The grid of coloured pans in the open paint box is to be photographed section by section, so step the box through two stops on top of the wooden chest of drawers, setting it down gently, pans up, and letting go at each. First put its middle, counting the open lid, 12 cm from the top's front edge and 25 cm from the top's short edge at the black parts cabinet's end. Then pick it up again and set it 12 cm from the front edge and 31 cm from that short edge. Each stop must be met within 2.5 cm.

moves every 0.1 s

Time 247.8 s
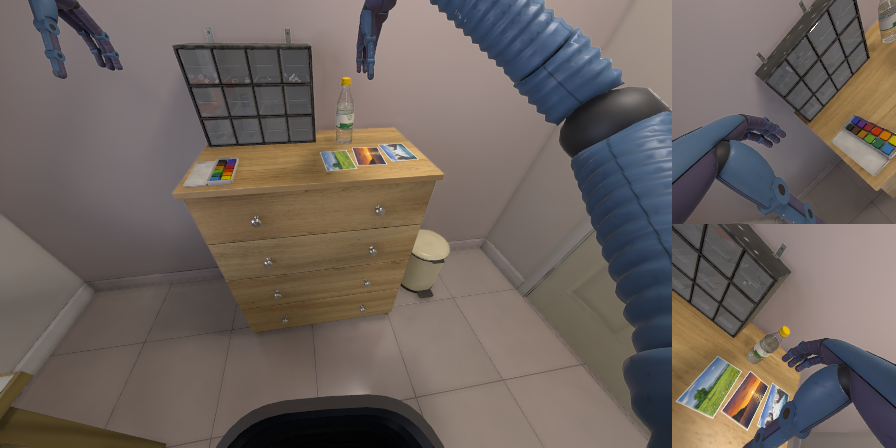C541 R520522422500600500494500600116t515473639i523611642m506611642r489611637e614531344 L377518386500600500506500400116t515527639i523389642m506389642r490388637e326540280

R501498499 L501498499
hold
Lr500512501
Lr499551491
Li501500500r500572464
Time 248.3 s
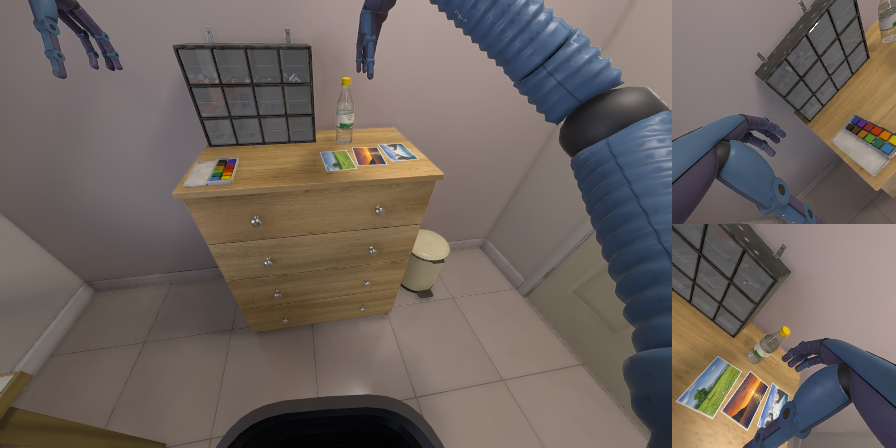C541 R520522422500600500494500600116t515473639i523611642m506611642r489611637e614531344 L377518386500600500506500400116t515527639i523389642m506389642r489426634e326540280

Lr502560437
Lr502527446
hold
hold
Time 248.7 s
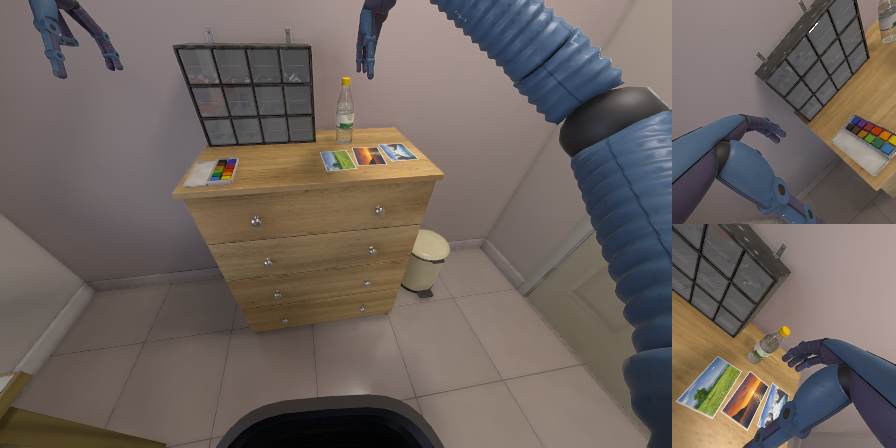C541 R520522422500600500494500600116t515473639i523611642m506611642r489611637e614531344 L377518386500600500506500400116t515527639i524389642m506389642r491469572e326540280

L502498499r500500498
L506501499500503500500
L510505500500507501500
L515511502499512501500
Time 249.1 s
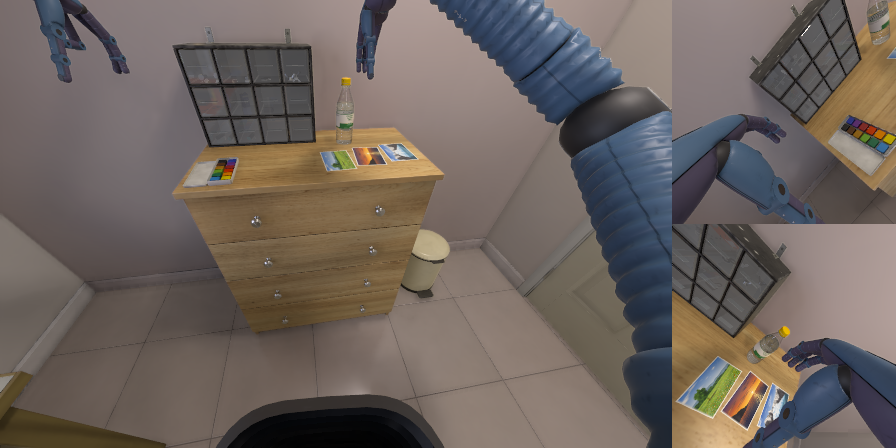C541 R520522422500600500494500600116t515473639i523611642m506611642r489611637e614531344 L379520387499600500500500400116t515527639i524389642m506389642r491469571e326540281

L519514503499516501500
L521516503499518501500
L521517503499518500500
L521517503499518500500
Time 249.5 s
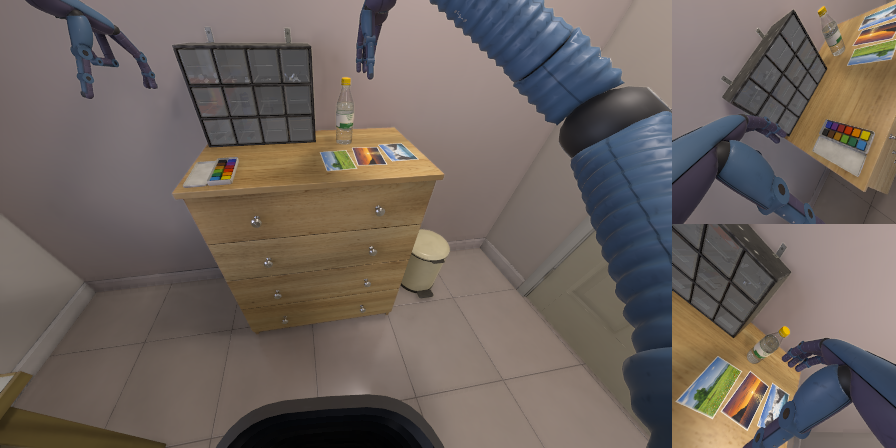C541 R520522422500600500494500600116t515473639i523611642m506611642r489611637e614531344 L387528388498600498474498403116t515527639i524389642m506389642r491469571e327544283

L520518504499518501500
L520518505499518501500e505509510
L520519505499518500500e506509511
L519519504499518500500e506510511
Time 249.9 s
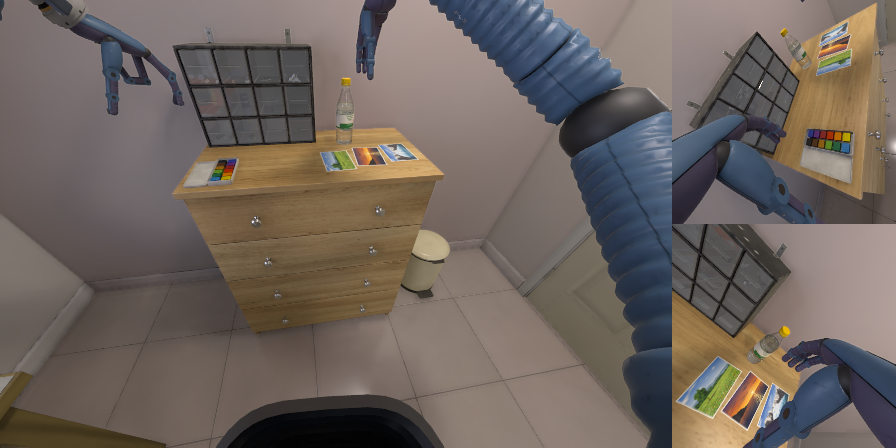C541 R520522422500600500494500600116t515473639i523611642m506611642r489611637e614531344 L395537391496600497450496414116t515527639i524389642m506389642r491469571e329548286

L518519505499518501500
L517520505499518501500
L518520506499518501500
L517520506499518501500
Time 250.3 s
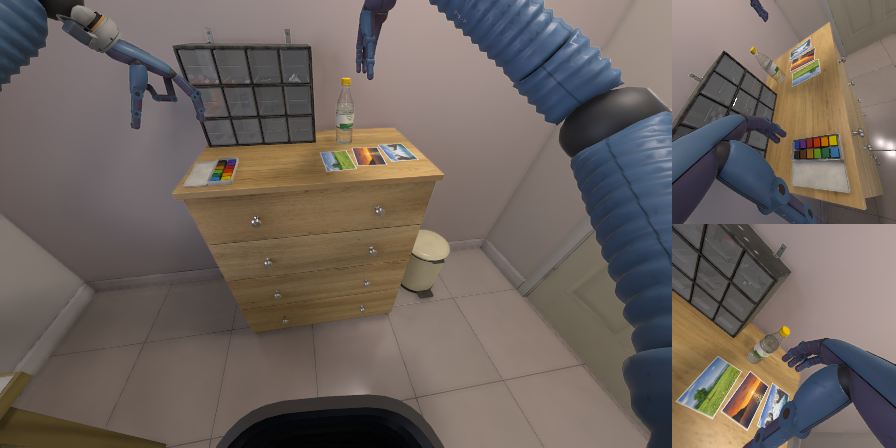C541 R519522422500600500494500600116t515473639i523611642m506611642r489611637e614531344 L402546394494600497429494430116t515527639i524389642m506389642r491469571e331553291

L516521507499518501500
L514521507499517500500
L513521508499517500500
L512521508499518501500
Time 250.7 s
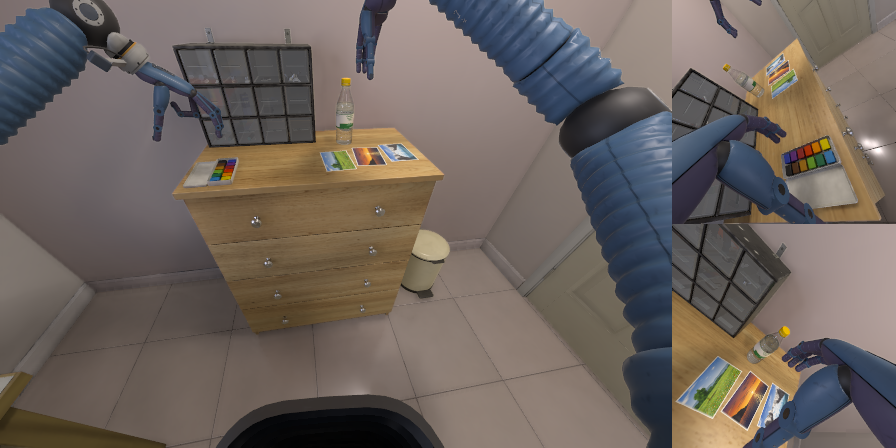C541 R519522422500600500494500600116t515473639i523611642m506611642r489611637e614531344 L407555397493600498413492451116t515527639i524389642m506389642r491469571e335558296

L511522509499518501500e513509517
L510523509499518501500
L508522510499517501500
L505522510499514501500
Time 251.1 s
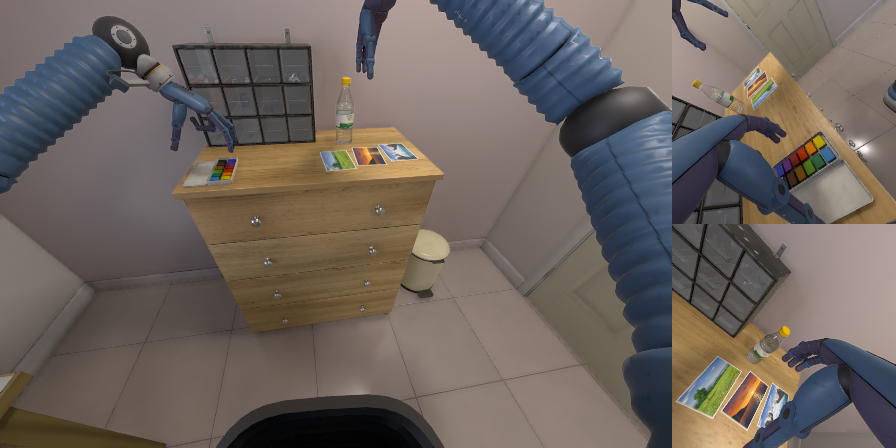C541 R519522422500600500494500600116t515473639i523611642m506611642r489611637e614531344 L410566402491600498404490474116t515527639i524389642m506389642r491469571e339561302

L503521510499510501500
L502516508500505501500
L501509505
L501503501500500500500
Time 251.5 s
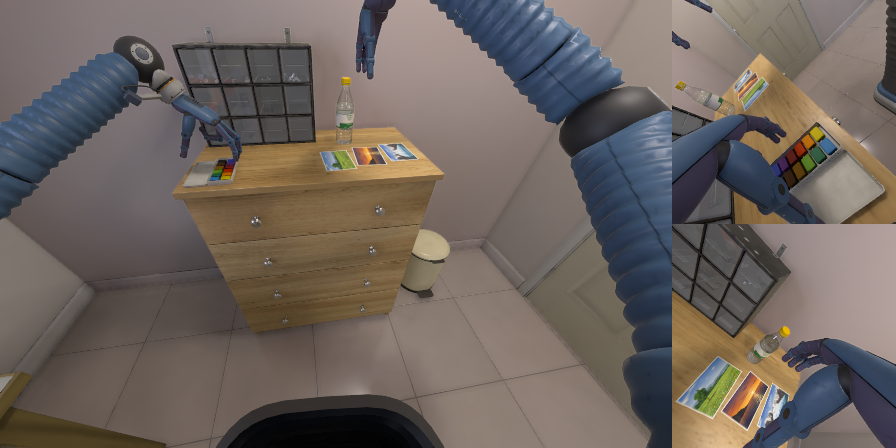C541 R519522422500600500494500600116t515473639i523611642m506611642r489611637e614531344 L410572405490599498402489481116t515527639i524389642m506389642r491469571e342565305

hold
hold
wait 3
L501496499
L502495498
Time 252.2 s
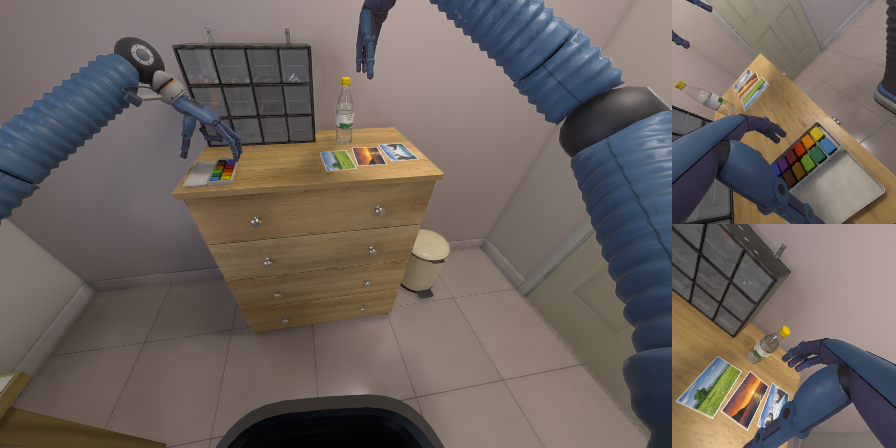C541 R519522422500600500494500600116t515473639i523611642m506611642r489611637e614531344 L410572405490599498402490481116t515527639i524389642m506389642r491469571e342565305

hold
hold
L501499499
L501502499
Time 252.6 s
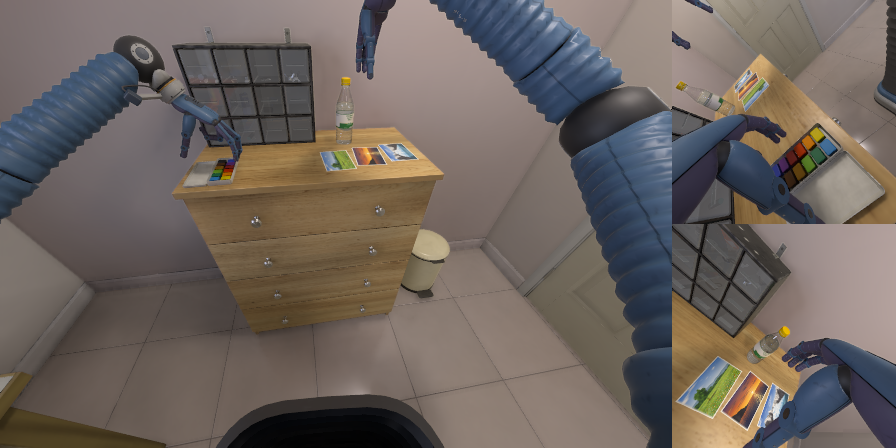C541 R519522422500600500494500600116t515473639i523611642m506611642r489611637e614531344 L410572405490599498402490481116t515527639i524389642m506389642r491469571e342565305

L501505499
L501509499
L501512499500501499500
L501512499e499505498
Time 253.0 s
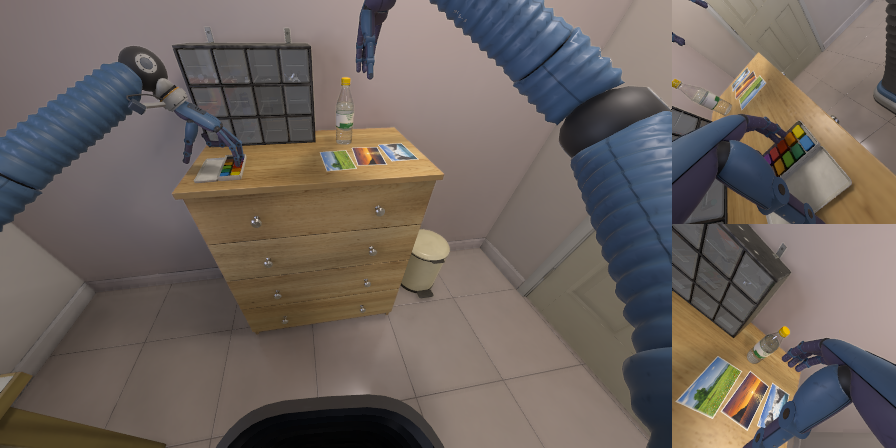C541 R519522422500600500494500600116t515473639i523611642m506611642r489611637e614531344 L410577405491600498402490481116t515527639i524389642m506389642r491469571e342567304

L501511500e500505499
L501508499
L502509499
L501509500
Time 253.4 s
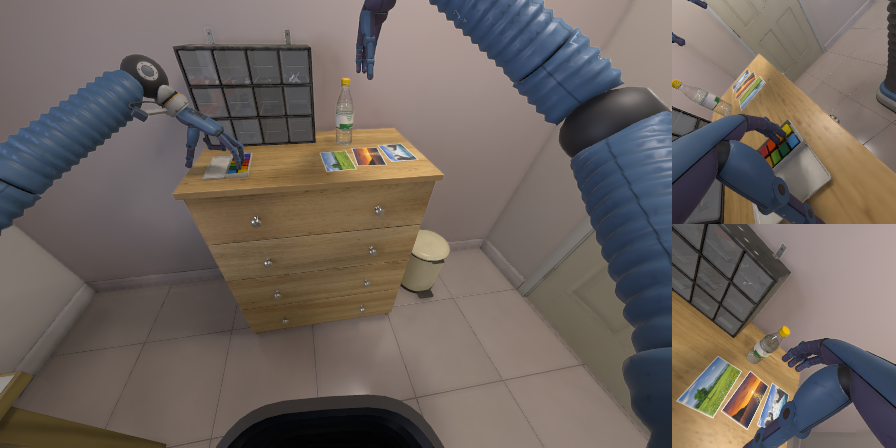C541 R519522422500600500494500600116t515473639i523611642m506611642r489611637e614531345 L411579405493600499402493481116t515527639i524389642m506390641r491469571e341568303

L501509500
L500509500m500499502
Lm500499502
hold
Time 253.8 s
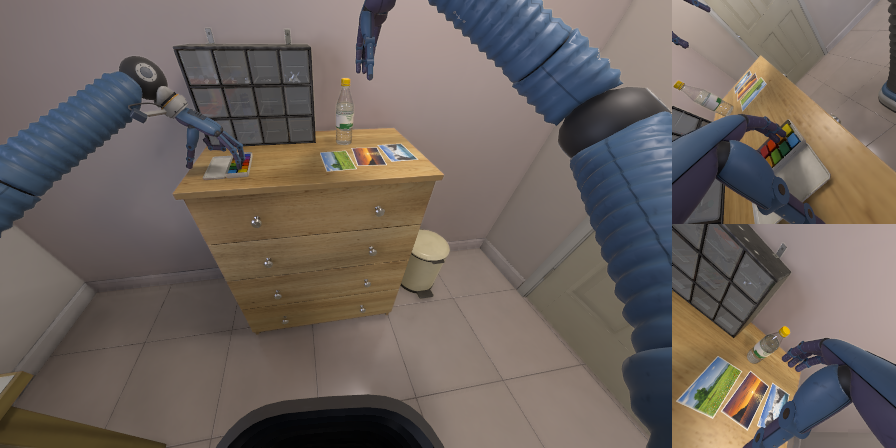C541 R519522423500600500494500600116t515473639i523611642m506611642r489611637e613531345 L411579405495600499402495482116t515527639i524389642m507389641r491469571e340569303

Lm500499503
Li499500501
L501506499499499505500
L501502499i499501500
L502494500
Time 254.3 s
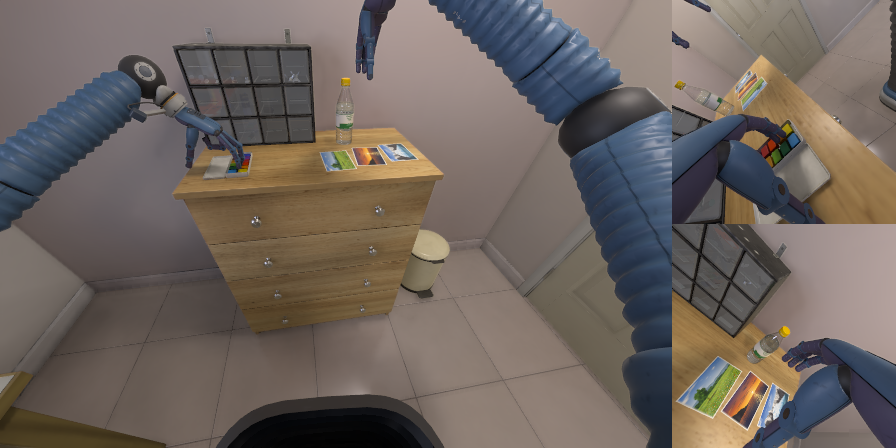C541 R519522423500600500494500600116t515473639i523611642m506611642r489611637e614531345 L411579405494600500402494481116t515527639i523390643m507389642r491469571e340569303

L502484501
R502498498 L506478506i500499500m499500501
L513478514m500501499
L518487520
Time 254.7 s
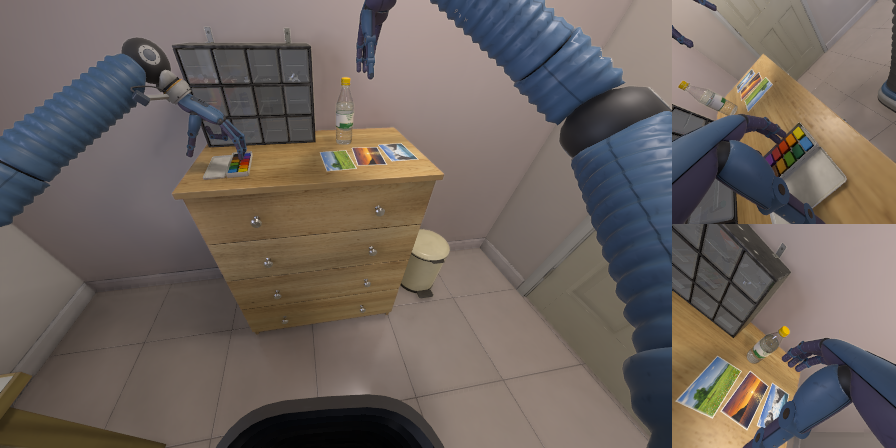C541 R520522422500600500494500600116t515473639i523611642m506611642r489611637e614531344 L414572409491600498402491481116t515527639i523389642m506389643r491469571e345565308

L517495521
L512501516m500500499e516497516
L508501510
L505498505
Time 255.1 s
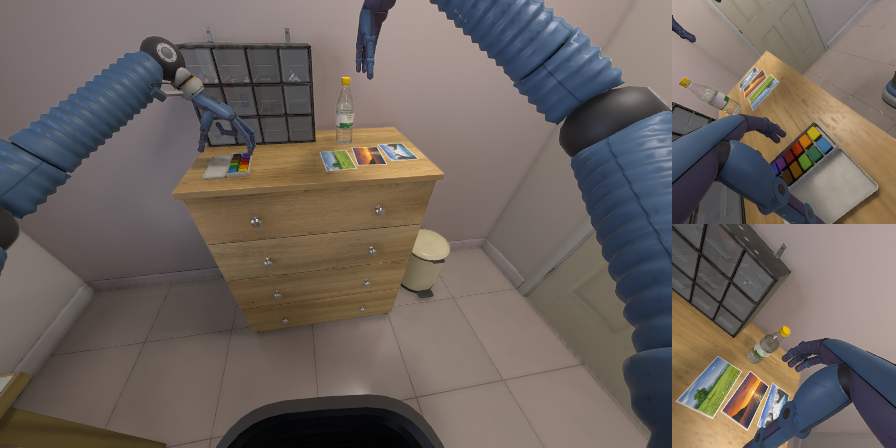C541 R519522422500600500494500600116t515473639i523611642m506611642r489611637e614531344 L418572416491600498402491481116t515527639i523389642m507389642r491469571e351563313

L503498501
hold
R501499499
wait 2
L502501499
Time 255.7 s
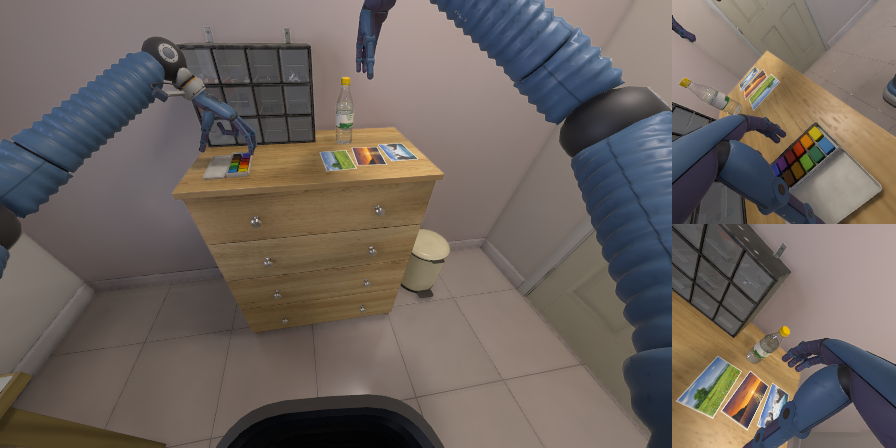C541 R519522422500600500494500600116t515473639i523611642m506611642r489611637e614531344 L418572416491600498402491481116t515527639i523389642m507389642r491469571e351563314

L502505500
L502510500
L502512500
L502512499
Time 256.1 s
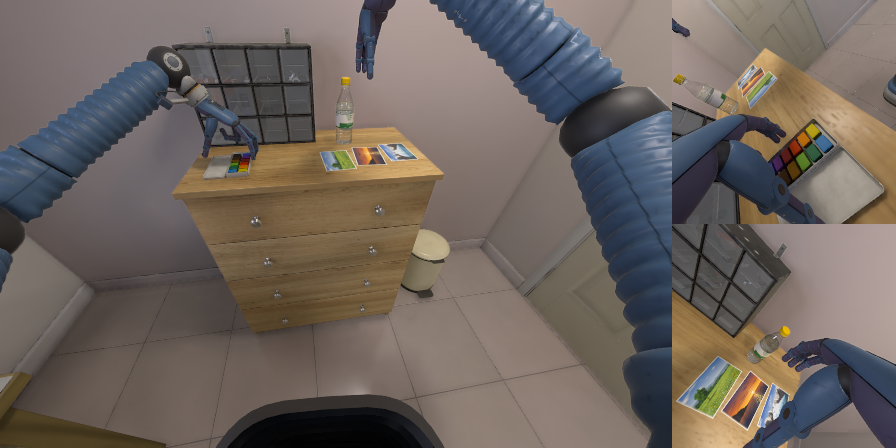C541 R519522422500600500494500600116t515473639i523611642m506611642r489611637e614531344 L419577416491600498402491481116t515527639i523389642m507389642r491469571e351565314

L502511499
L501508499
L501505499
L501503499
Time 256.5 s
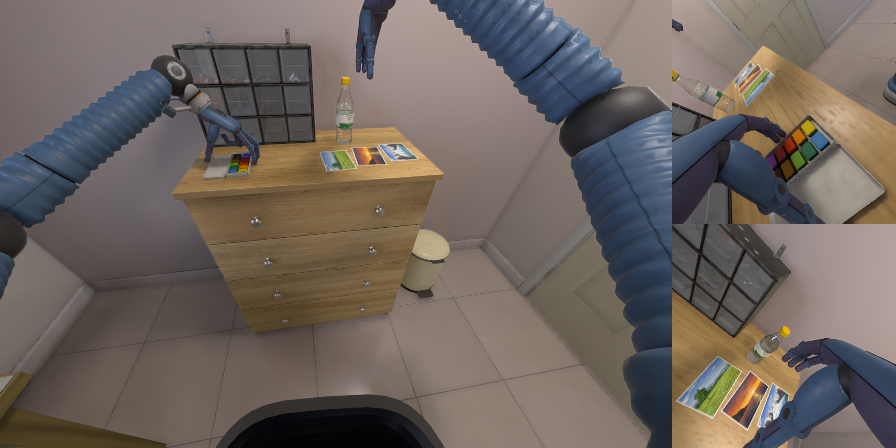C541 R519522422500600500494500600116t515473639i523611642m506611642r489611637e614531344 L419581416491600498402491481116t515527639i523389642m507389642r491469571e351568313

L501502499
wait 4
L501500499
hold
L501500499500499500500
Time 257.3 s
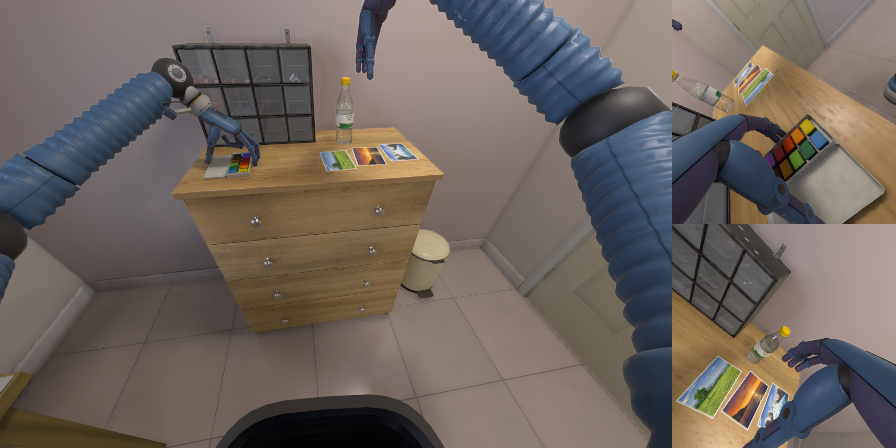C541 R519522422500600500494500600116t515473639i523611642m506611642r489611637e614531344 L419582416491600499402491481116t515527639i523389642m507389642r491469571e350568313

hold
hold
Lt500494502m499500501
Lt497495501
Lt494495500
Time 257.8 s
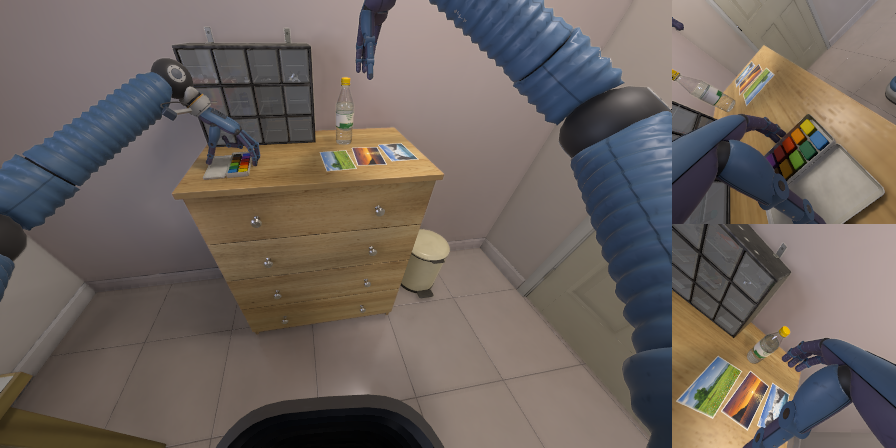C541 R519522422500600500494500600116t515473639i523611642m506611642r489611637e614531344 L419582416492600499402492480116t514523640i523389642m507389642r491469571e350569313

Lt493490501
Lt498475507
Lt502465508
Lt504465506
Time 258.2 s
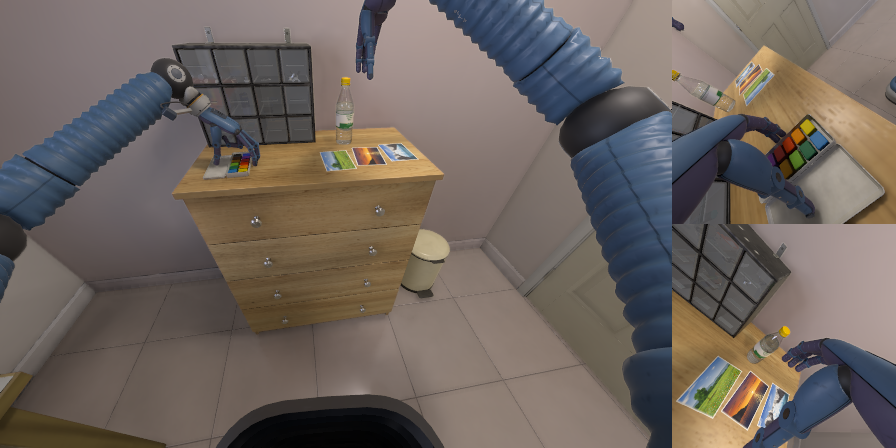C541 R519522422500600500494500600116t515473639i523611642m506611642r489611637e614531344 L419582416492600499402492480094t510498646i523389642m507389642r491469571e350569313

Lt505466501
Lt505466497
L502501499t506465495
Lt506466492
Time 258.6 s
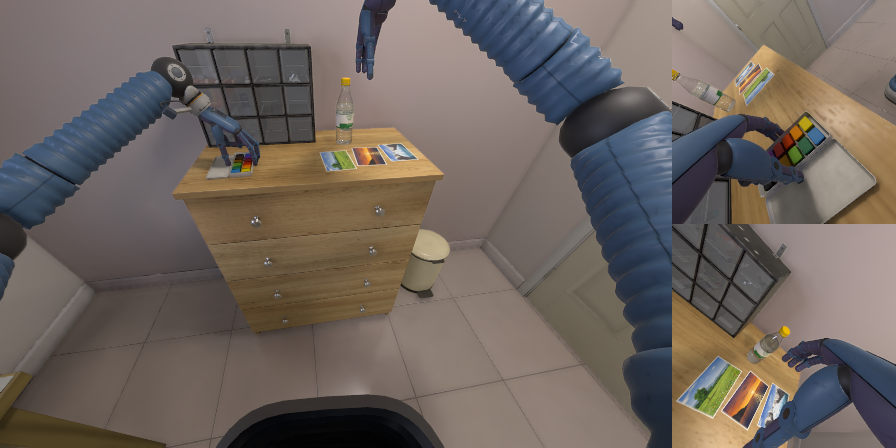C541 R519522422500600500494500600116t515473639i523611642m506611642r489611637e614531344 L419581417491600499402491480064t514466647i523386642m506386642r491469571e350568313

Lt507468490
Lt506473492i500506502m500506501
Lt504479493i500510502m500509501
L501502499t502481494
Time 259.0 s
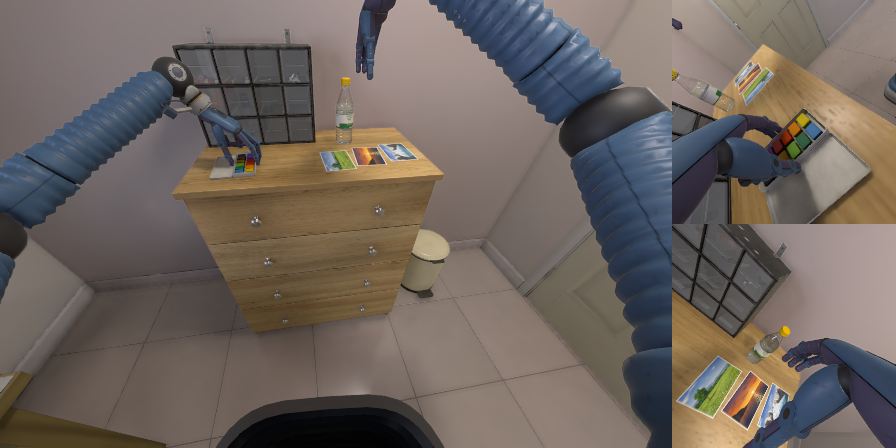C541 R519522422500600500494500600116t515473639i523611642m506611642r489611637e614531344 L419581417490600498402490480060t517456646i524380640m506381641r491469571e350568313

hold
hold
L501498499
R501498499 L501494499
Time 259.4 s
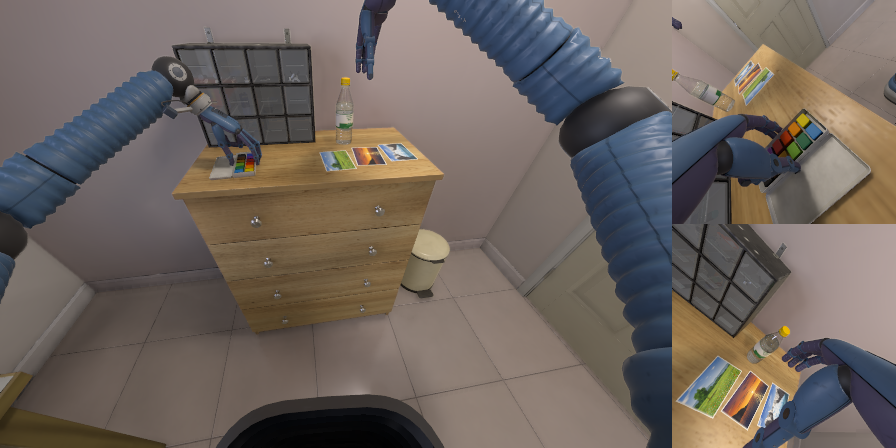C541 R519522422500600500494500600116t515473639i523611642m506611642r489611637e613531344 L419581417490600498403490480060t517456645i524381640m506381641r491469571e350568313

L504487499
L508480499e506492506
L516474499e510488510
L525473499e515489514
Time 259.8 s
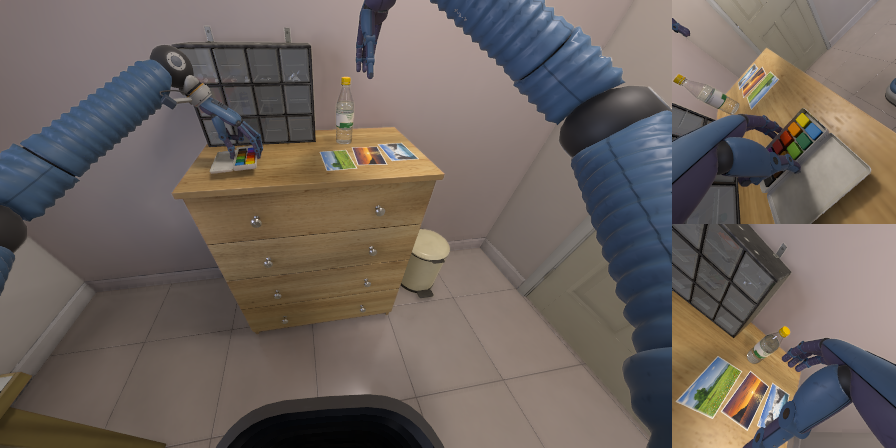C541 R519522422500600500494500600116t515473639i523611642m506611642r489611637e614531344 L422575416491600498402491480060t517457645i524381640m506382641r491469571e352564315

L536479499e520492518
L544487499e522497518
L545497499e522500518
L541504499e520505515
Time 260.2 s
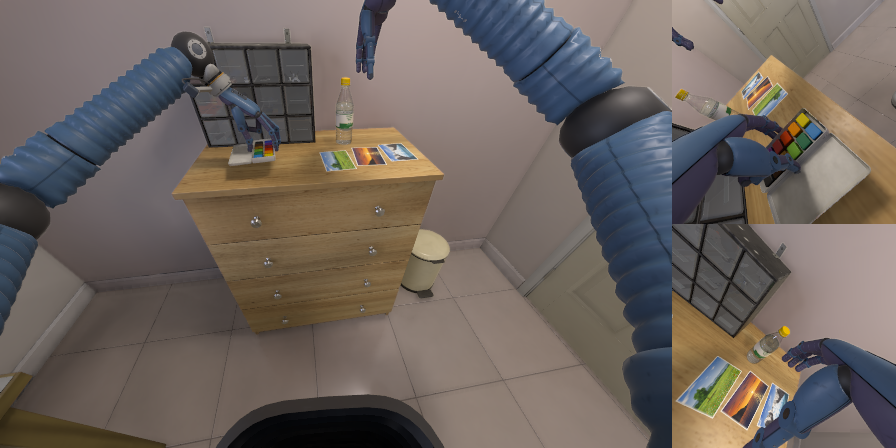C541 R519522422500600500494500600116t515473639i523611642m506611642r489611637e613531344 L438570417491600498402491480060t517457645i524381640m506382641r491469571e359562321

L531511499e515508511
L522513499e511510507
L512512499e507510504
L505508499e504507502
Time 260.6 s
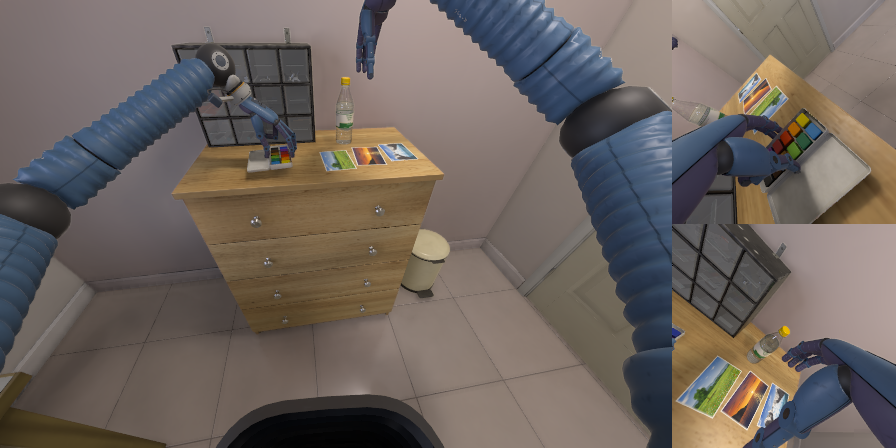C541 R519522422500600500494500600116t515473639i523611642m506611642r489611637e614531344 L448576417491600498402491480060t517457645i524381640m506382641r491469571e363565324

L501503499
hold
hold
hold
L501500499
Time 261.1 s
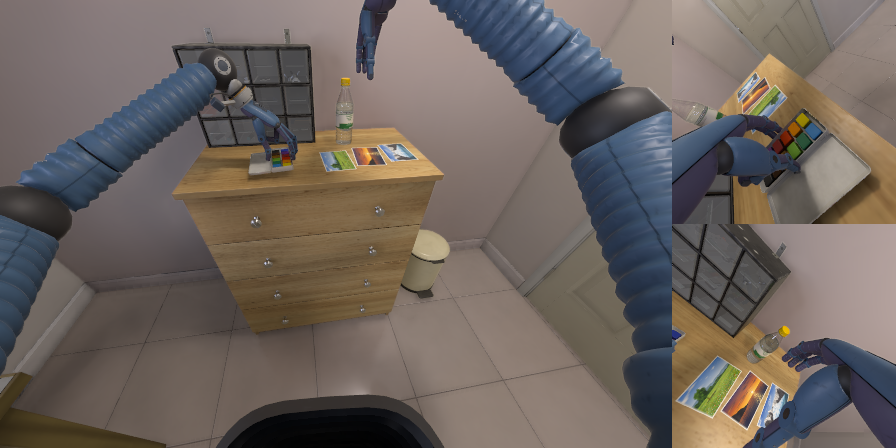C541 R519522422500600500494500600116t515473639i523611642m506611642r489611637e614531344 L448577417491600498402491480060t517457645i524381640m506382641r491469571e363565324

L501503499
L500506499
L500506498
L501506498
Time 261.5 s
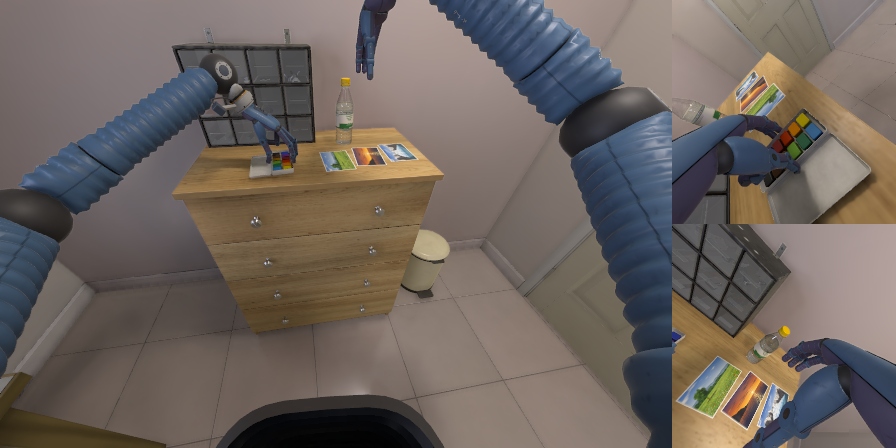C541 R519522422500600500494500600116t515473639i523611642m506611642r489611637e614531344 L448580417491600498402491480060t517457644i524381640m506382641r491469571e363567323

L501504499
L501502499
L501501499
hold
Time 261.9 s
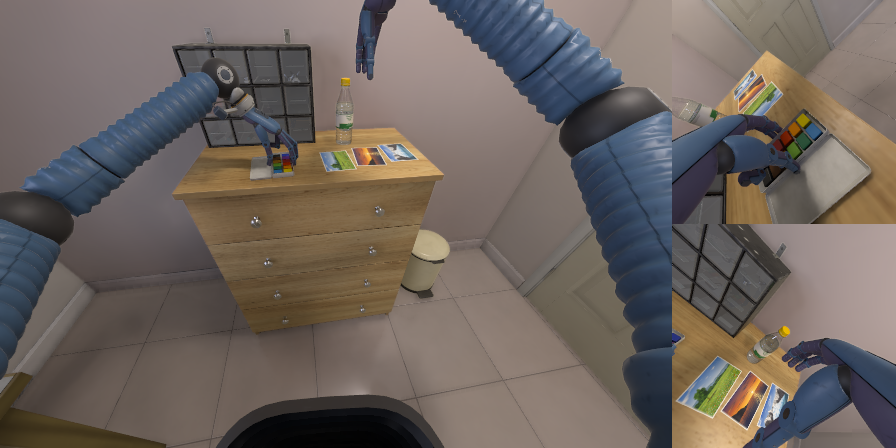C541 R519522422500600500494500600116t515473639i523611642m506611642r489611637e614531344 L448582417491600498402491480060t517457644i524381640m506382641r491469571e363568323

hold
L500500499t502485497i500508502m500507501
Lt501495500i500503501m500502501
Lt500501500i500501500m500501500
Li500501500m500501500
Lt500501500i500501500m500501500
L500499499
L501496499t500502501
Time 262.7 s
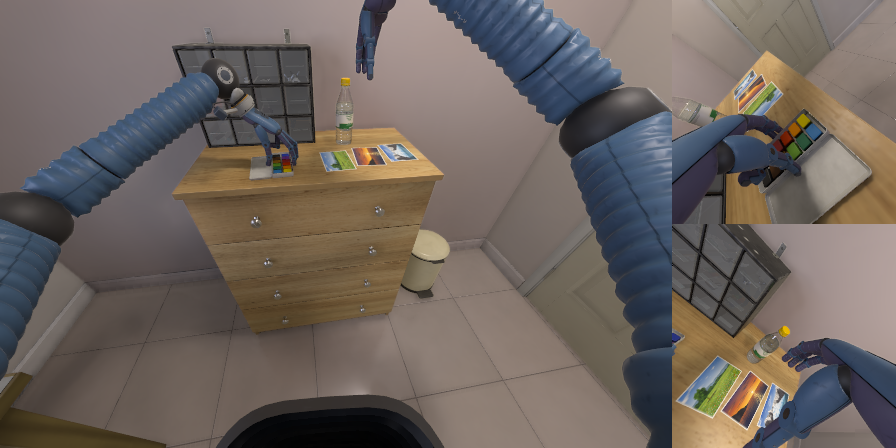C541 R519522422500600500494500600116t515473639i523611642m506611642r489611637e614531344 L448582417491600498402491480064t517460644i524381639m507381641r491469571e363568323

L502491499t500510501i500503502m500503501
L503483499t499521501i500507503m500506501
L504475499t499524500m500506501
L504471500t499523498i500504501e508486507
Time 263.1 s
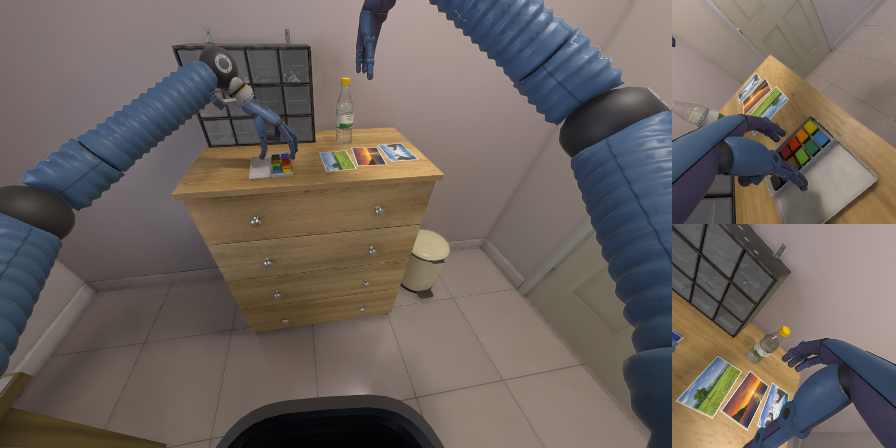C541 R519522422500600500494500600116t515473639i523611642m506611642r489611637e614531344 L449575417491600498402491480080t516483646i524387642m506387642r491469571e364566325

L504472500t499521497i500502500m500502500e509484508
L503478500t500522494
L503484499t500521498m500501500
L502492499t500523497
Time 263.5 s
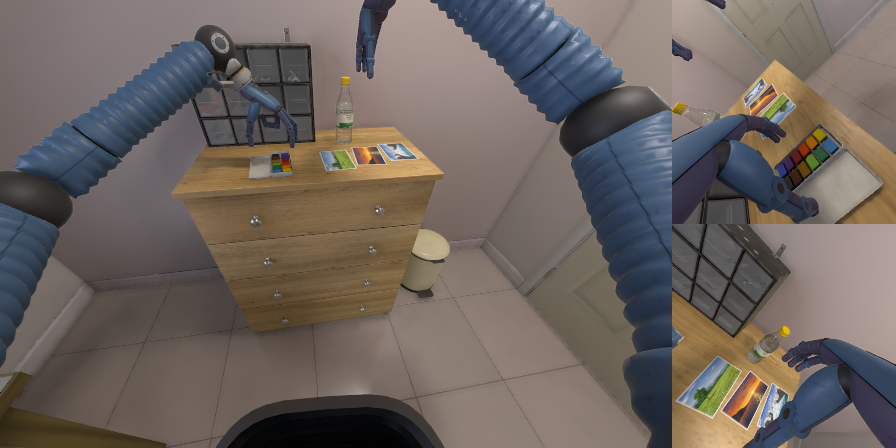C541 R519522422500600500494500600116t515473639i523611642m506611642r489611637e613531344 L450567417491600498402491480106t515510644i524389642m506388642r491469571e366560326

Lt500518497
Lt500514495
hold
hold
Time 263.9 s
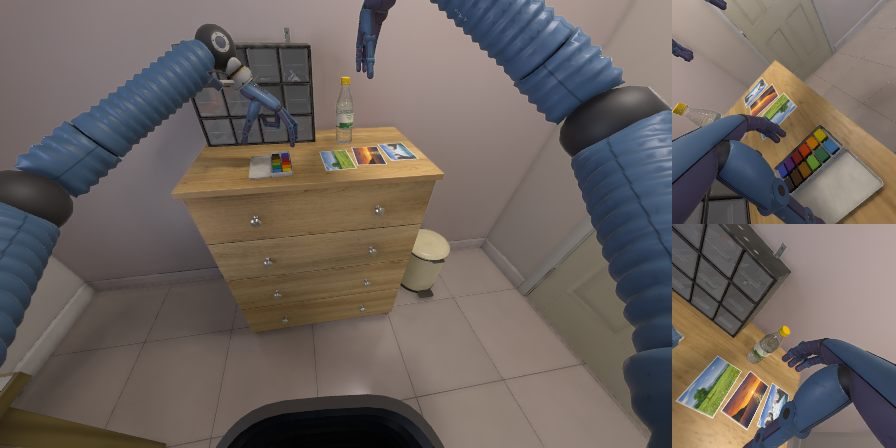C541 R519522422500600500494500600116t515473639i523611642m506611642r489611637e613531344 L450566417491600498402491480116t515526638i524389642m506389642r491469571e366560326

Lt500501500
hold
hold
L501502498
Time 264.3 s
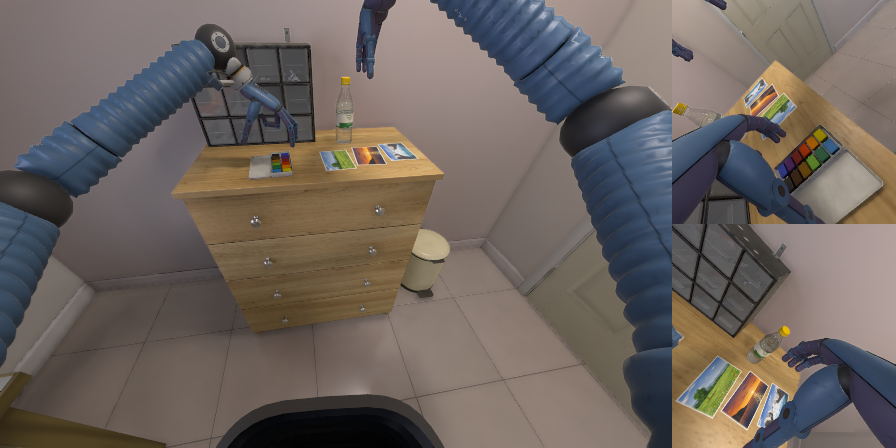C541 R519522422500600500494500600116t515473639i523611642m506611642r489611637e613531344 L450567417491600498402491480116t515527639i524389642m506389642r491469571e366560326

L501507498
L502513499500499500500
L503517499
L503519498500498500500
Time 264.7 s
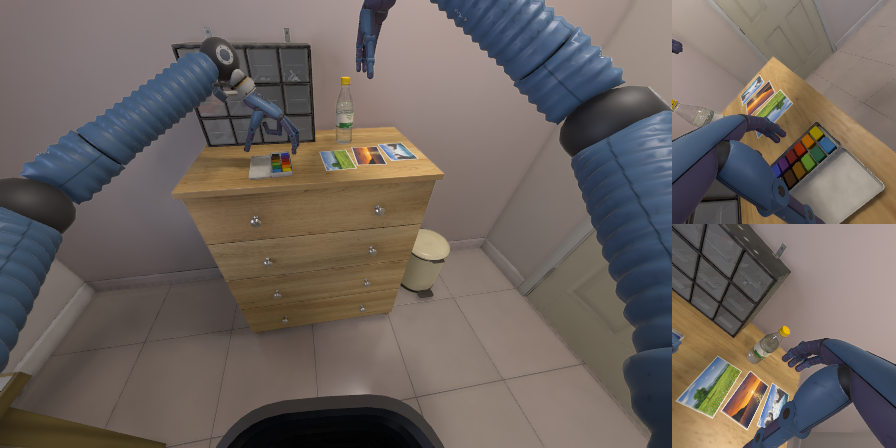C541 R519522422500600500494500600116t515473639i523611642m506611642r489611637e613531344 L451573417491600498403491479116t515527639i524389642m506389642r491469571e365563326

L502518498
L501515499
L501512499
L501509499
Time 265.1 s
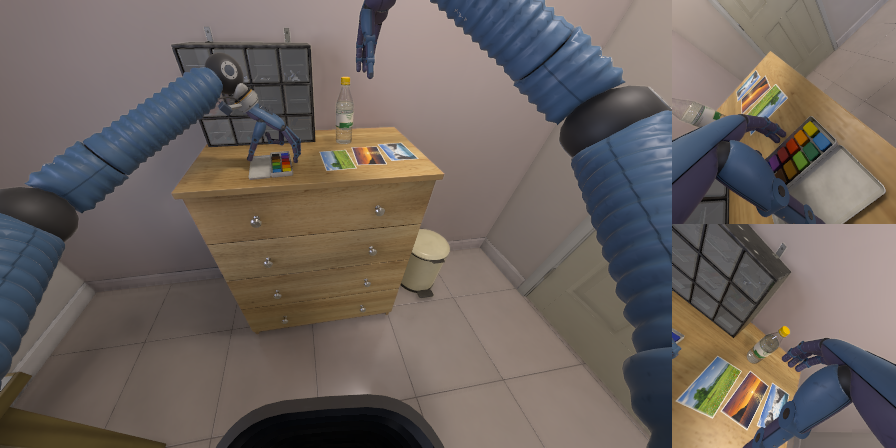C541 R519522422500600500494500600116t515473639i523611642m506611642r489611637e613531344 L452580417491600498403491478116t515527639i524389642m506389642r491469571e364567325

L500507499
L500505499
hold
L500501499
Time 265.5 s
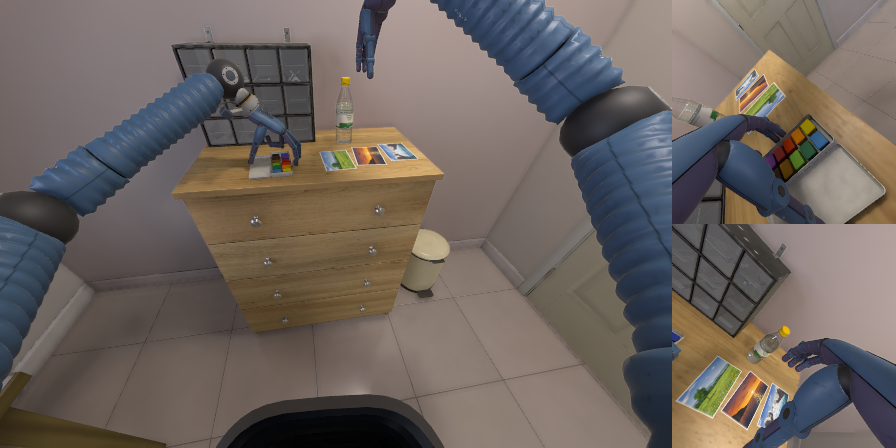C541 R519522422500600500494500600116t515473639i523611642m506611642r489611637e613531344 L452582417492600498403491478116t515527639i524389642m506389642r491469571e364568324

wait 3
Lm500500501
hold
Lt501501499
Lt500492502
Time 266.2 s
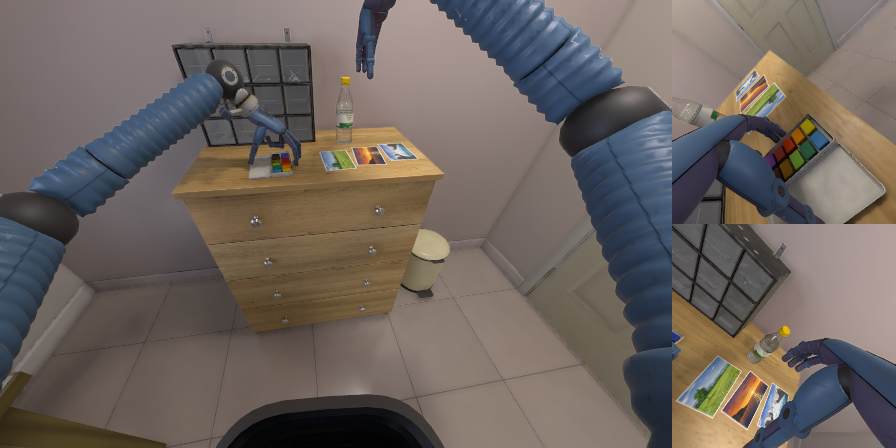C541 R519522422500600500494500600116t515473639i523611642m506611642r489611637e613531344 L452582417492600498403492478116t515527639i524389642m506389642r491469571e364569324

Lt496496501
Lt493495501
Lt493495501
Lt497486504
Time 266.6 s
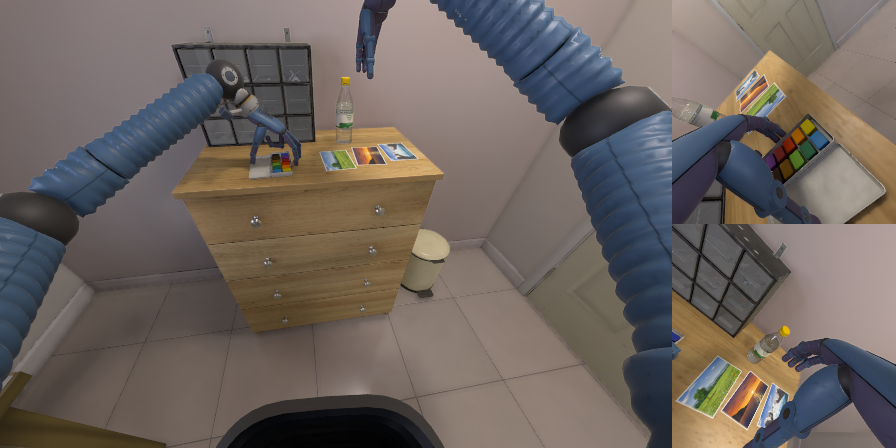C541 R519522422500600500494500600116t515473639i523611642m506611642r489611637e613531344 L452582417492600498403492478116t509520640i524389642m506389642r491469571e364569324

Lt501477506
Lt503476505
Lt503476503
Lt503477501
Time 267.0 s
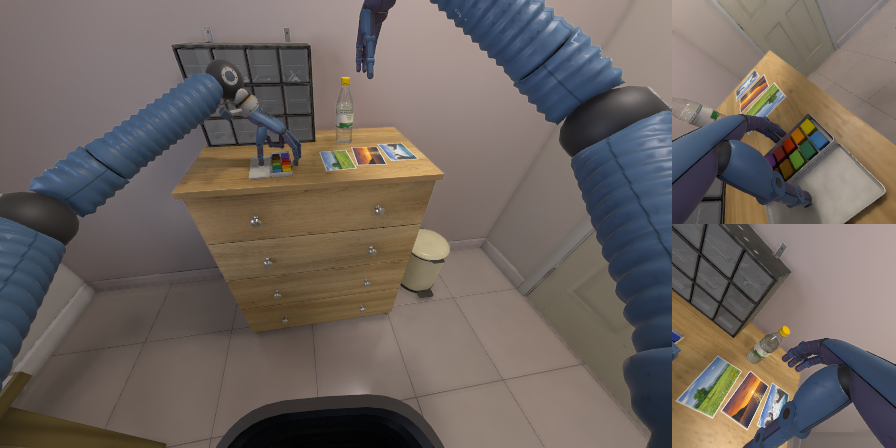C541 R519522422500600500494500600116t515473639i523611642m506611642r489611637e613531344 L452582417492600498403492478088t511493646i524389642m506389642r491469571e364569324

Lt503479500
L501501499t503480500
Lt503485500i500502501
Lt502491500m500502501
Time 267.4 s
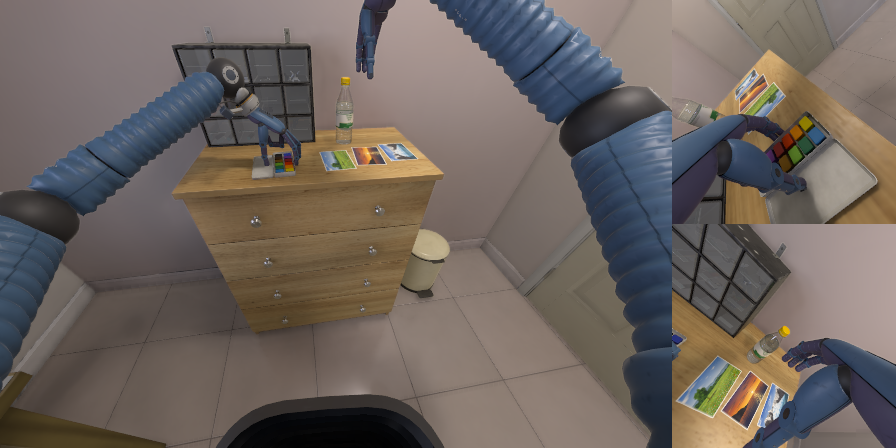C541 R519522422500600500494500600116t515473639i523611642m506611642r489611637e613531344 L451581417491600498403491478074t513477647i524388642m506387642r491469571e364568325

Lt501497500m500503501
Lt501499500m500502500
Lt501500500
Li500501500m501500500
hold
Lt500499500
L500500499e501501500
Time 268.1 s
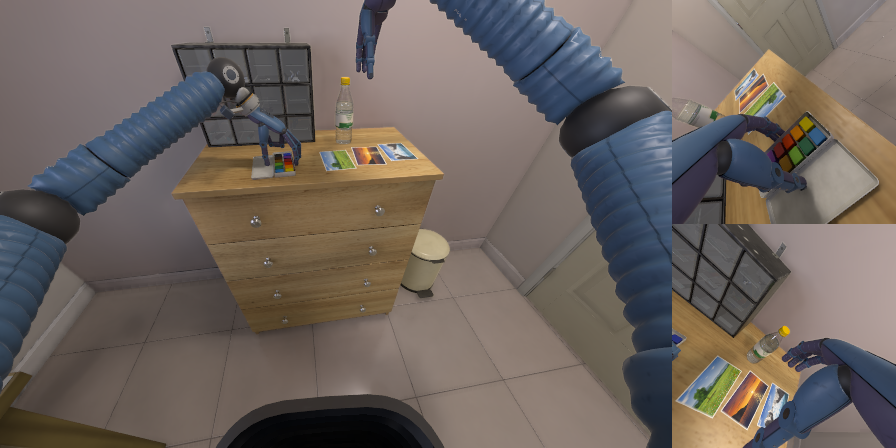C541 R519522422500600500494500600116t515473639i523611642m506611642r489611637e613531344 L452581417491600498403491478074t513477648i524389642m507388643r491469571e364568325

L500497499e501498501
L500493499t500497500
L501486499t500495500
L504478499
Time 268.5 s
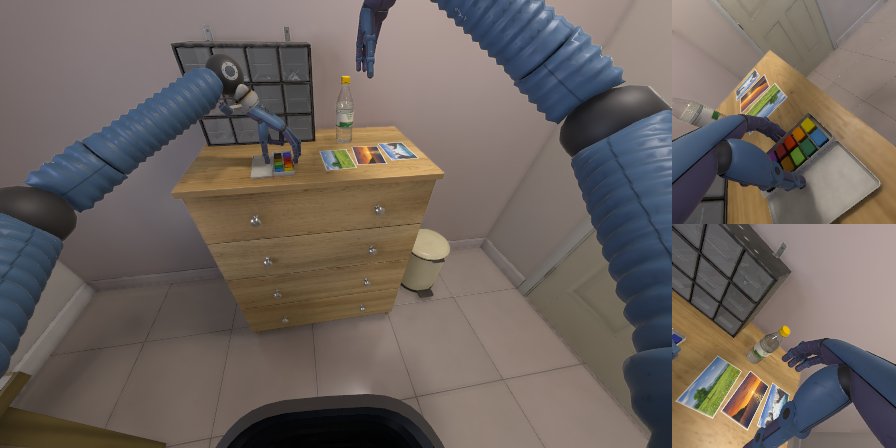C542 R519522422500600500494500600116t515473639i523611642m506611642r489611637e613530344 L452579417491600498403491478071t513475648i524389642m507388643r491469571e364566325

L508473499t501498500
L514475501
L523486503
L525499504
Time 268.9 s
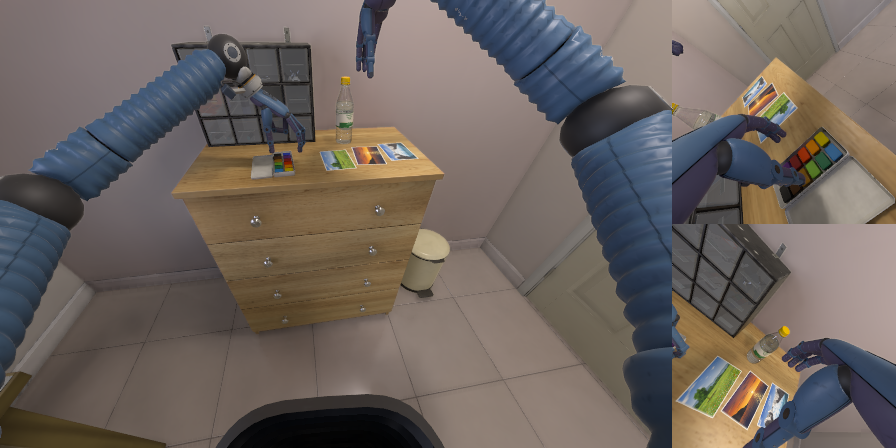C541 R519522422500600500494500600116t515473639i523611642m506611642r489611637e613530344 L457571418491600498403491478069t514473648i524389642m507388643r491469571e369562328

L519510503
L510514501e506507503
L504511499
L501506498
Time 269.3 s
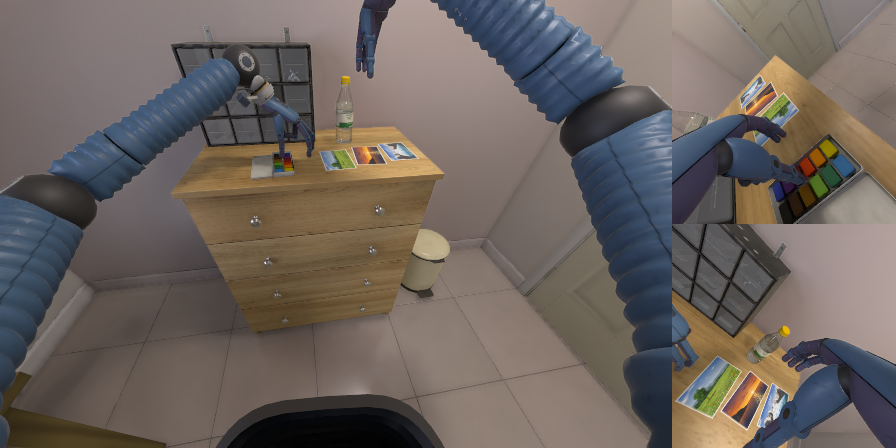C541 R519522422500600500494500600116t515473639i523611642m506611642r489611637e613530344 L463576419491600498403491478069t514473648i524389642m507388643r491469571e372563330

hold
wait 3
L500499499
hold
hold
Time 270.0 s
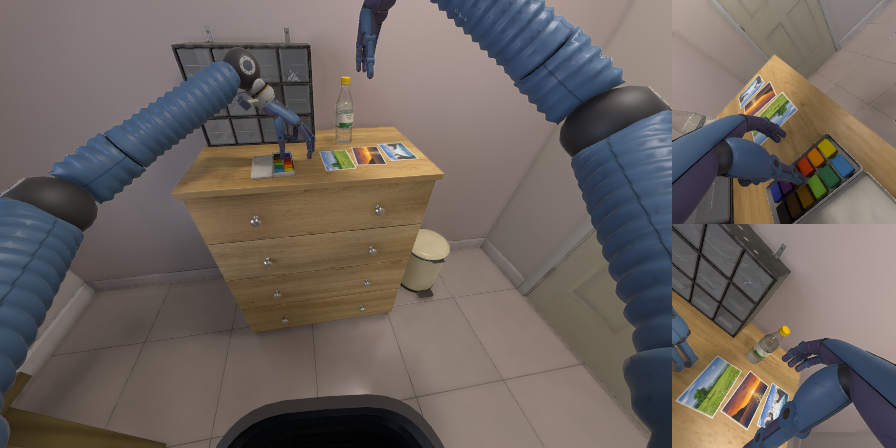C541 R519522422500600500494500600116t515473639i523611642m506611642r489611637e613531344 L463577419491600498403491478069t514473648i524389642m507388643r491469571e372564330

hold
L499495499t501541496i500506500m499507500
L497490498t501552492i500503500m499503499
L492485497t501543492i500498500m499499499
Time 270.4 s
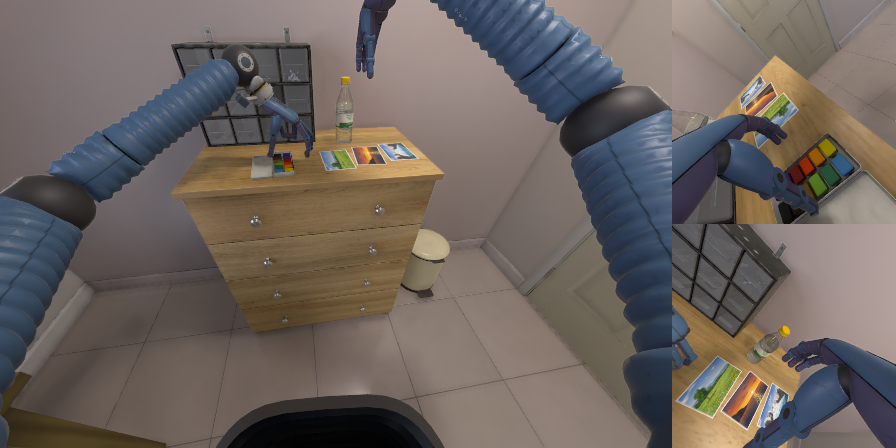C541 R519522422500600500494500600116t515473639i523611642m506611642r489611637e613531344 L462575419491600498403491478107t515514643i524393642m506392642r491469571e371564330

L486484496500500501500t501521494
L481490495
L480500495500500501500
L486510496
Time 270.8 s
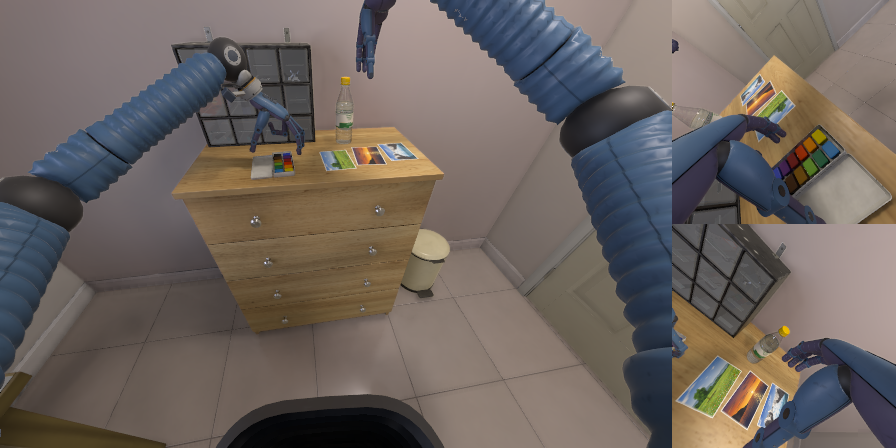C541 R519522422500600500494500600116t515473639i523611642m506611642r489611637e613531344 L454573417490599498403490478116t516526639i524389642m506389642r491469571e368563327

L492515497
L497515498e498508498
L500513498e499506499
L501509499
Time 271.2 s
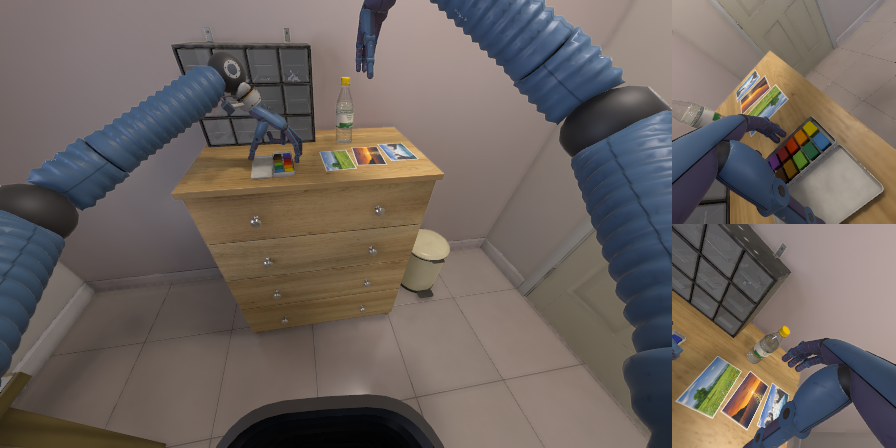C541 R519522422500600500494500600116t515473639i523611642m506611642r489611637e613530344 L453579417490599498403490478116t516527639i524389642m506389642r491469571e365565325

L500508499
L500504499
L501502499
hold
Lm500499501
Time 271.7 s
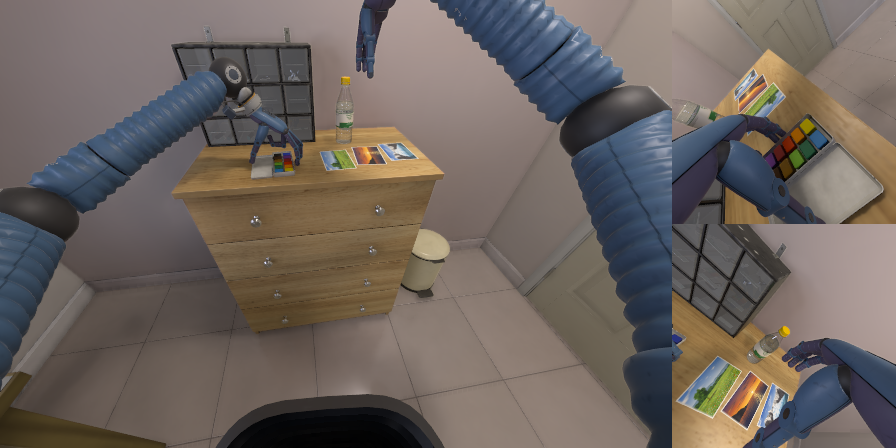C541 R519522422500600500494500600116t515473639i523611642m506611642r489611637e613531344 L453581417490600498403490478116t516527639i524389642m506390641r491469571e365567325

L500500499
hold
Lm501499501
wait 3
Lt502498501
Lt499500500
Lt499490503
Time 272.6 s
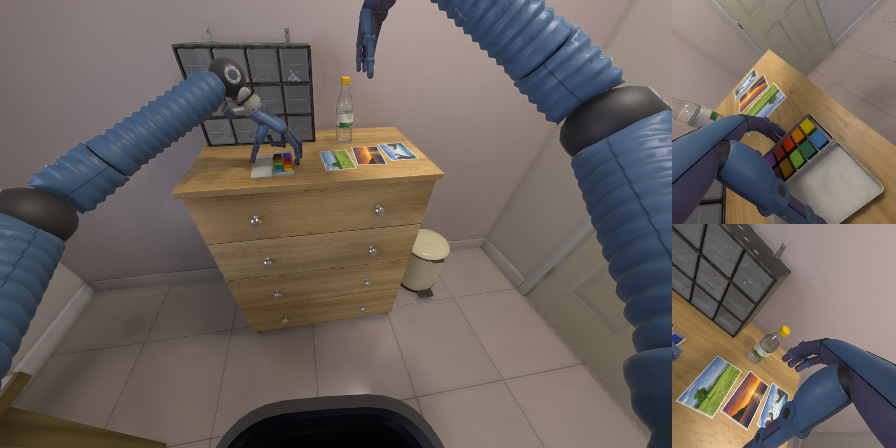C541 R519522422500600500494500600116t515473639i523611642m506611642r489611637e613531344 L453581417491600498403491478116t516526639i524389642m506390642r491469571e364567325

Lt494495501
Lt493495501
Lt493495501
Lt498485504
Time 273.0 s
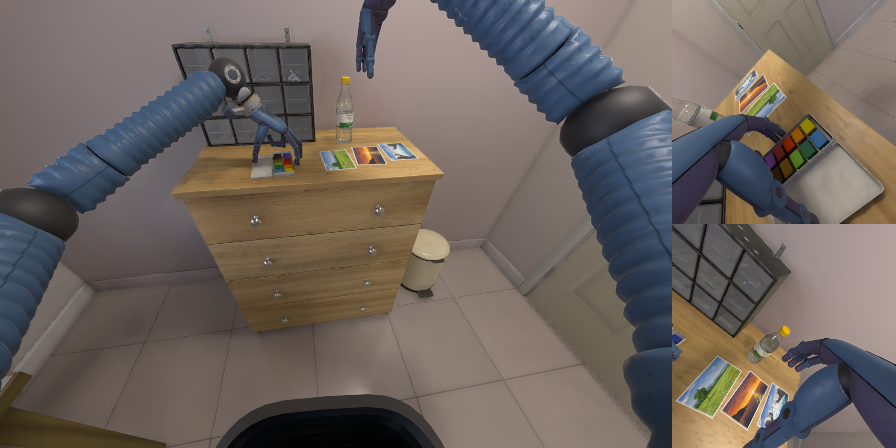C541 R519522422500600500494500600116t515473639i523611642m506611642r489611637e613531344 L453581417491600498403491478112t508517641i524389642m506390642r491469571e364567325

Lt502475505
Lt503477504
Lt503479503
Lt502482502
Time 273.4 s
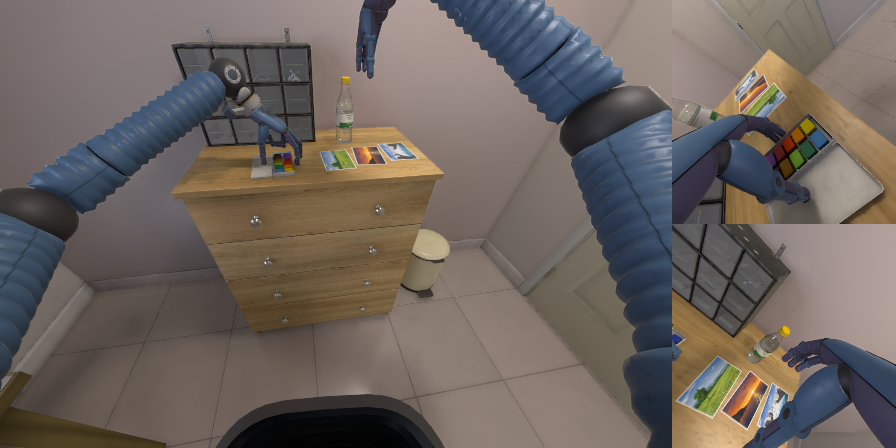C541 R519522422500600500494500600116t515473639i523611642m506611642r489611637e613531344 L453581417491600498403491478084t511488647i524389642m506390642r491469571e364567325

Lt503482501
Lt504477499
Lt505472497
Lt503479497
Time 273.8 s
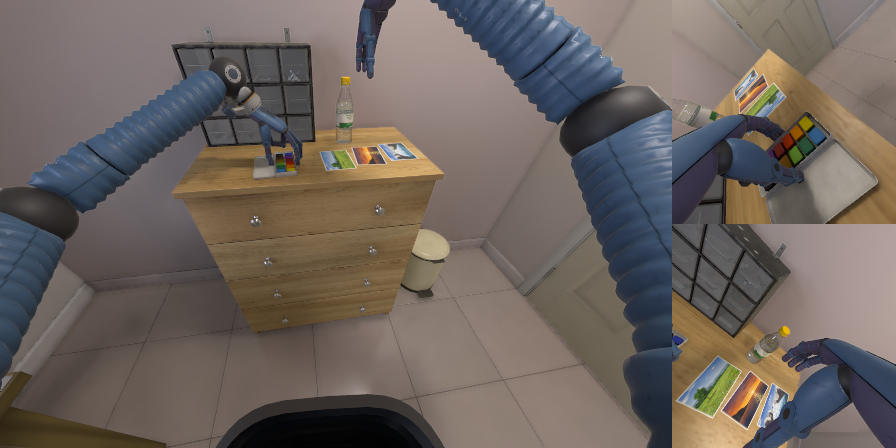C541 R519522422500600500494500600116t515473639i523611642m506611642r489611637e613531344 L453581417490599498403490478064t515466647i524387642m507387643r491469571e365567325

L501502499t501491499i500502501m500501500
Lt500496499i500503501
hold
L500501499
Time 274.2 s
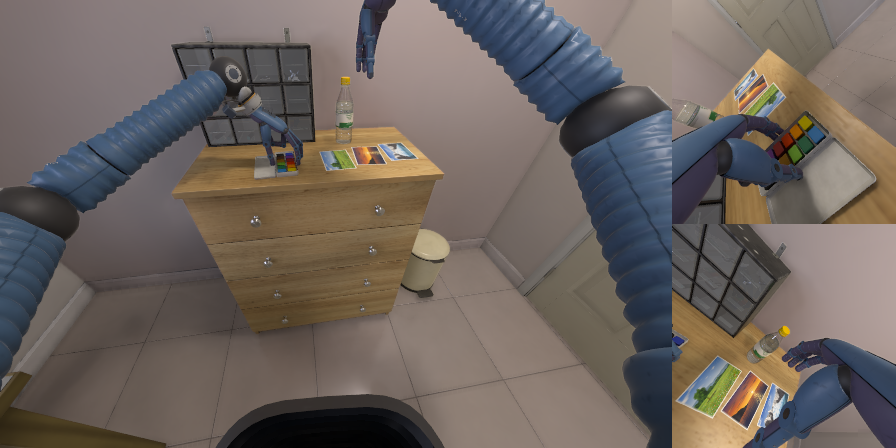C541 R519522422500600500494500600116t515473639i523611642m506611642r489611637e613531344 L453581417490599498403490478064t515465647i524386642m507386642r491469571e365567325

Lt500497499m500502500
hold
hold
L500497499
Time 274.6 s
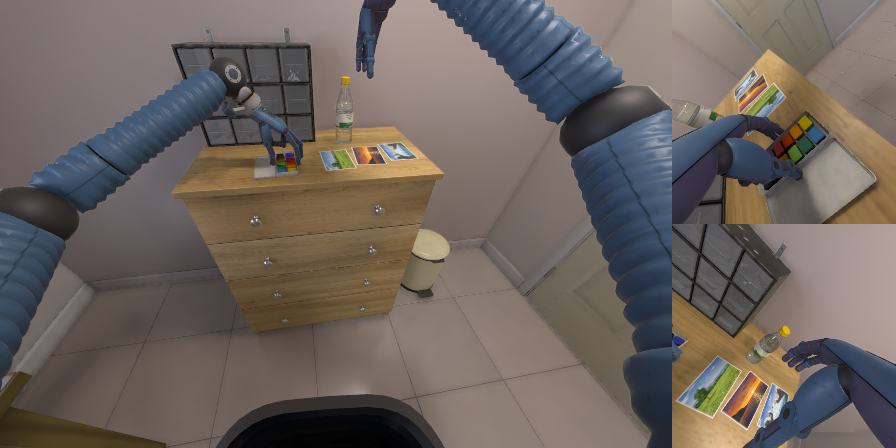C541 R519522422500600500494500600116t515473639i523611642m506611642r489611637e613531344 L453581417490599498403490478064t515465646i524386642m507386642r491469571e365567325

L500492499
L502483499t501494499
L505475500t503488498
L512471501t503485497
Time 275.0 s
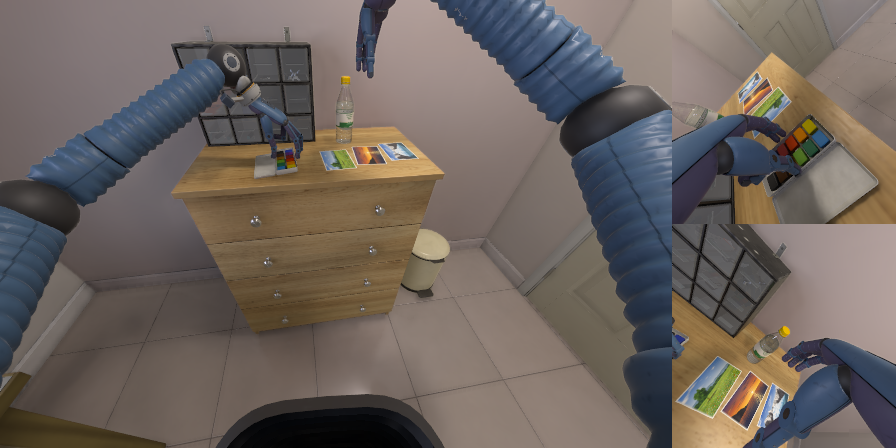C541 R519522422500600500494500600116t515473639i523611642m506611642r489611637e614530344 L454574417490599498403490478054t516458645i524389642m507388642r491469571e366564326

L519475502t503487497
L519494503
L516512502t500496499e510504506
L508518501e505507503
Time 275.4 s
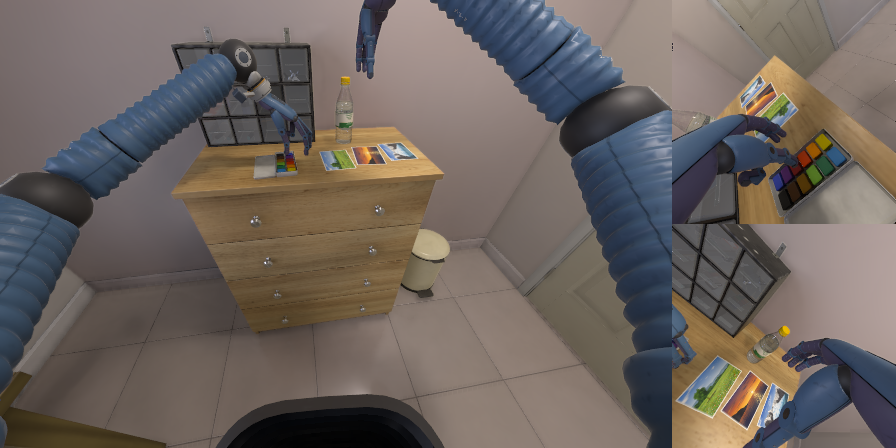C541 R519522422500600500494500600116t515473639i523611642m506611642r489611637e613531344 L461574419490599497403489478044t518448643i524389642m507388642r491469571e371562329

L503510500e503507501
L500504499
L500500498
hold
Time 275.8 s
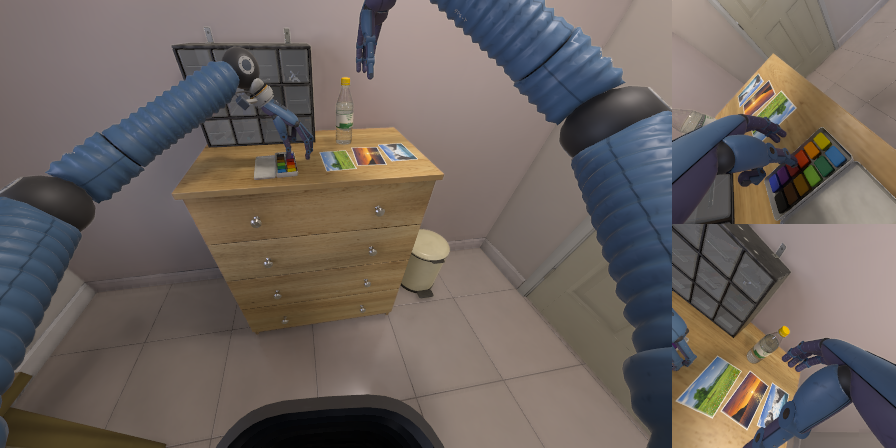C541 R519522422500600500494500600116t515473639i523611642m506611642r489611637e614531344 L461577419490599498403490478044t518447642i524389642m507388642r491469571e371564329

hold
hold
Lt497546502i500528501m500525500
Lt498549501i500524501m500523500
Lt498546498i500513500m499518500
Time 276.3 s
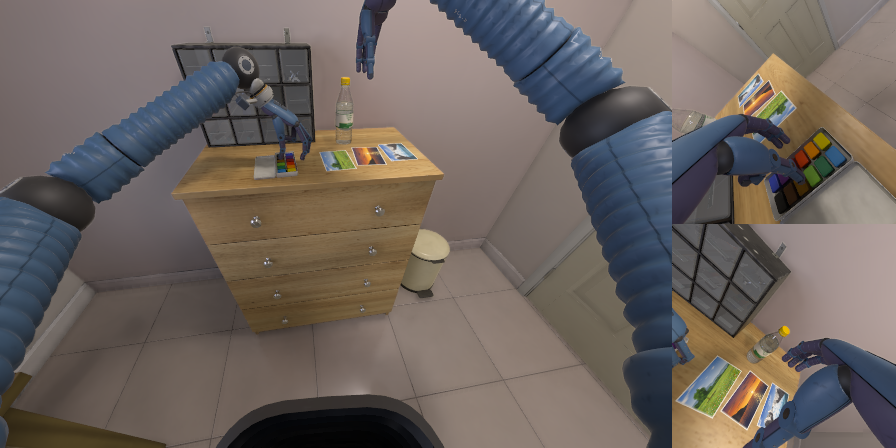C541 R519522422500600500494500600116t515473639i523611642m506611642r489611637e613531344 L461577419490599498403490478058t515483645i524411644m507408643r491469571e371564329

Lt500525496i500498499m499501500
Lt500517500i500493499m500494500
Lt500517498i499492499m500490500
Lt499515497i499490499m500490499
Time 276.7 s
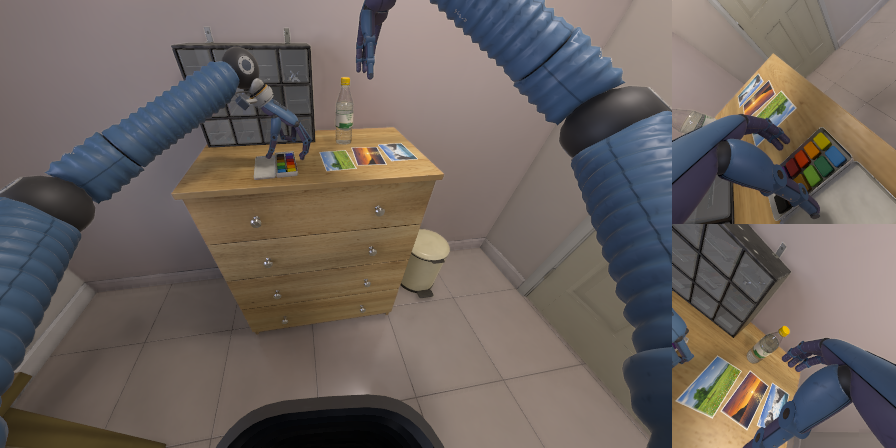C541 R519522422500600500494500600116t515473639i523611642m506611642r489611637e613531344 L461577419490599498403490478091t515511644i524405643m506405643r491469571e371564329

Lt500511497i500490500m500490500
Lt500508498i500489500m500490500
Lt501507498i500491500m500490500
Lt500505498
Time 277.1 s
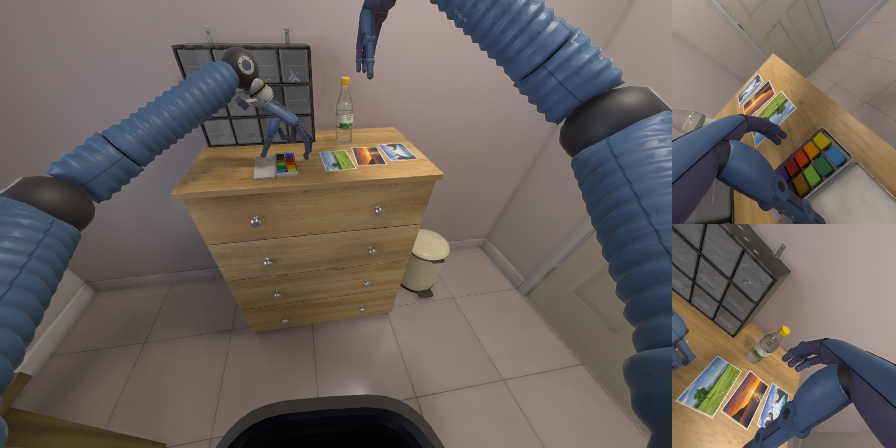C541 R519522422500600500494500600116t515473639i523611642m506611642r489611637e613531344 L461577419490599498403490478116t515524640i524391642m506392642r491469571e371564329

hold
L500497499
L498494499
L495492498
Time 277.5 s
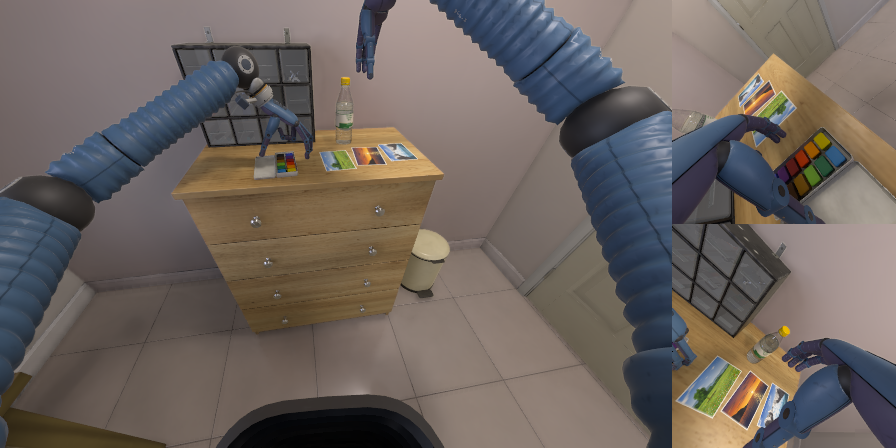C541 R519522422500600500494500600116t515473639i523611642m506611642r489611637e613531344 L461576419490599498403490478116t515527639i524390642m506389642r491469571e371563329

L488492496500500499500
L485496495
L487505496
L493512497
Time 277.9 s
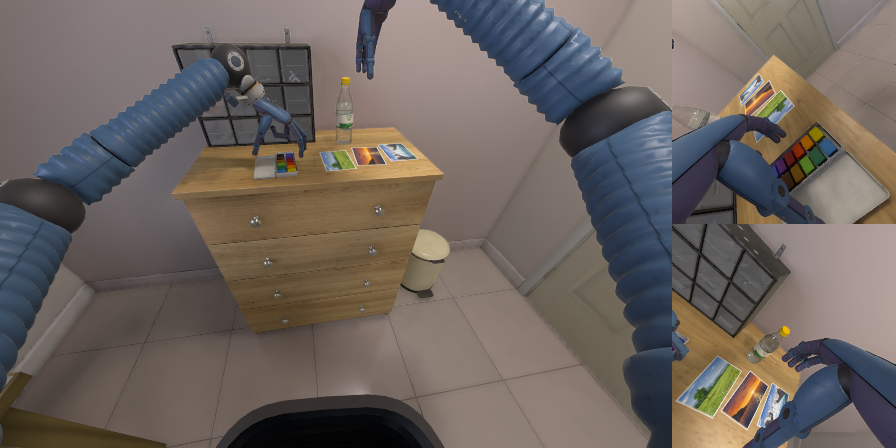C541 R519522422500600500494500600116t515473639i523611642m506611642r489611637e614531344 L456575418491600498403491478116t515527639i524390642m506389642r491469571e368564327

L497513498
L499510499
L500508499
L501506498
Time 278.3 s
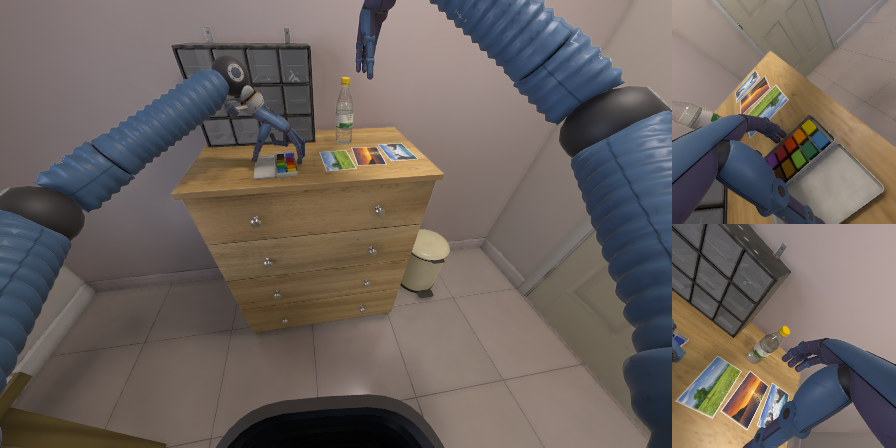C541 R519522422500600500494500600116t515473639i523611642m506611642r489611637e613531344 L455581417491600498403490478116t515527639i524390642m506389642r491469571e366567326

L501504498
hold
L500501499500501500500
hold
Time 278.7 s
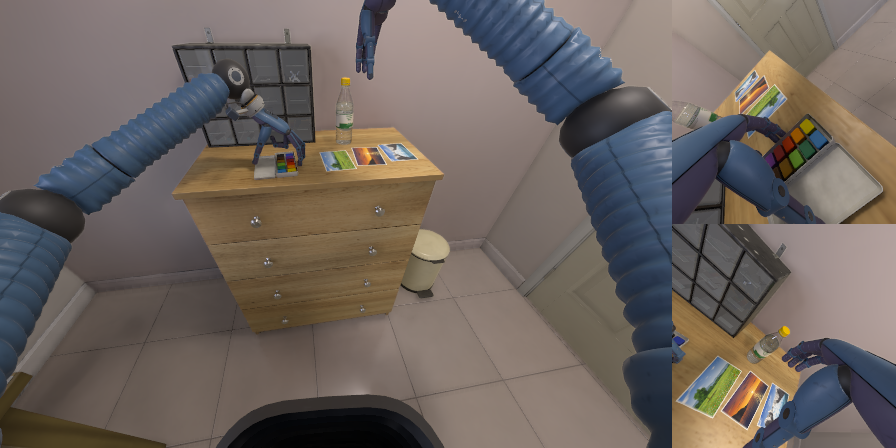C541 R519522422500600500494500600116t515473639i523611642m506611642r489611637e613531344 L455582417491600498403491478116t515527639i524390642m506389642r491469571e366568326

hold
Lm501501501
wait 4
Lt501501500
Lt500493502
Lt498495501
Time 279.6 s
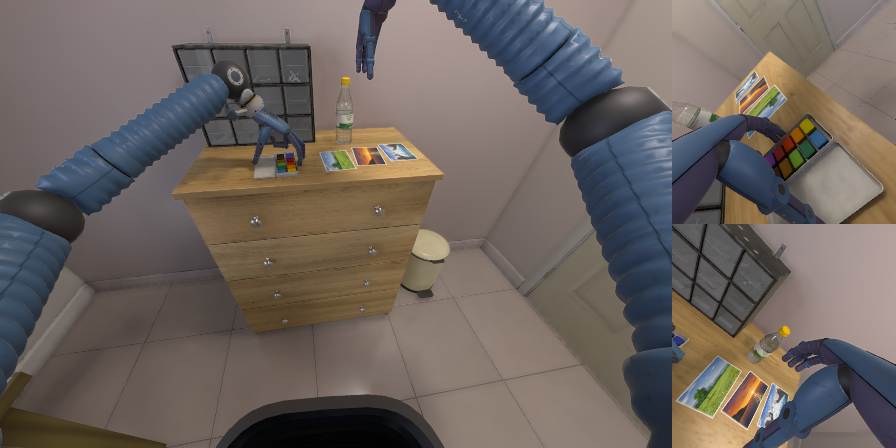C541 R519522422500600500494500600116t515473639i523611642m506611642r489611637e613531344 L455582417492600498403492478116t515526639i524390642m506389642r491469571e366568326

Lt497495500
Lt499491501
Lt501489502
Lt502487502
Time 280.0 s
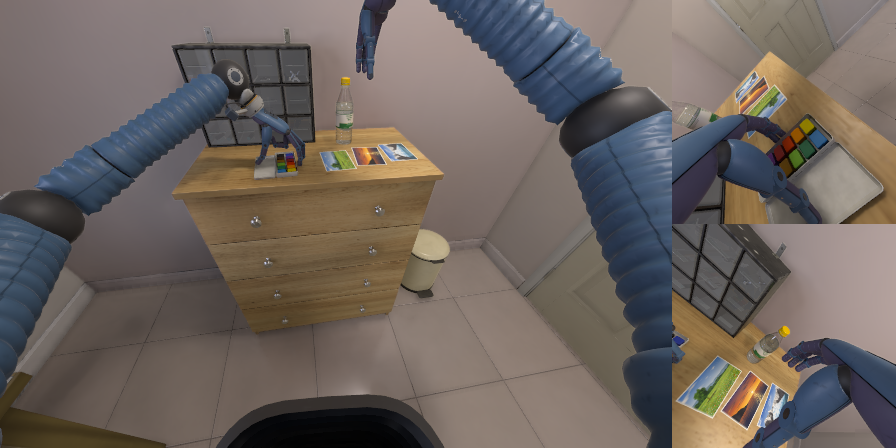C541 R519522422500600500494500600116t515473639i523611642m506611642r489611637e613531344 L455582417492600498403492478111t514516640i524390642m506389642r491469571e366569326

Lt501489501
hold
hold
hold
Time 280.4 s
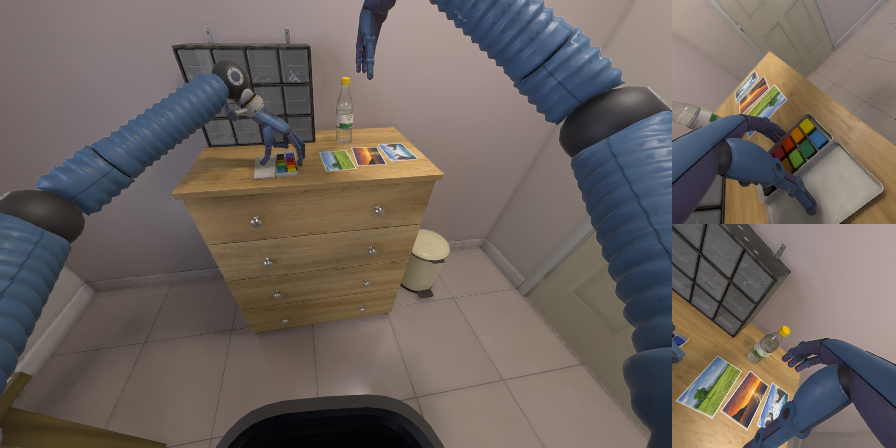C541 R519522422500600500494500600116t515473639i523611642m506611642r489611637e613531344 L455582417492600498403492478100t515504642i524390642m506389642r491469571e366568326

Lt500501500
hold
Lt499490499
Lt495495502
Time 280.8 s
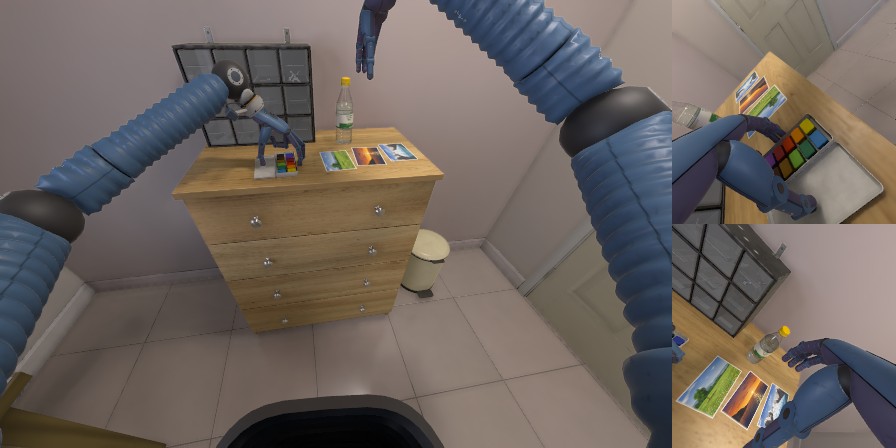C541 R519522422500600500494500600116t515473639i523611642m506611642r489611637e613531344 L455582417492600498403492478097t515501643i524390642m506389642r491469571e366568326

Lt495496503
Lt499487503
Lt503474501
Lt504473500
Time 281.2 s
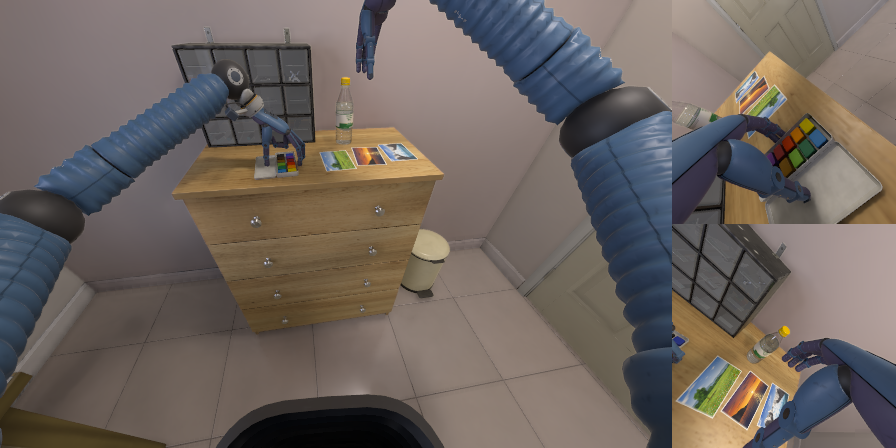C541 R519522422500600500494500600116t515473639i523611642m506611642r489611637e613531344 L455582417492600498403492478083t511488647i524389642m506389642r491469571e366568326

L501501499t504471498
Lt504474497
Lt503484498
Lt501497500
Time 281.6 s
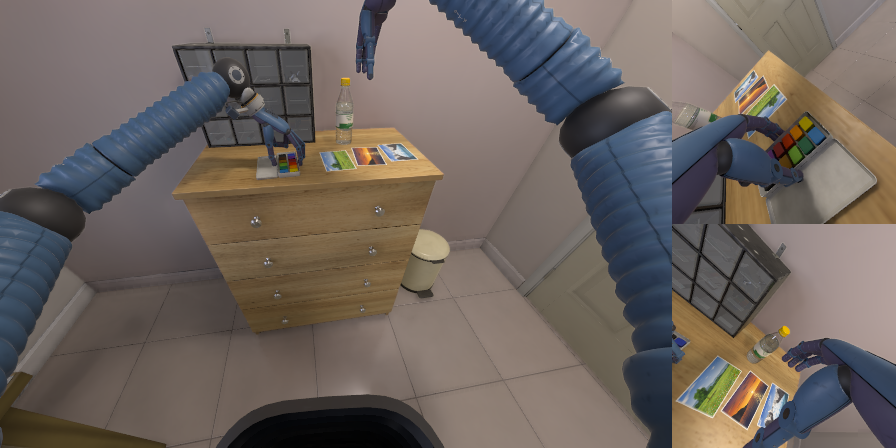C541 R519522422500600500494500600116t515473639i523611642m506611642r489611637e613531344 L455581418490600498403490479064t514467647i524387642m507387642r491469571e366568326

Lt501501500i500501500m501501500
Lt501501500
Lt501495499i501502500
hold
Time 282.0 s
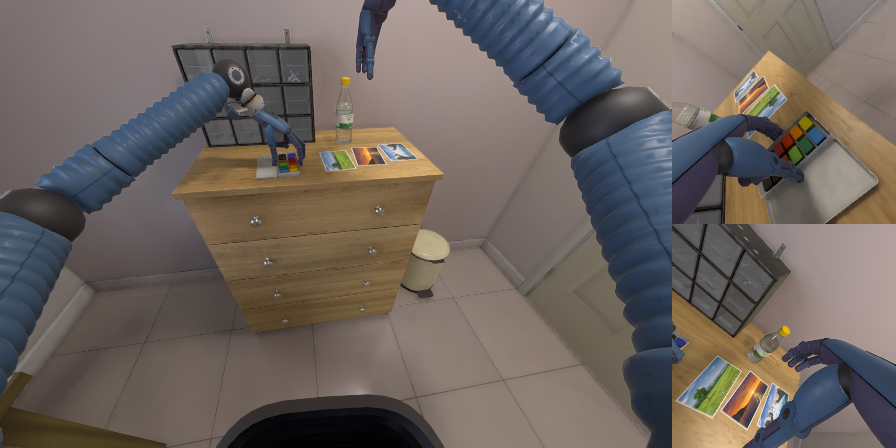C541 R519522422500600500494500600116t515473639i523611642m506611642r489611637e613531344 L455582417491600498403491479065t515468647i524388642m507388642r491469571e366568326

L501501499
hold
L501501499500500500500
Lt501490498
Lt501486497
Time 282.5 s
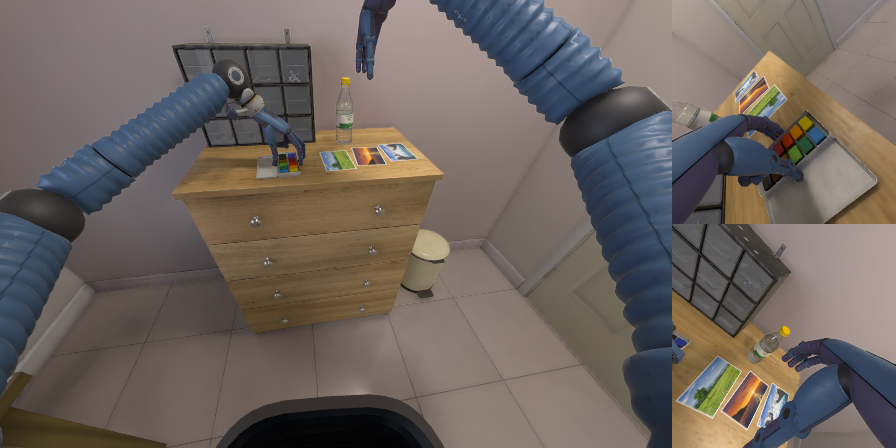C541 R519522422500600500494500600116t515473639i523611642m506611642r489611637e613531344 L455582417491600498403491478064t515466646i525387641m507387642r491469571e366568326

Lt502483497
Lt502483498i500504501m500502501
L500500499t502486498m500504501
L500499499i500507502m500506501
L499499499
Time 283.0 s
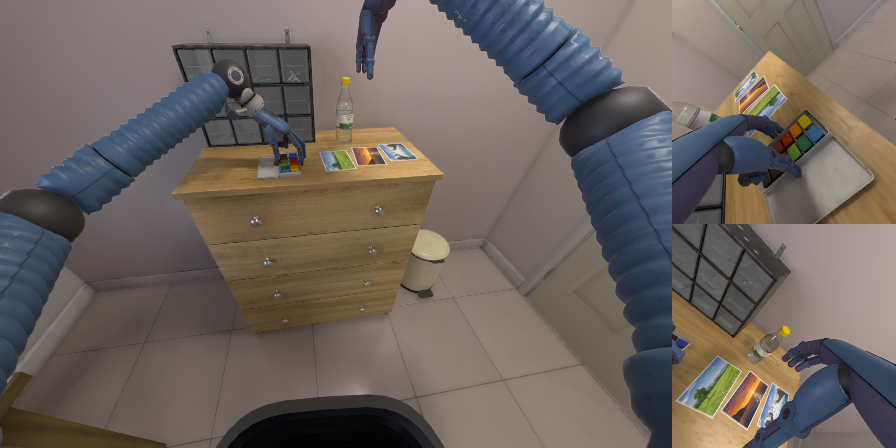C541 R519522422500600500494500600116t515473639i523611642m506611642r489611637e613531344 L455582417491600498403491479062t515462645i525385640m508384642r491469571e366568326

hold
hold
hold
L501499499t504477495
Lt506466492
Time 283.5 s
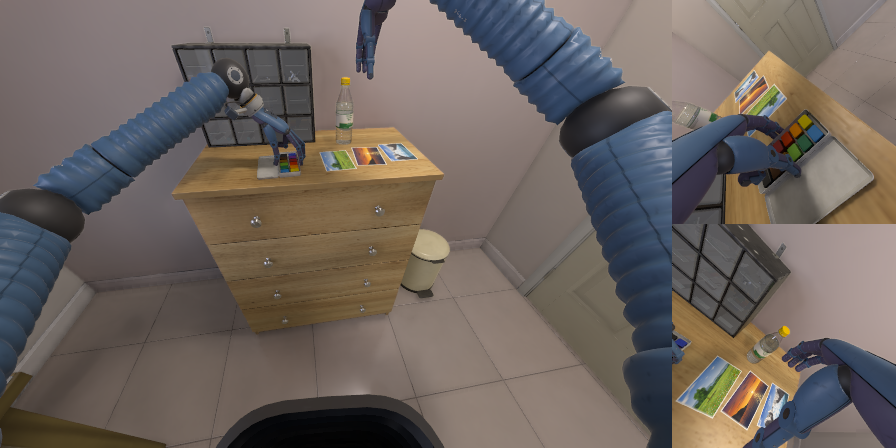C541 R519522422500600500494500600116t515473639i523611642m506611642r489611637e613531344 L454582417491600498403491479061t516460644i525384640m508383642r491469571e366568326

Lt506467492
Lt505472493i499511503m500510501
Lt503475494i499514504m500513502
Li499515504
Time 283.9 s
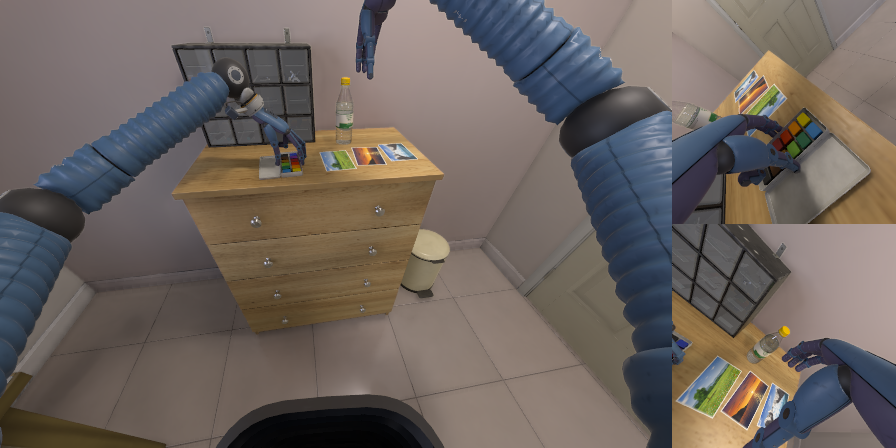C541 R519522422500600500494500600116t515473639i523611642m506611642r489611637e613531344 L454581417491600498403490479060t517456645i526381639m508380641r491469571e366568326

Lt502476494
hold
hold
L500498499
L500495499
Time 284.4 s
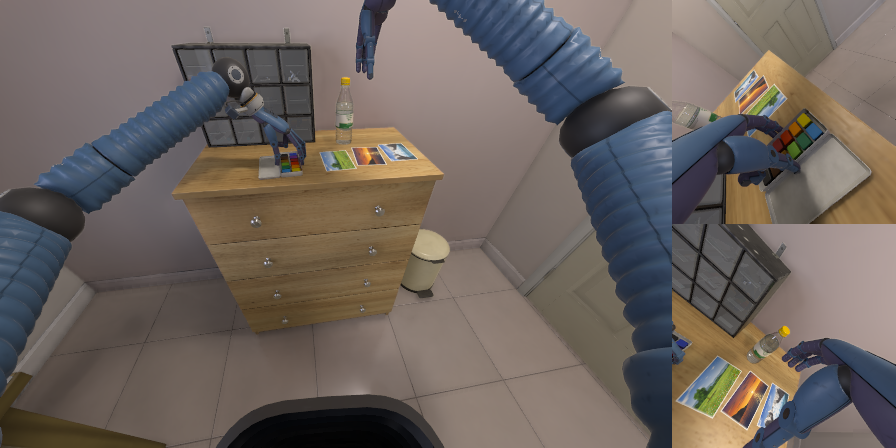C541 R519522422500600500494500600116t515473639i523611642m506611642r489611637e613531344 L454581417490600498403490478060t516457645i525381640m508381641r491469571e366568326

L501491499
L502486499e503495502
L503481499e505491504
L506478499e508490506
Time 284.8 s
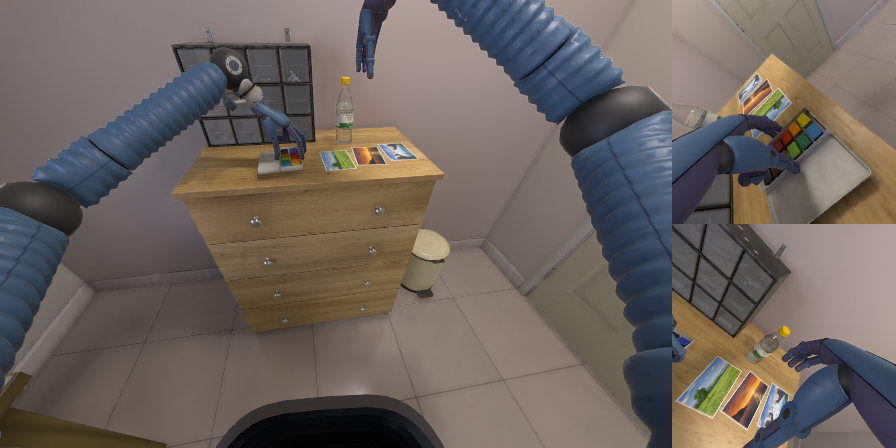C541 R519522422500600500494500600116t515473639i523611642m506611642r489611637e614531344 L455576417491600498403491478060t516456645i525381640m508381641r491469571e367565326

L512482501
L517488503
L515500503
L510508501
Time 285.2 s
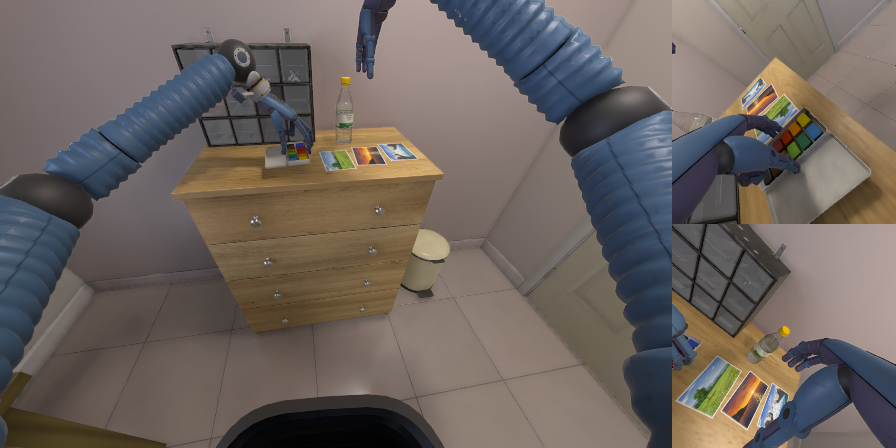C541 R519522422500600500494500600116t515473639i523611642m506611642r489611637e613531344 L461574419491600498403491479060t516456645i525381640m508381641r491469571e371562329

L504510500
L501506499
hold
hold
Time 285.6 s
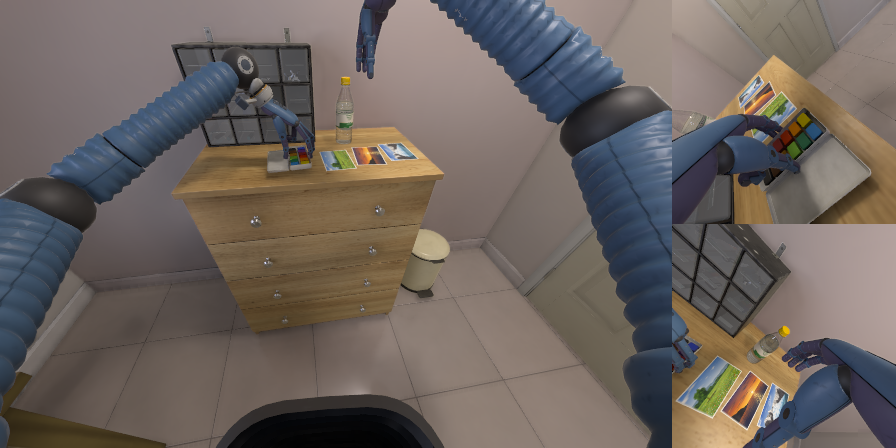C541 R519522422500600500494500600116t515473639i523611642m506611642r489611637e614531344 L461577419491600498403491479060t516456645i525381640m508381641r491469571e371565329

L501498499
hold
hold
L500500499
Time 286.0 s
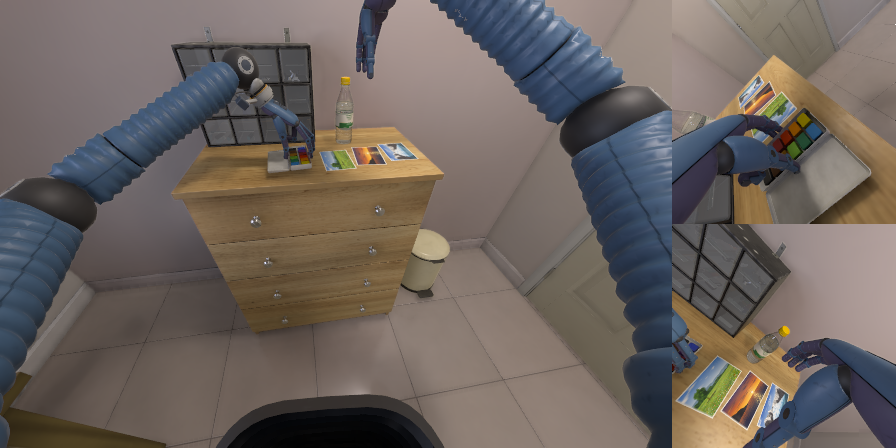C541 R519522422500600500494500600116t515473639i523611642m506611642r489611637e613531344 L462577419491600498403491479060t516456645i525381640m508381641r491469571e371565329

L500503499
L500506499
L500507499
L500506499
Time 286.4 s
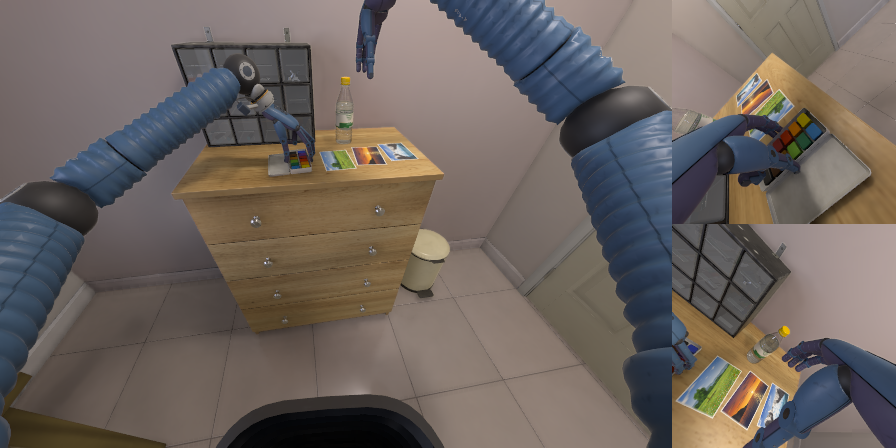C541 R519522422500600500494500600116t515473639i523611642m506611642r489611637e613531344 L462580419491600498403491479060t516456645i525381640m508381641r491469571e371566329

L500504499
L500502499
L500501499
hold
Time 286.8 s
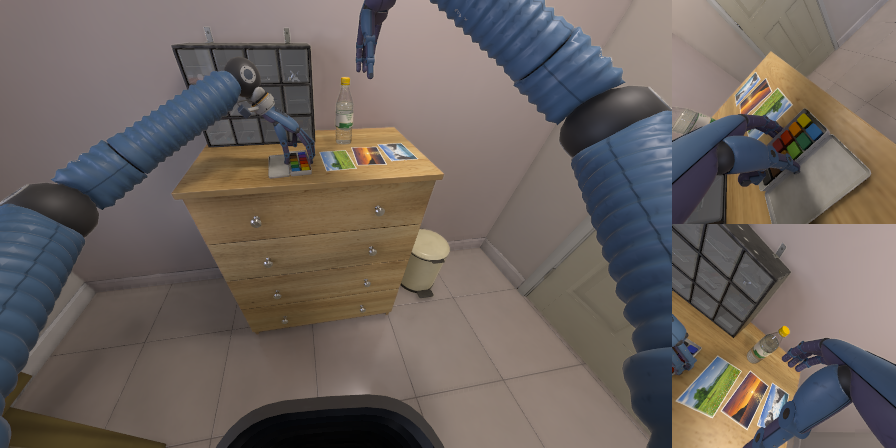C541 R519522422500600500494500600116t515473639i523611642m506611642r489611637e613531344 L461581419491600498403490479060t516456645i525381640m508381641r491469571e371567329

hold
L500500499
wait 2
Lt502488497i500507502m500506501
Lt501500500i500501500m500500501
Lt500501500i499500500m500501500
L500500499i500501500m500501500
Lm500501500
L500499499t500500501
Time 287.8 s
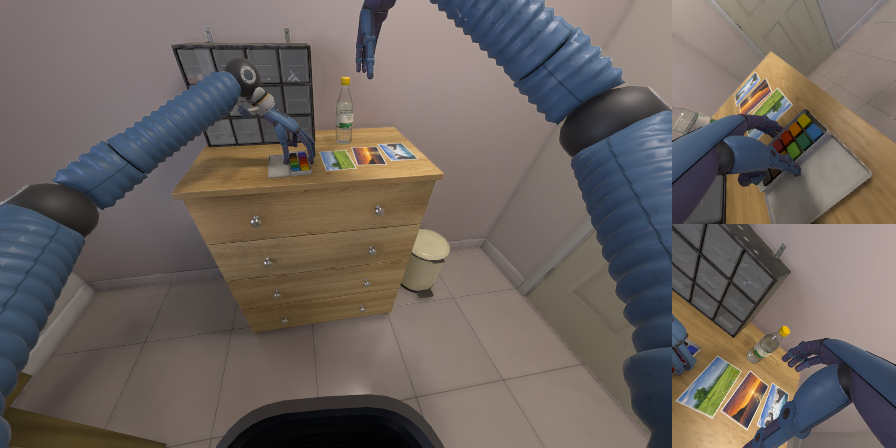C541 R519522422500600500494500600116t515473639i523611642m506611642r489611637e613531344 L462581419491600498403491479064t516460645i526381639m508380641r491469571e371567329

L500496499t500505501m500501500
L501490498t499519501i499505502m499506501
L502481497t500531499i498508503m498507501e504491503
L504473494t500530497e504486503
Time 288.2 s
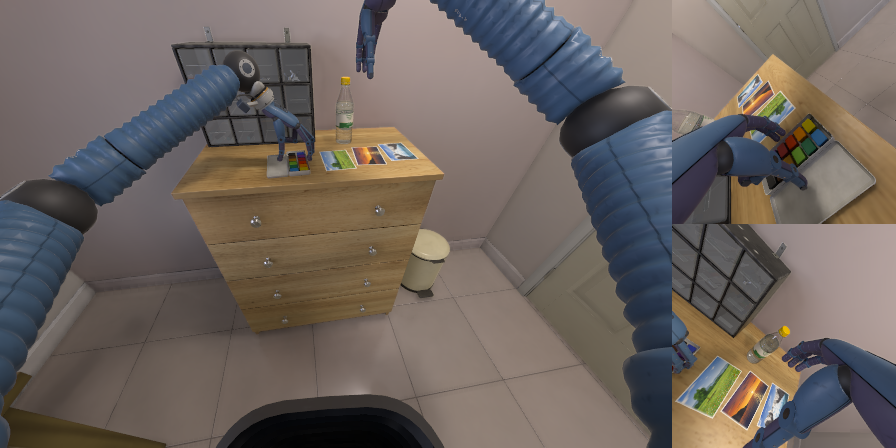C541 R519522422500600500494500600116t515473639i523611642m506611642r489611637e613531344 L462577418491600498403491479082t515484646i524387642m507386642r491469571e371565329

L505464487t500525496m499503500
L506460480t500521494m500502500
L507459471t499520497
L509461463t500519498
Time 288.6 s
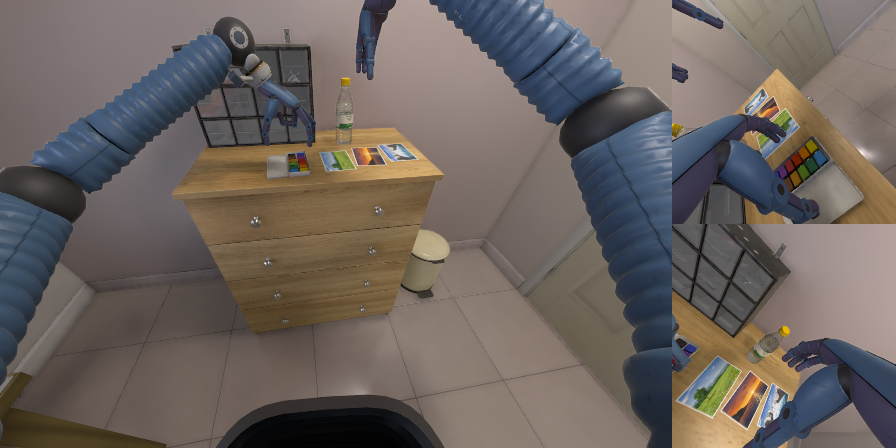C541 R519522422500600500494500600116t515473639i523611642m506611642r489611637e613531344 L465562409491600498403491478108t515511643i524389642m506389642r491469571e370559329

L509466457t500516497e489488493
L508472456t500512496
L507480460
L505485467t500504499
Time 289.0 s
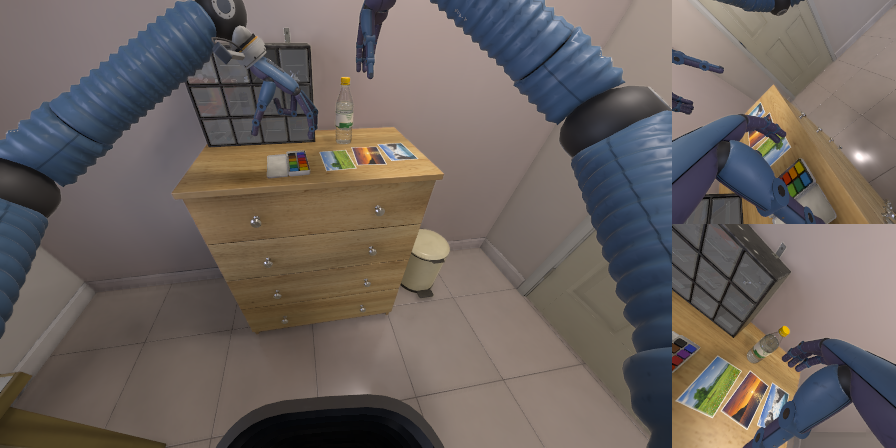C541 R519522422500600500494500600116t515473639i523611642m506611642r489611637e613531344 L468551392491600499403491478116t515526639i524389642m506389642r491469571e365554326

L504491477
L502494485
L501496492
hold
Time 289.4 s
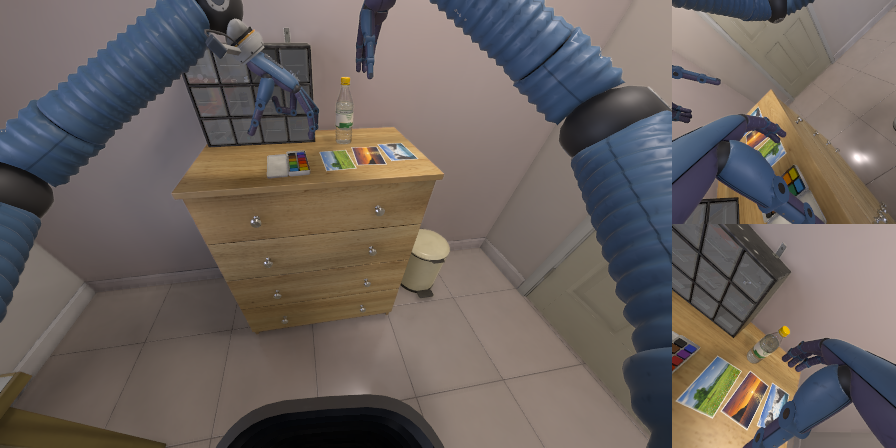C541 R519522422500600500494500600116t515473639i523611642m506611642r489611637e613531344 L469549387491600498403491478116t515527639i524389642m506389642r491469571e363553325

L501499499
hold
hold
L500498499
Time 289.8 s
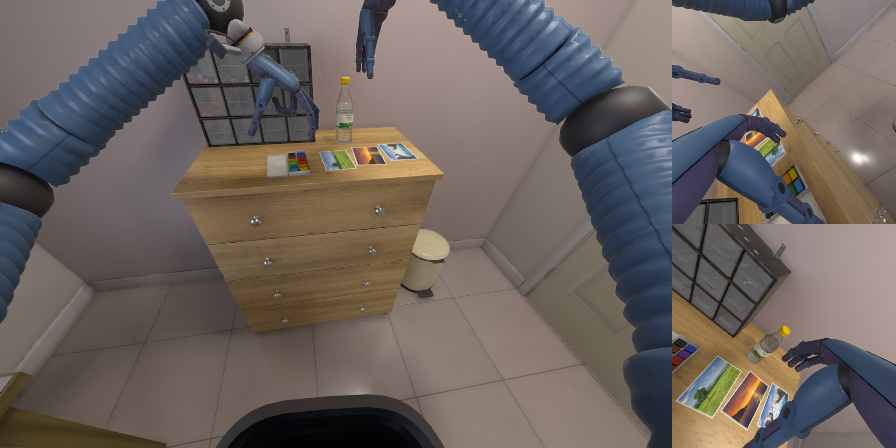C541 R519522422500600500494500600116t515473639i523611642m506611642r489611637e613531344 L469549387491600498403491479116t515527639i524389642m506389642r491469571e364553325

hold
hold
hold
hold
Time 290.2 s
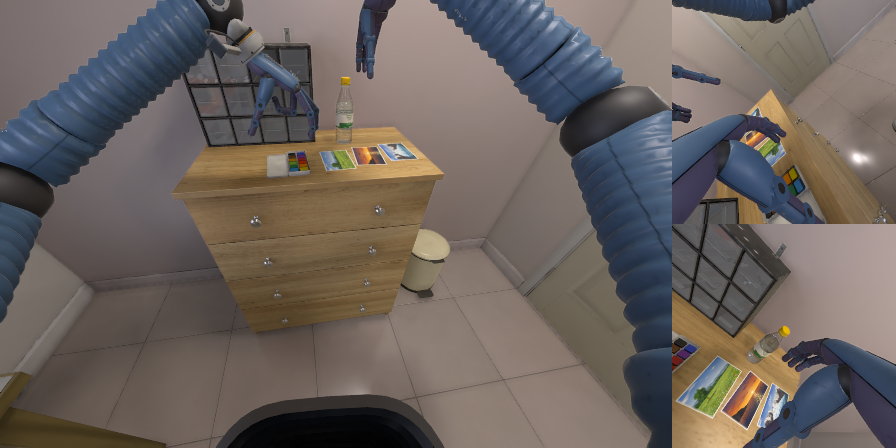C541 R519522422500600500494500600116t515473639i523611642m506611642r489611637e613531344 L469549387491600498403491479116t515527639i524389642m506389642r491469571e364553325

hold
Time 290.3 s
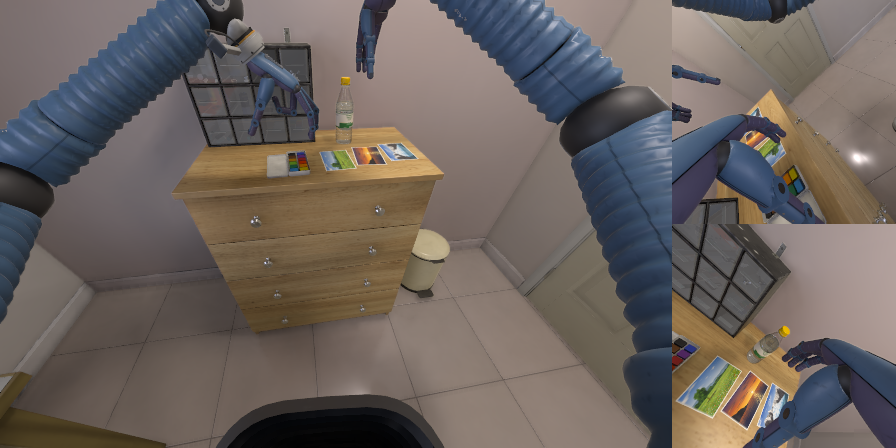C541 R519522422500600500494500600116t515473639i523611642m506611642r489611637e613531344 L469549387491600498403491479116t515527639i524389642m506389642r491469571e364553325

hold
hold
hold
hold
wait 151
done
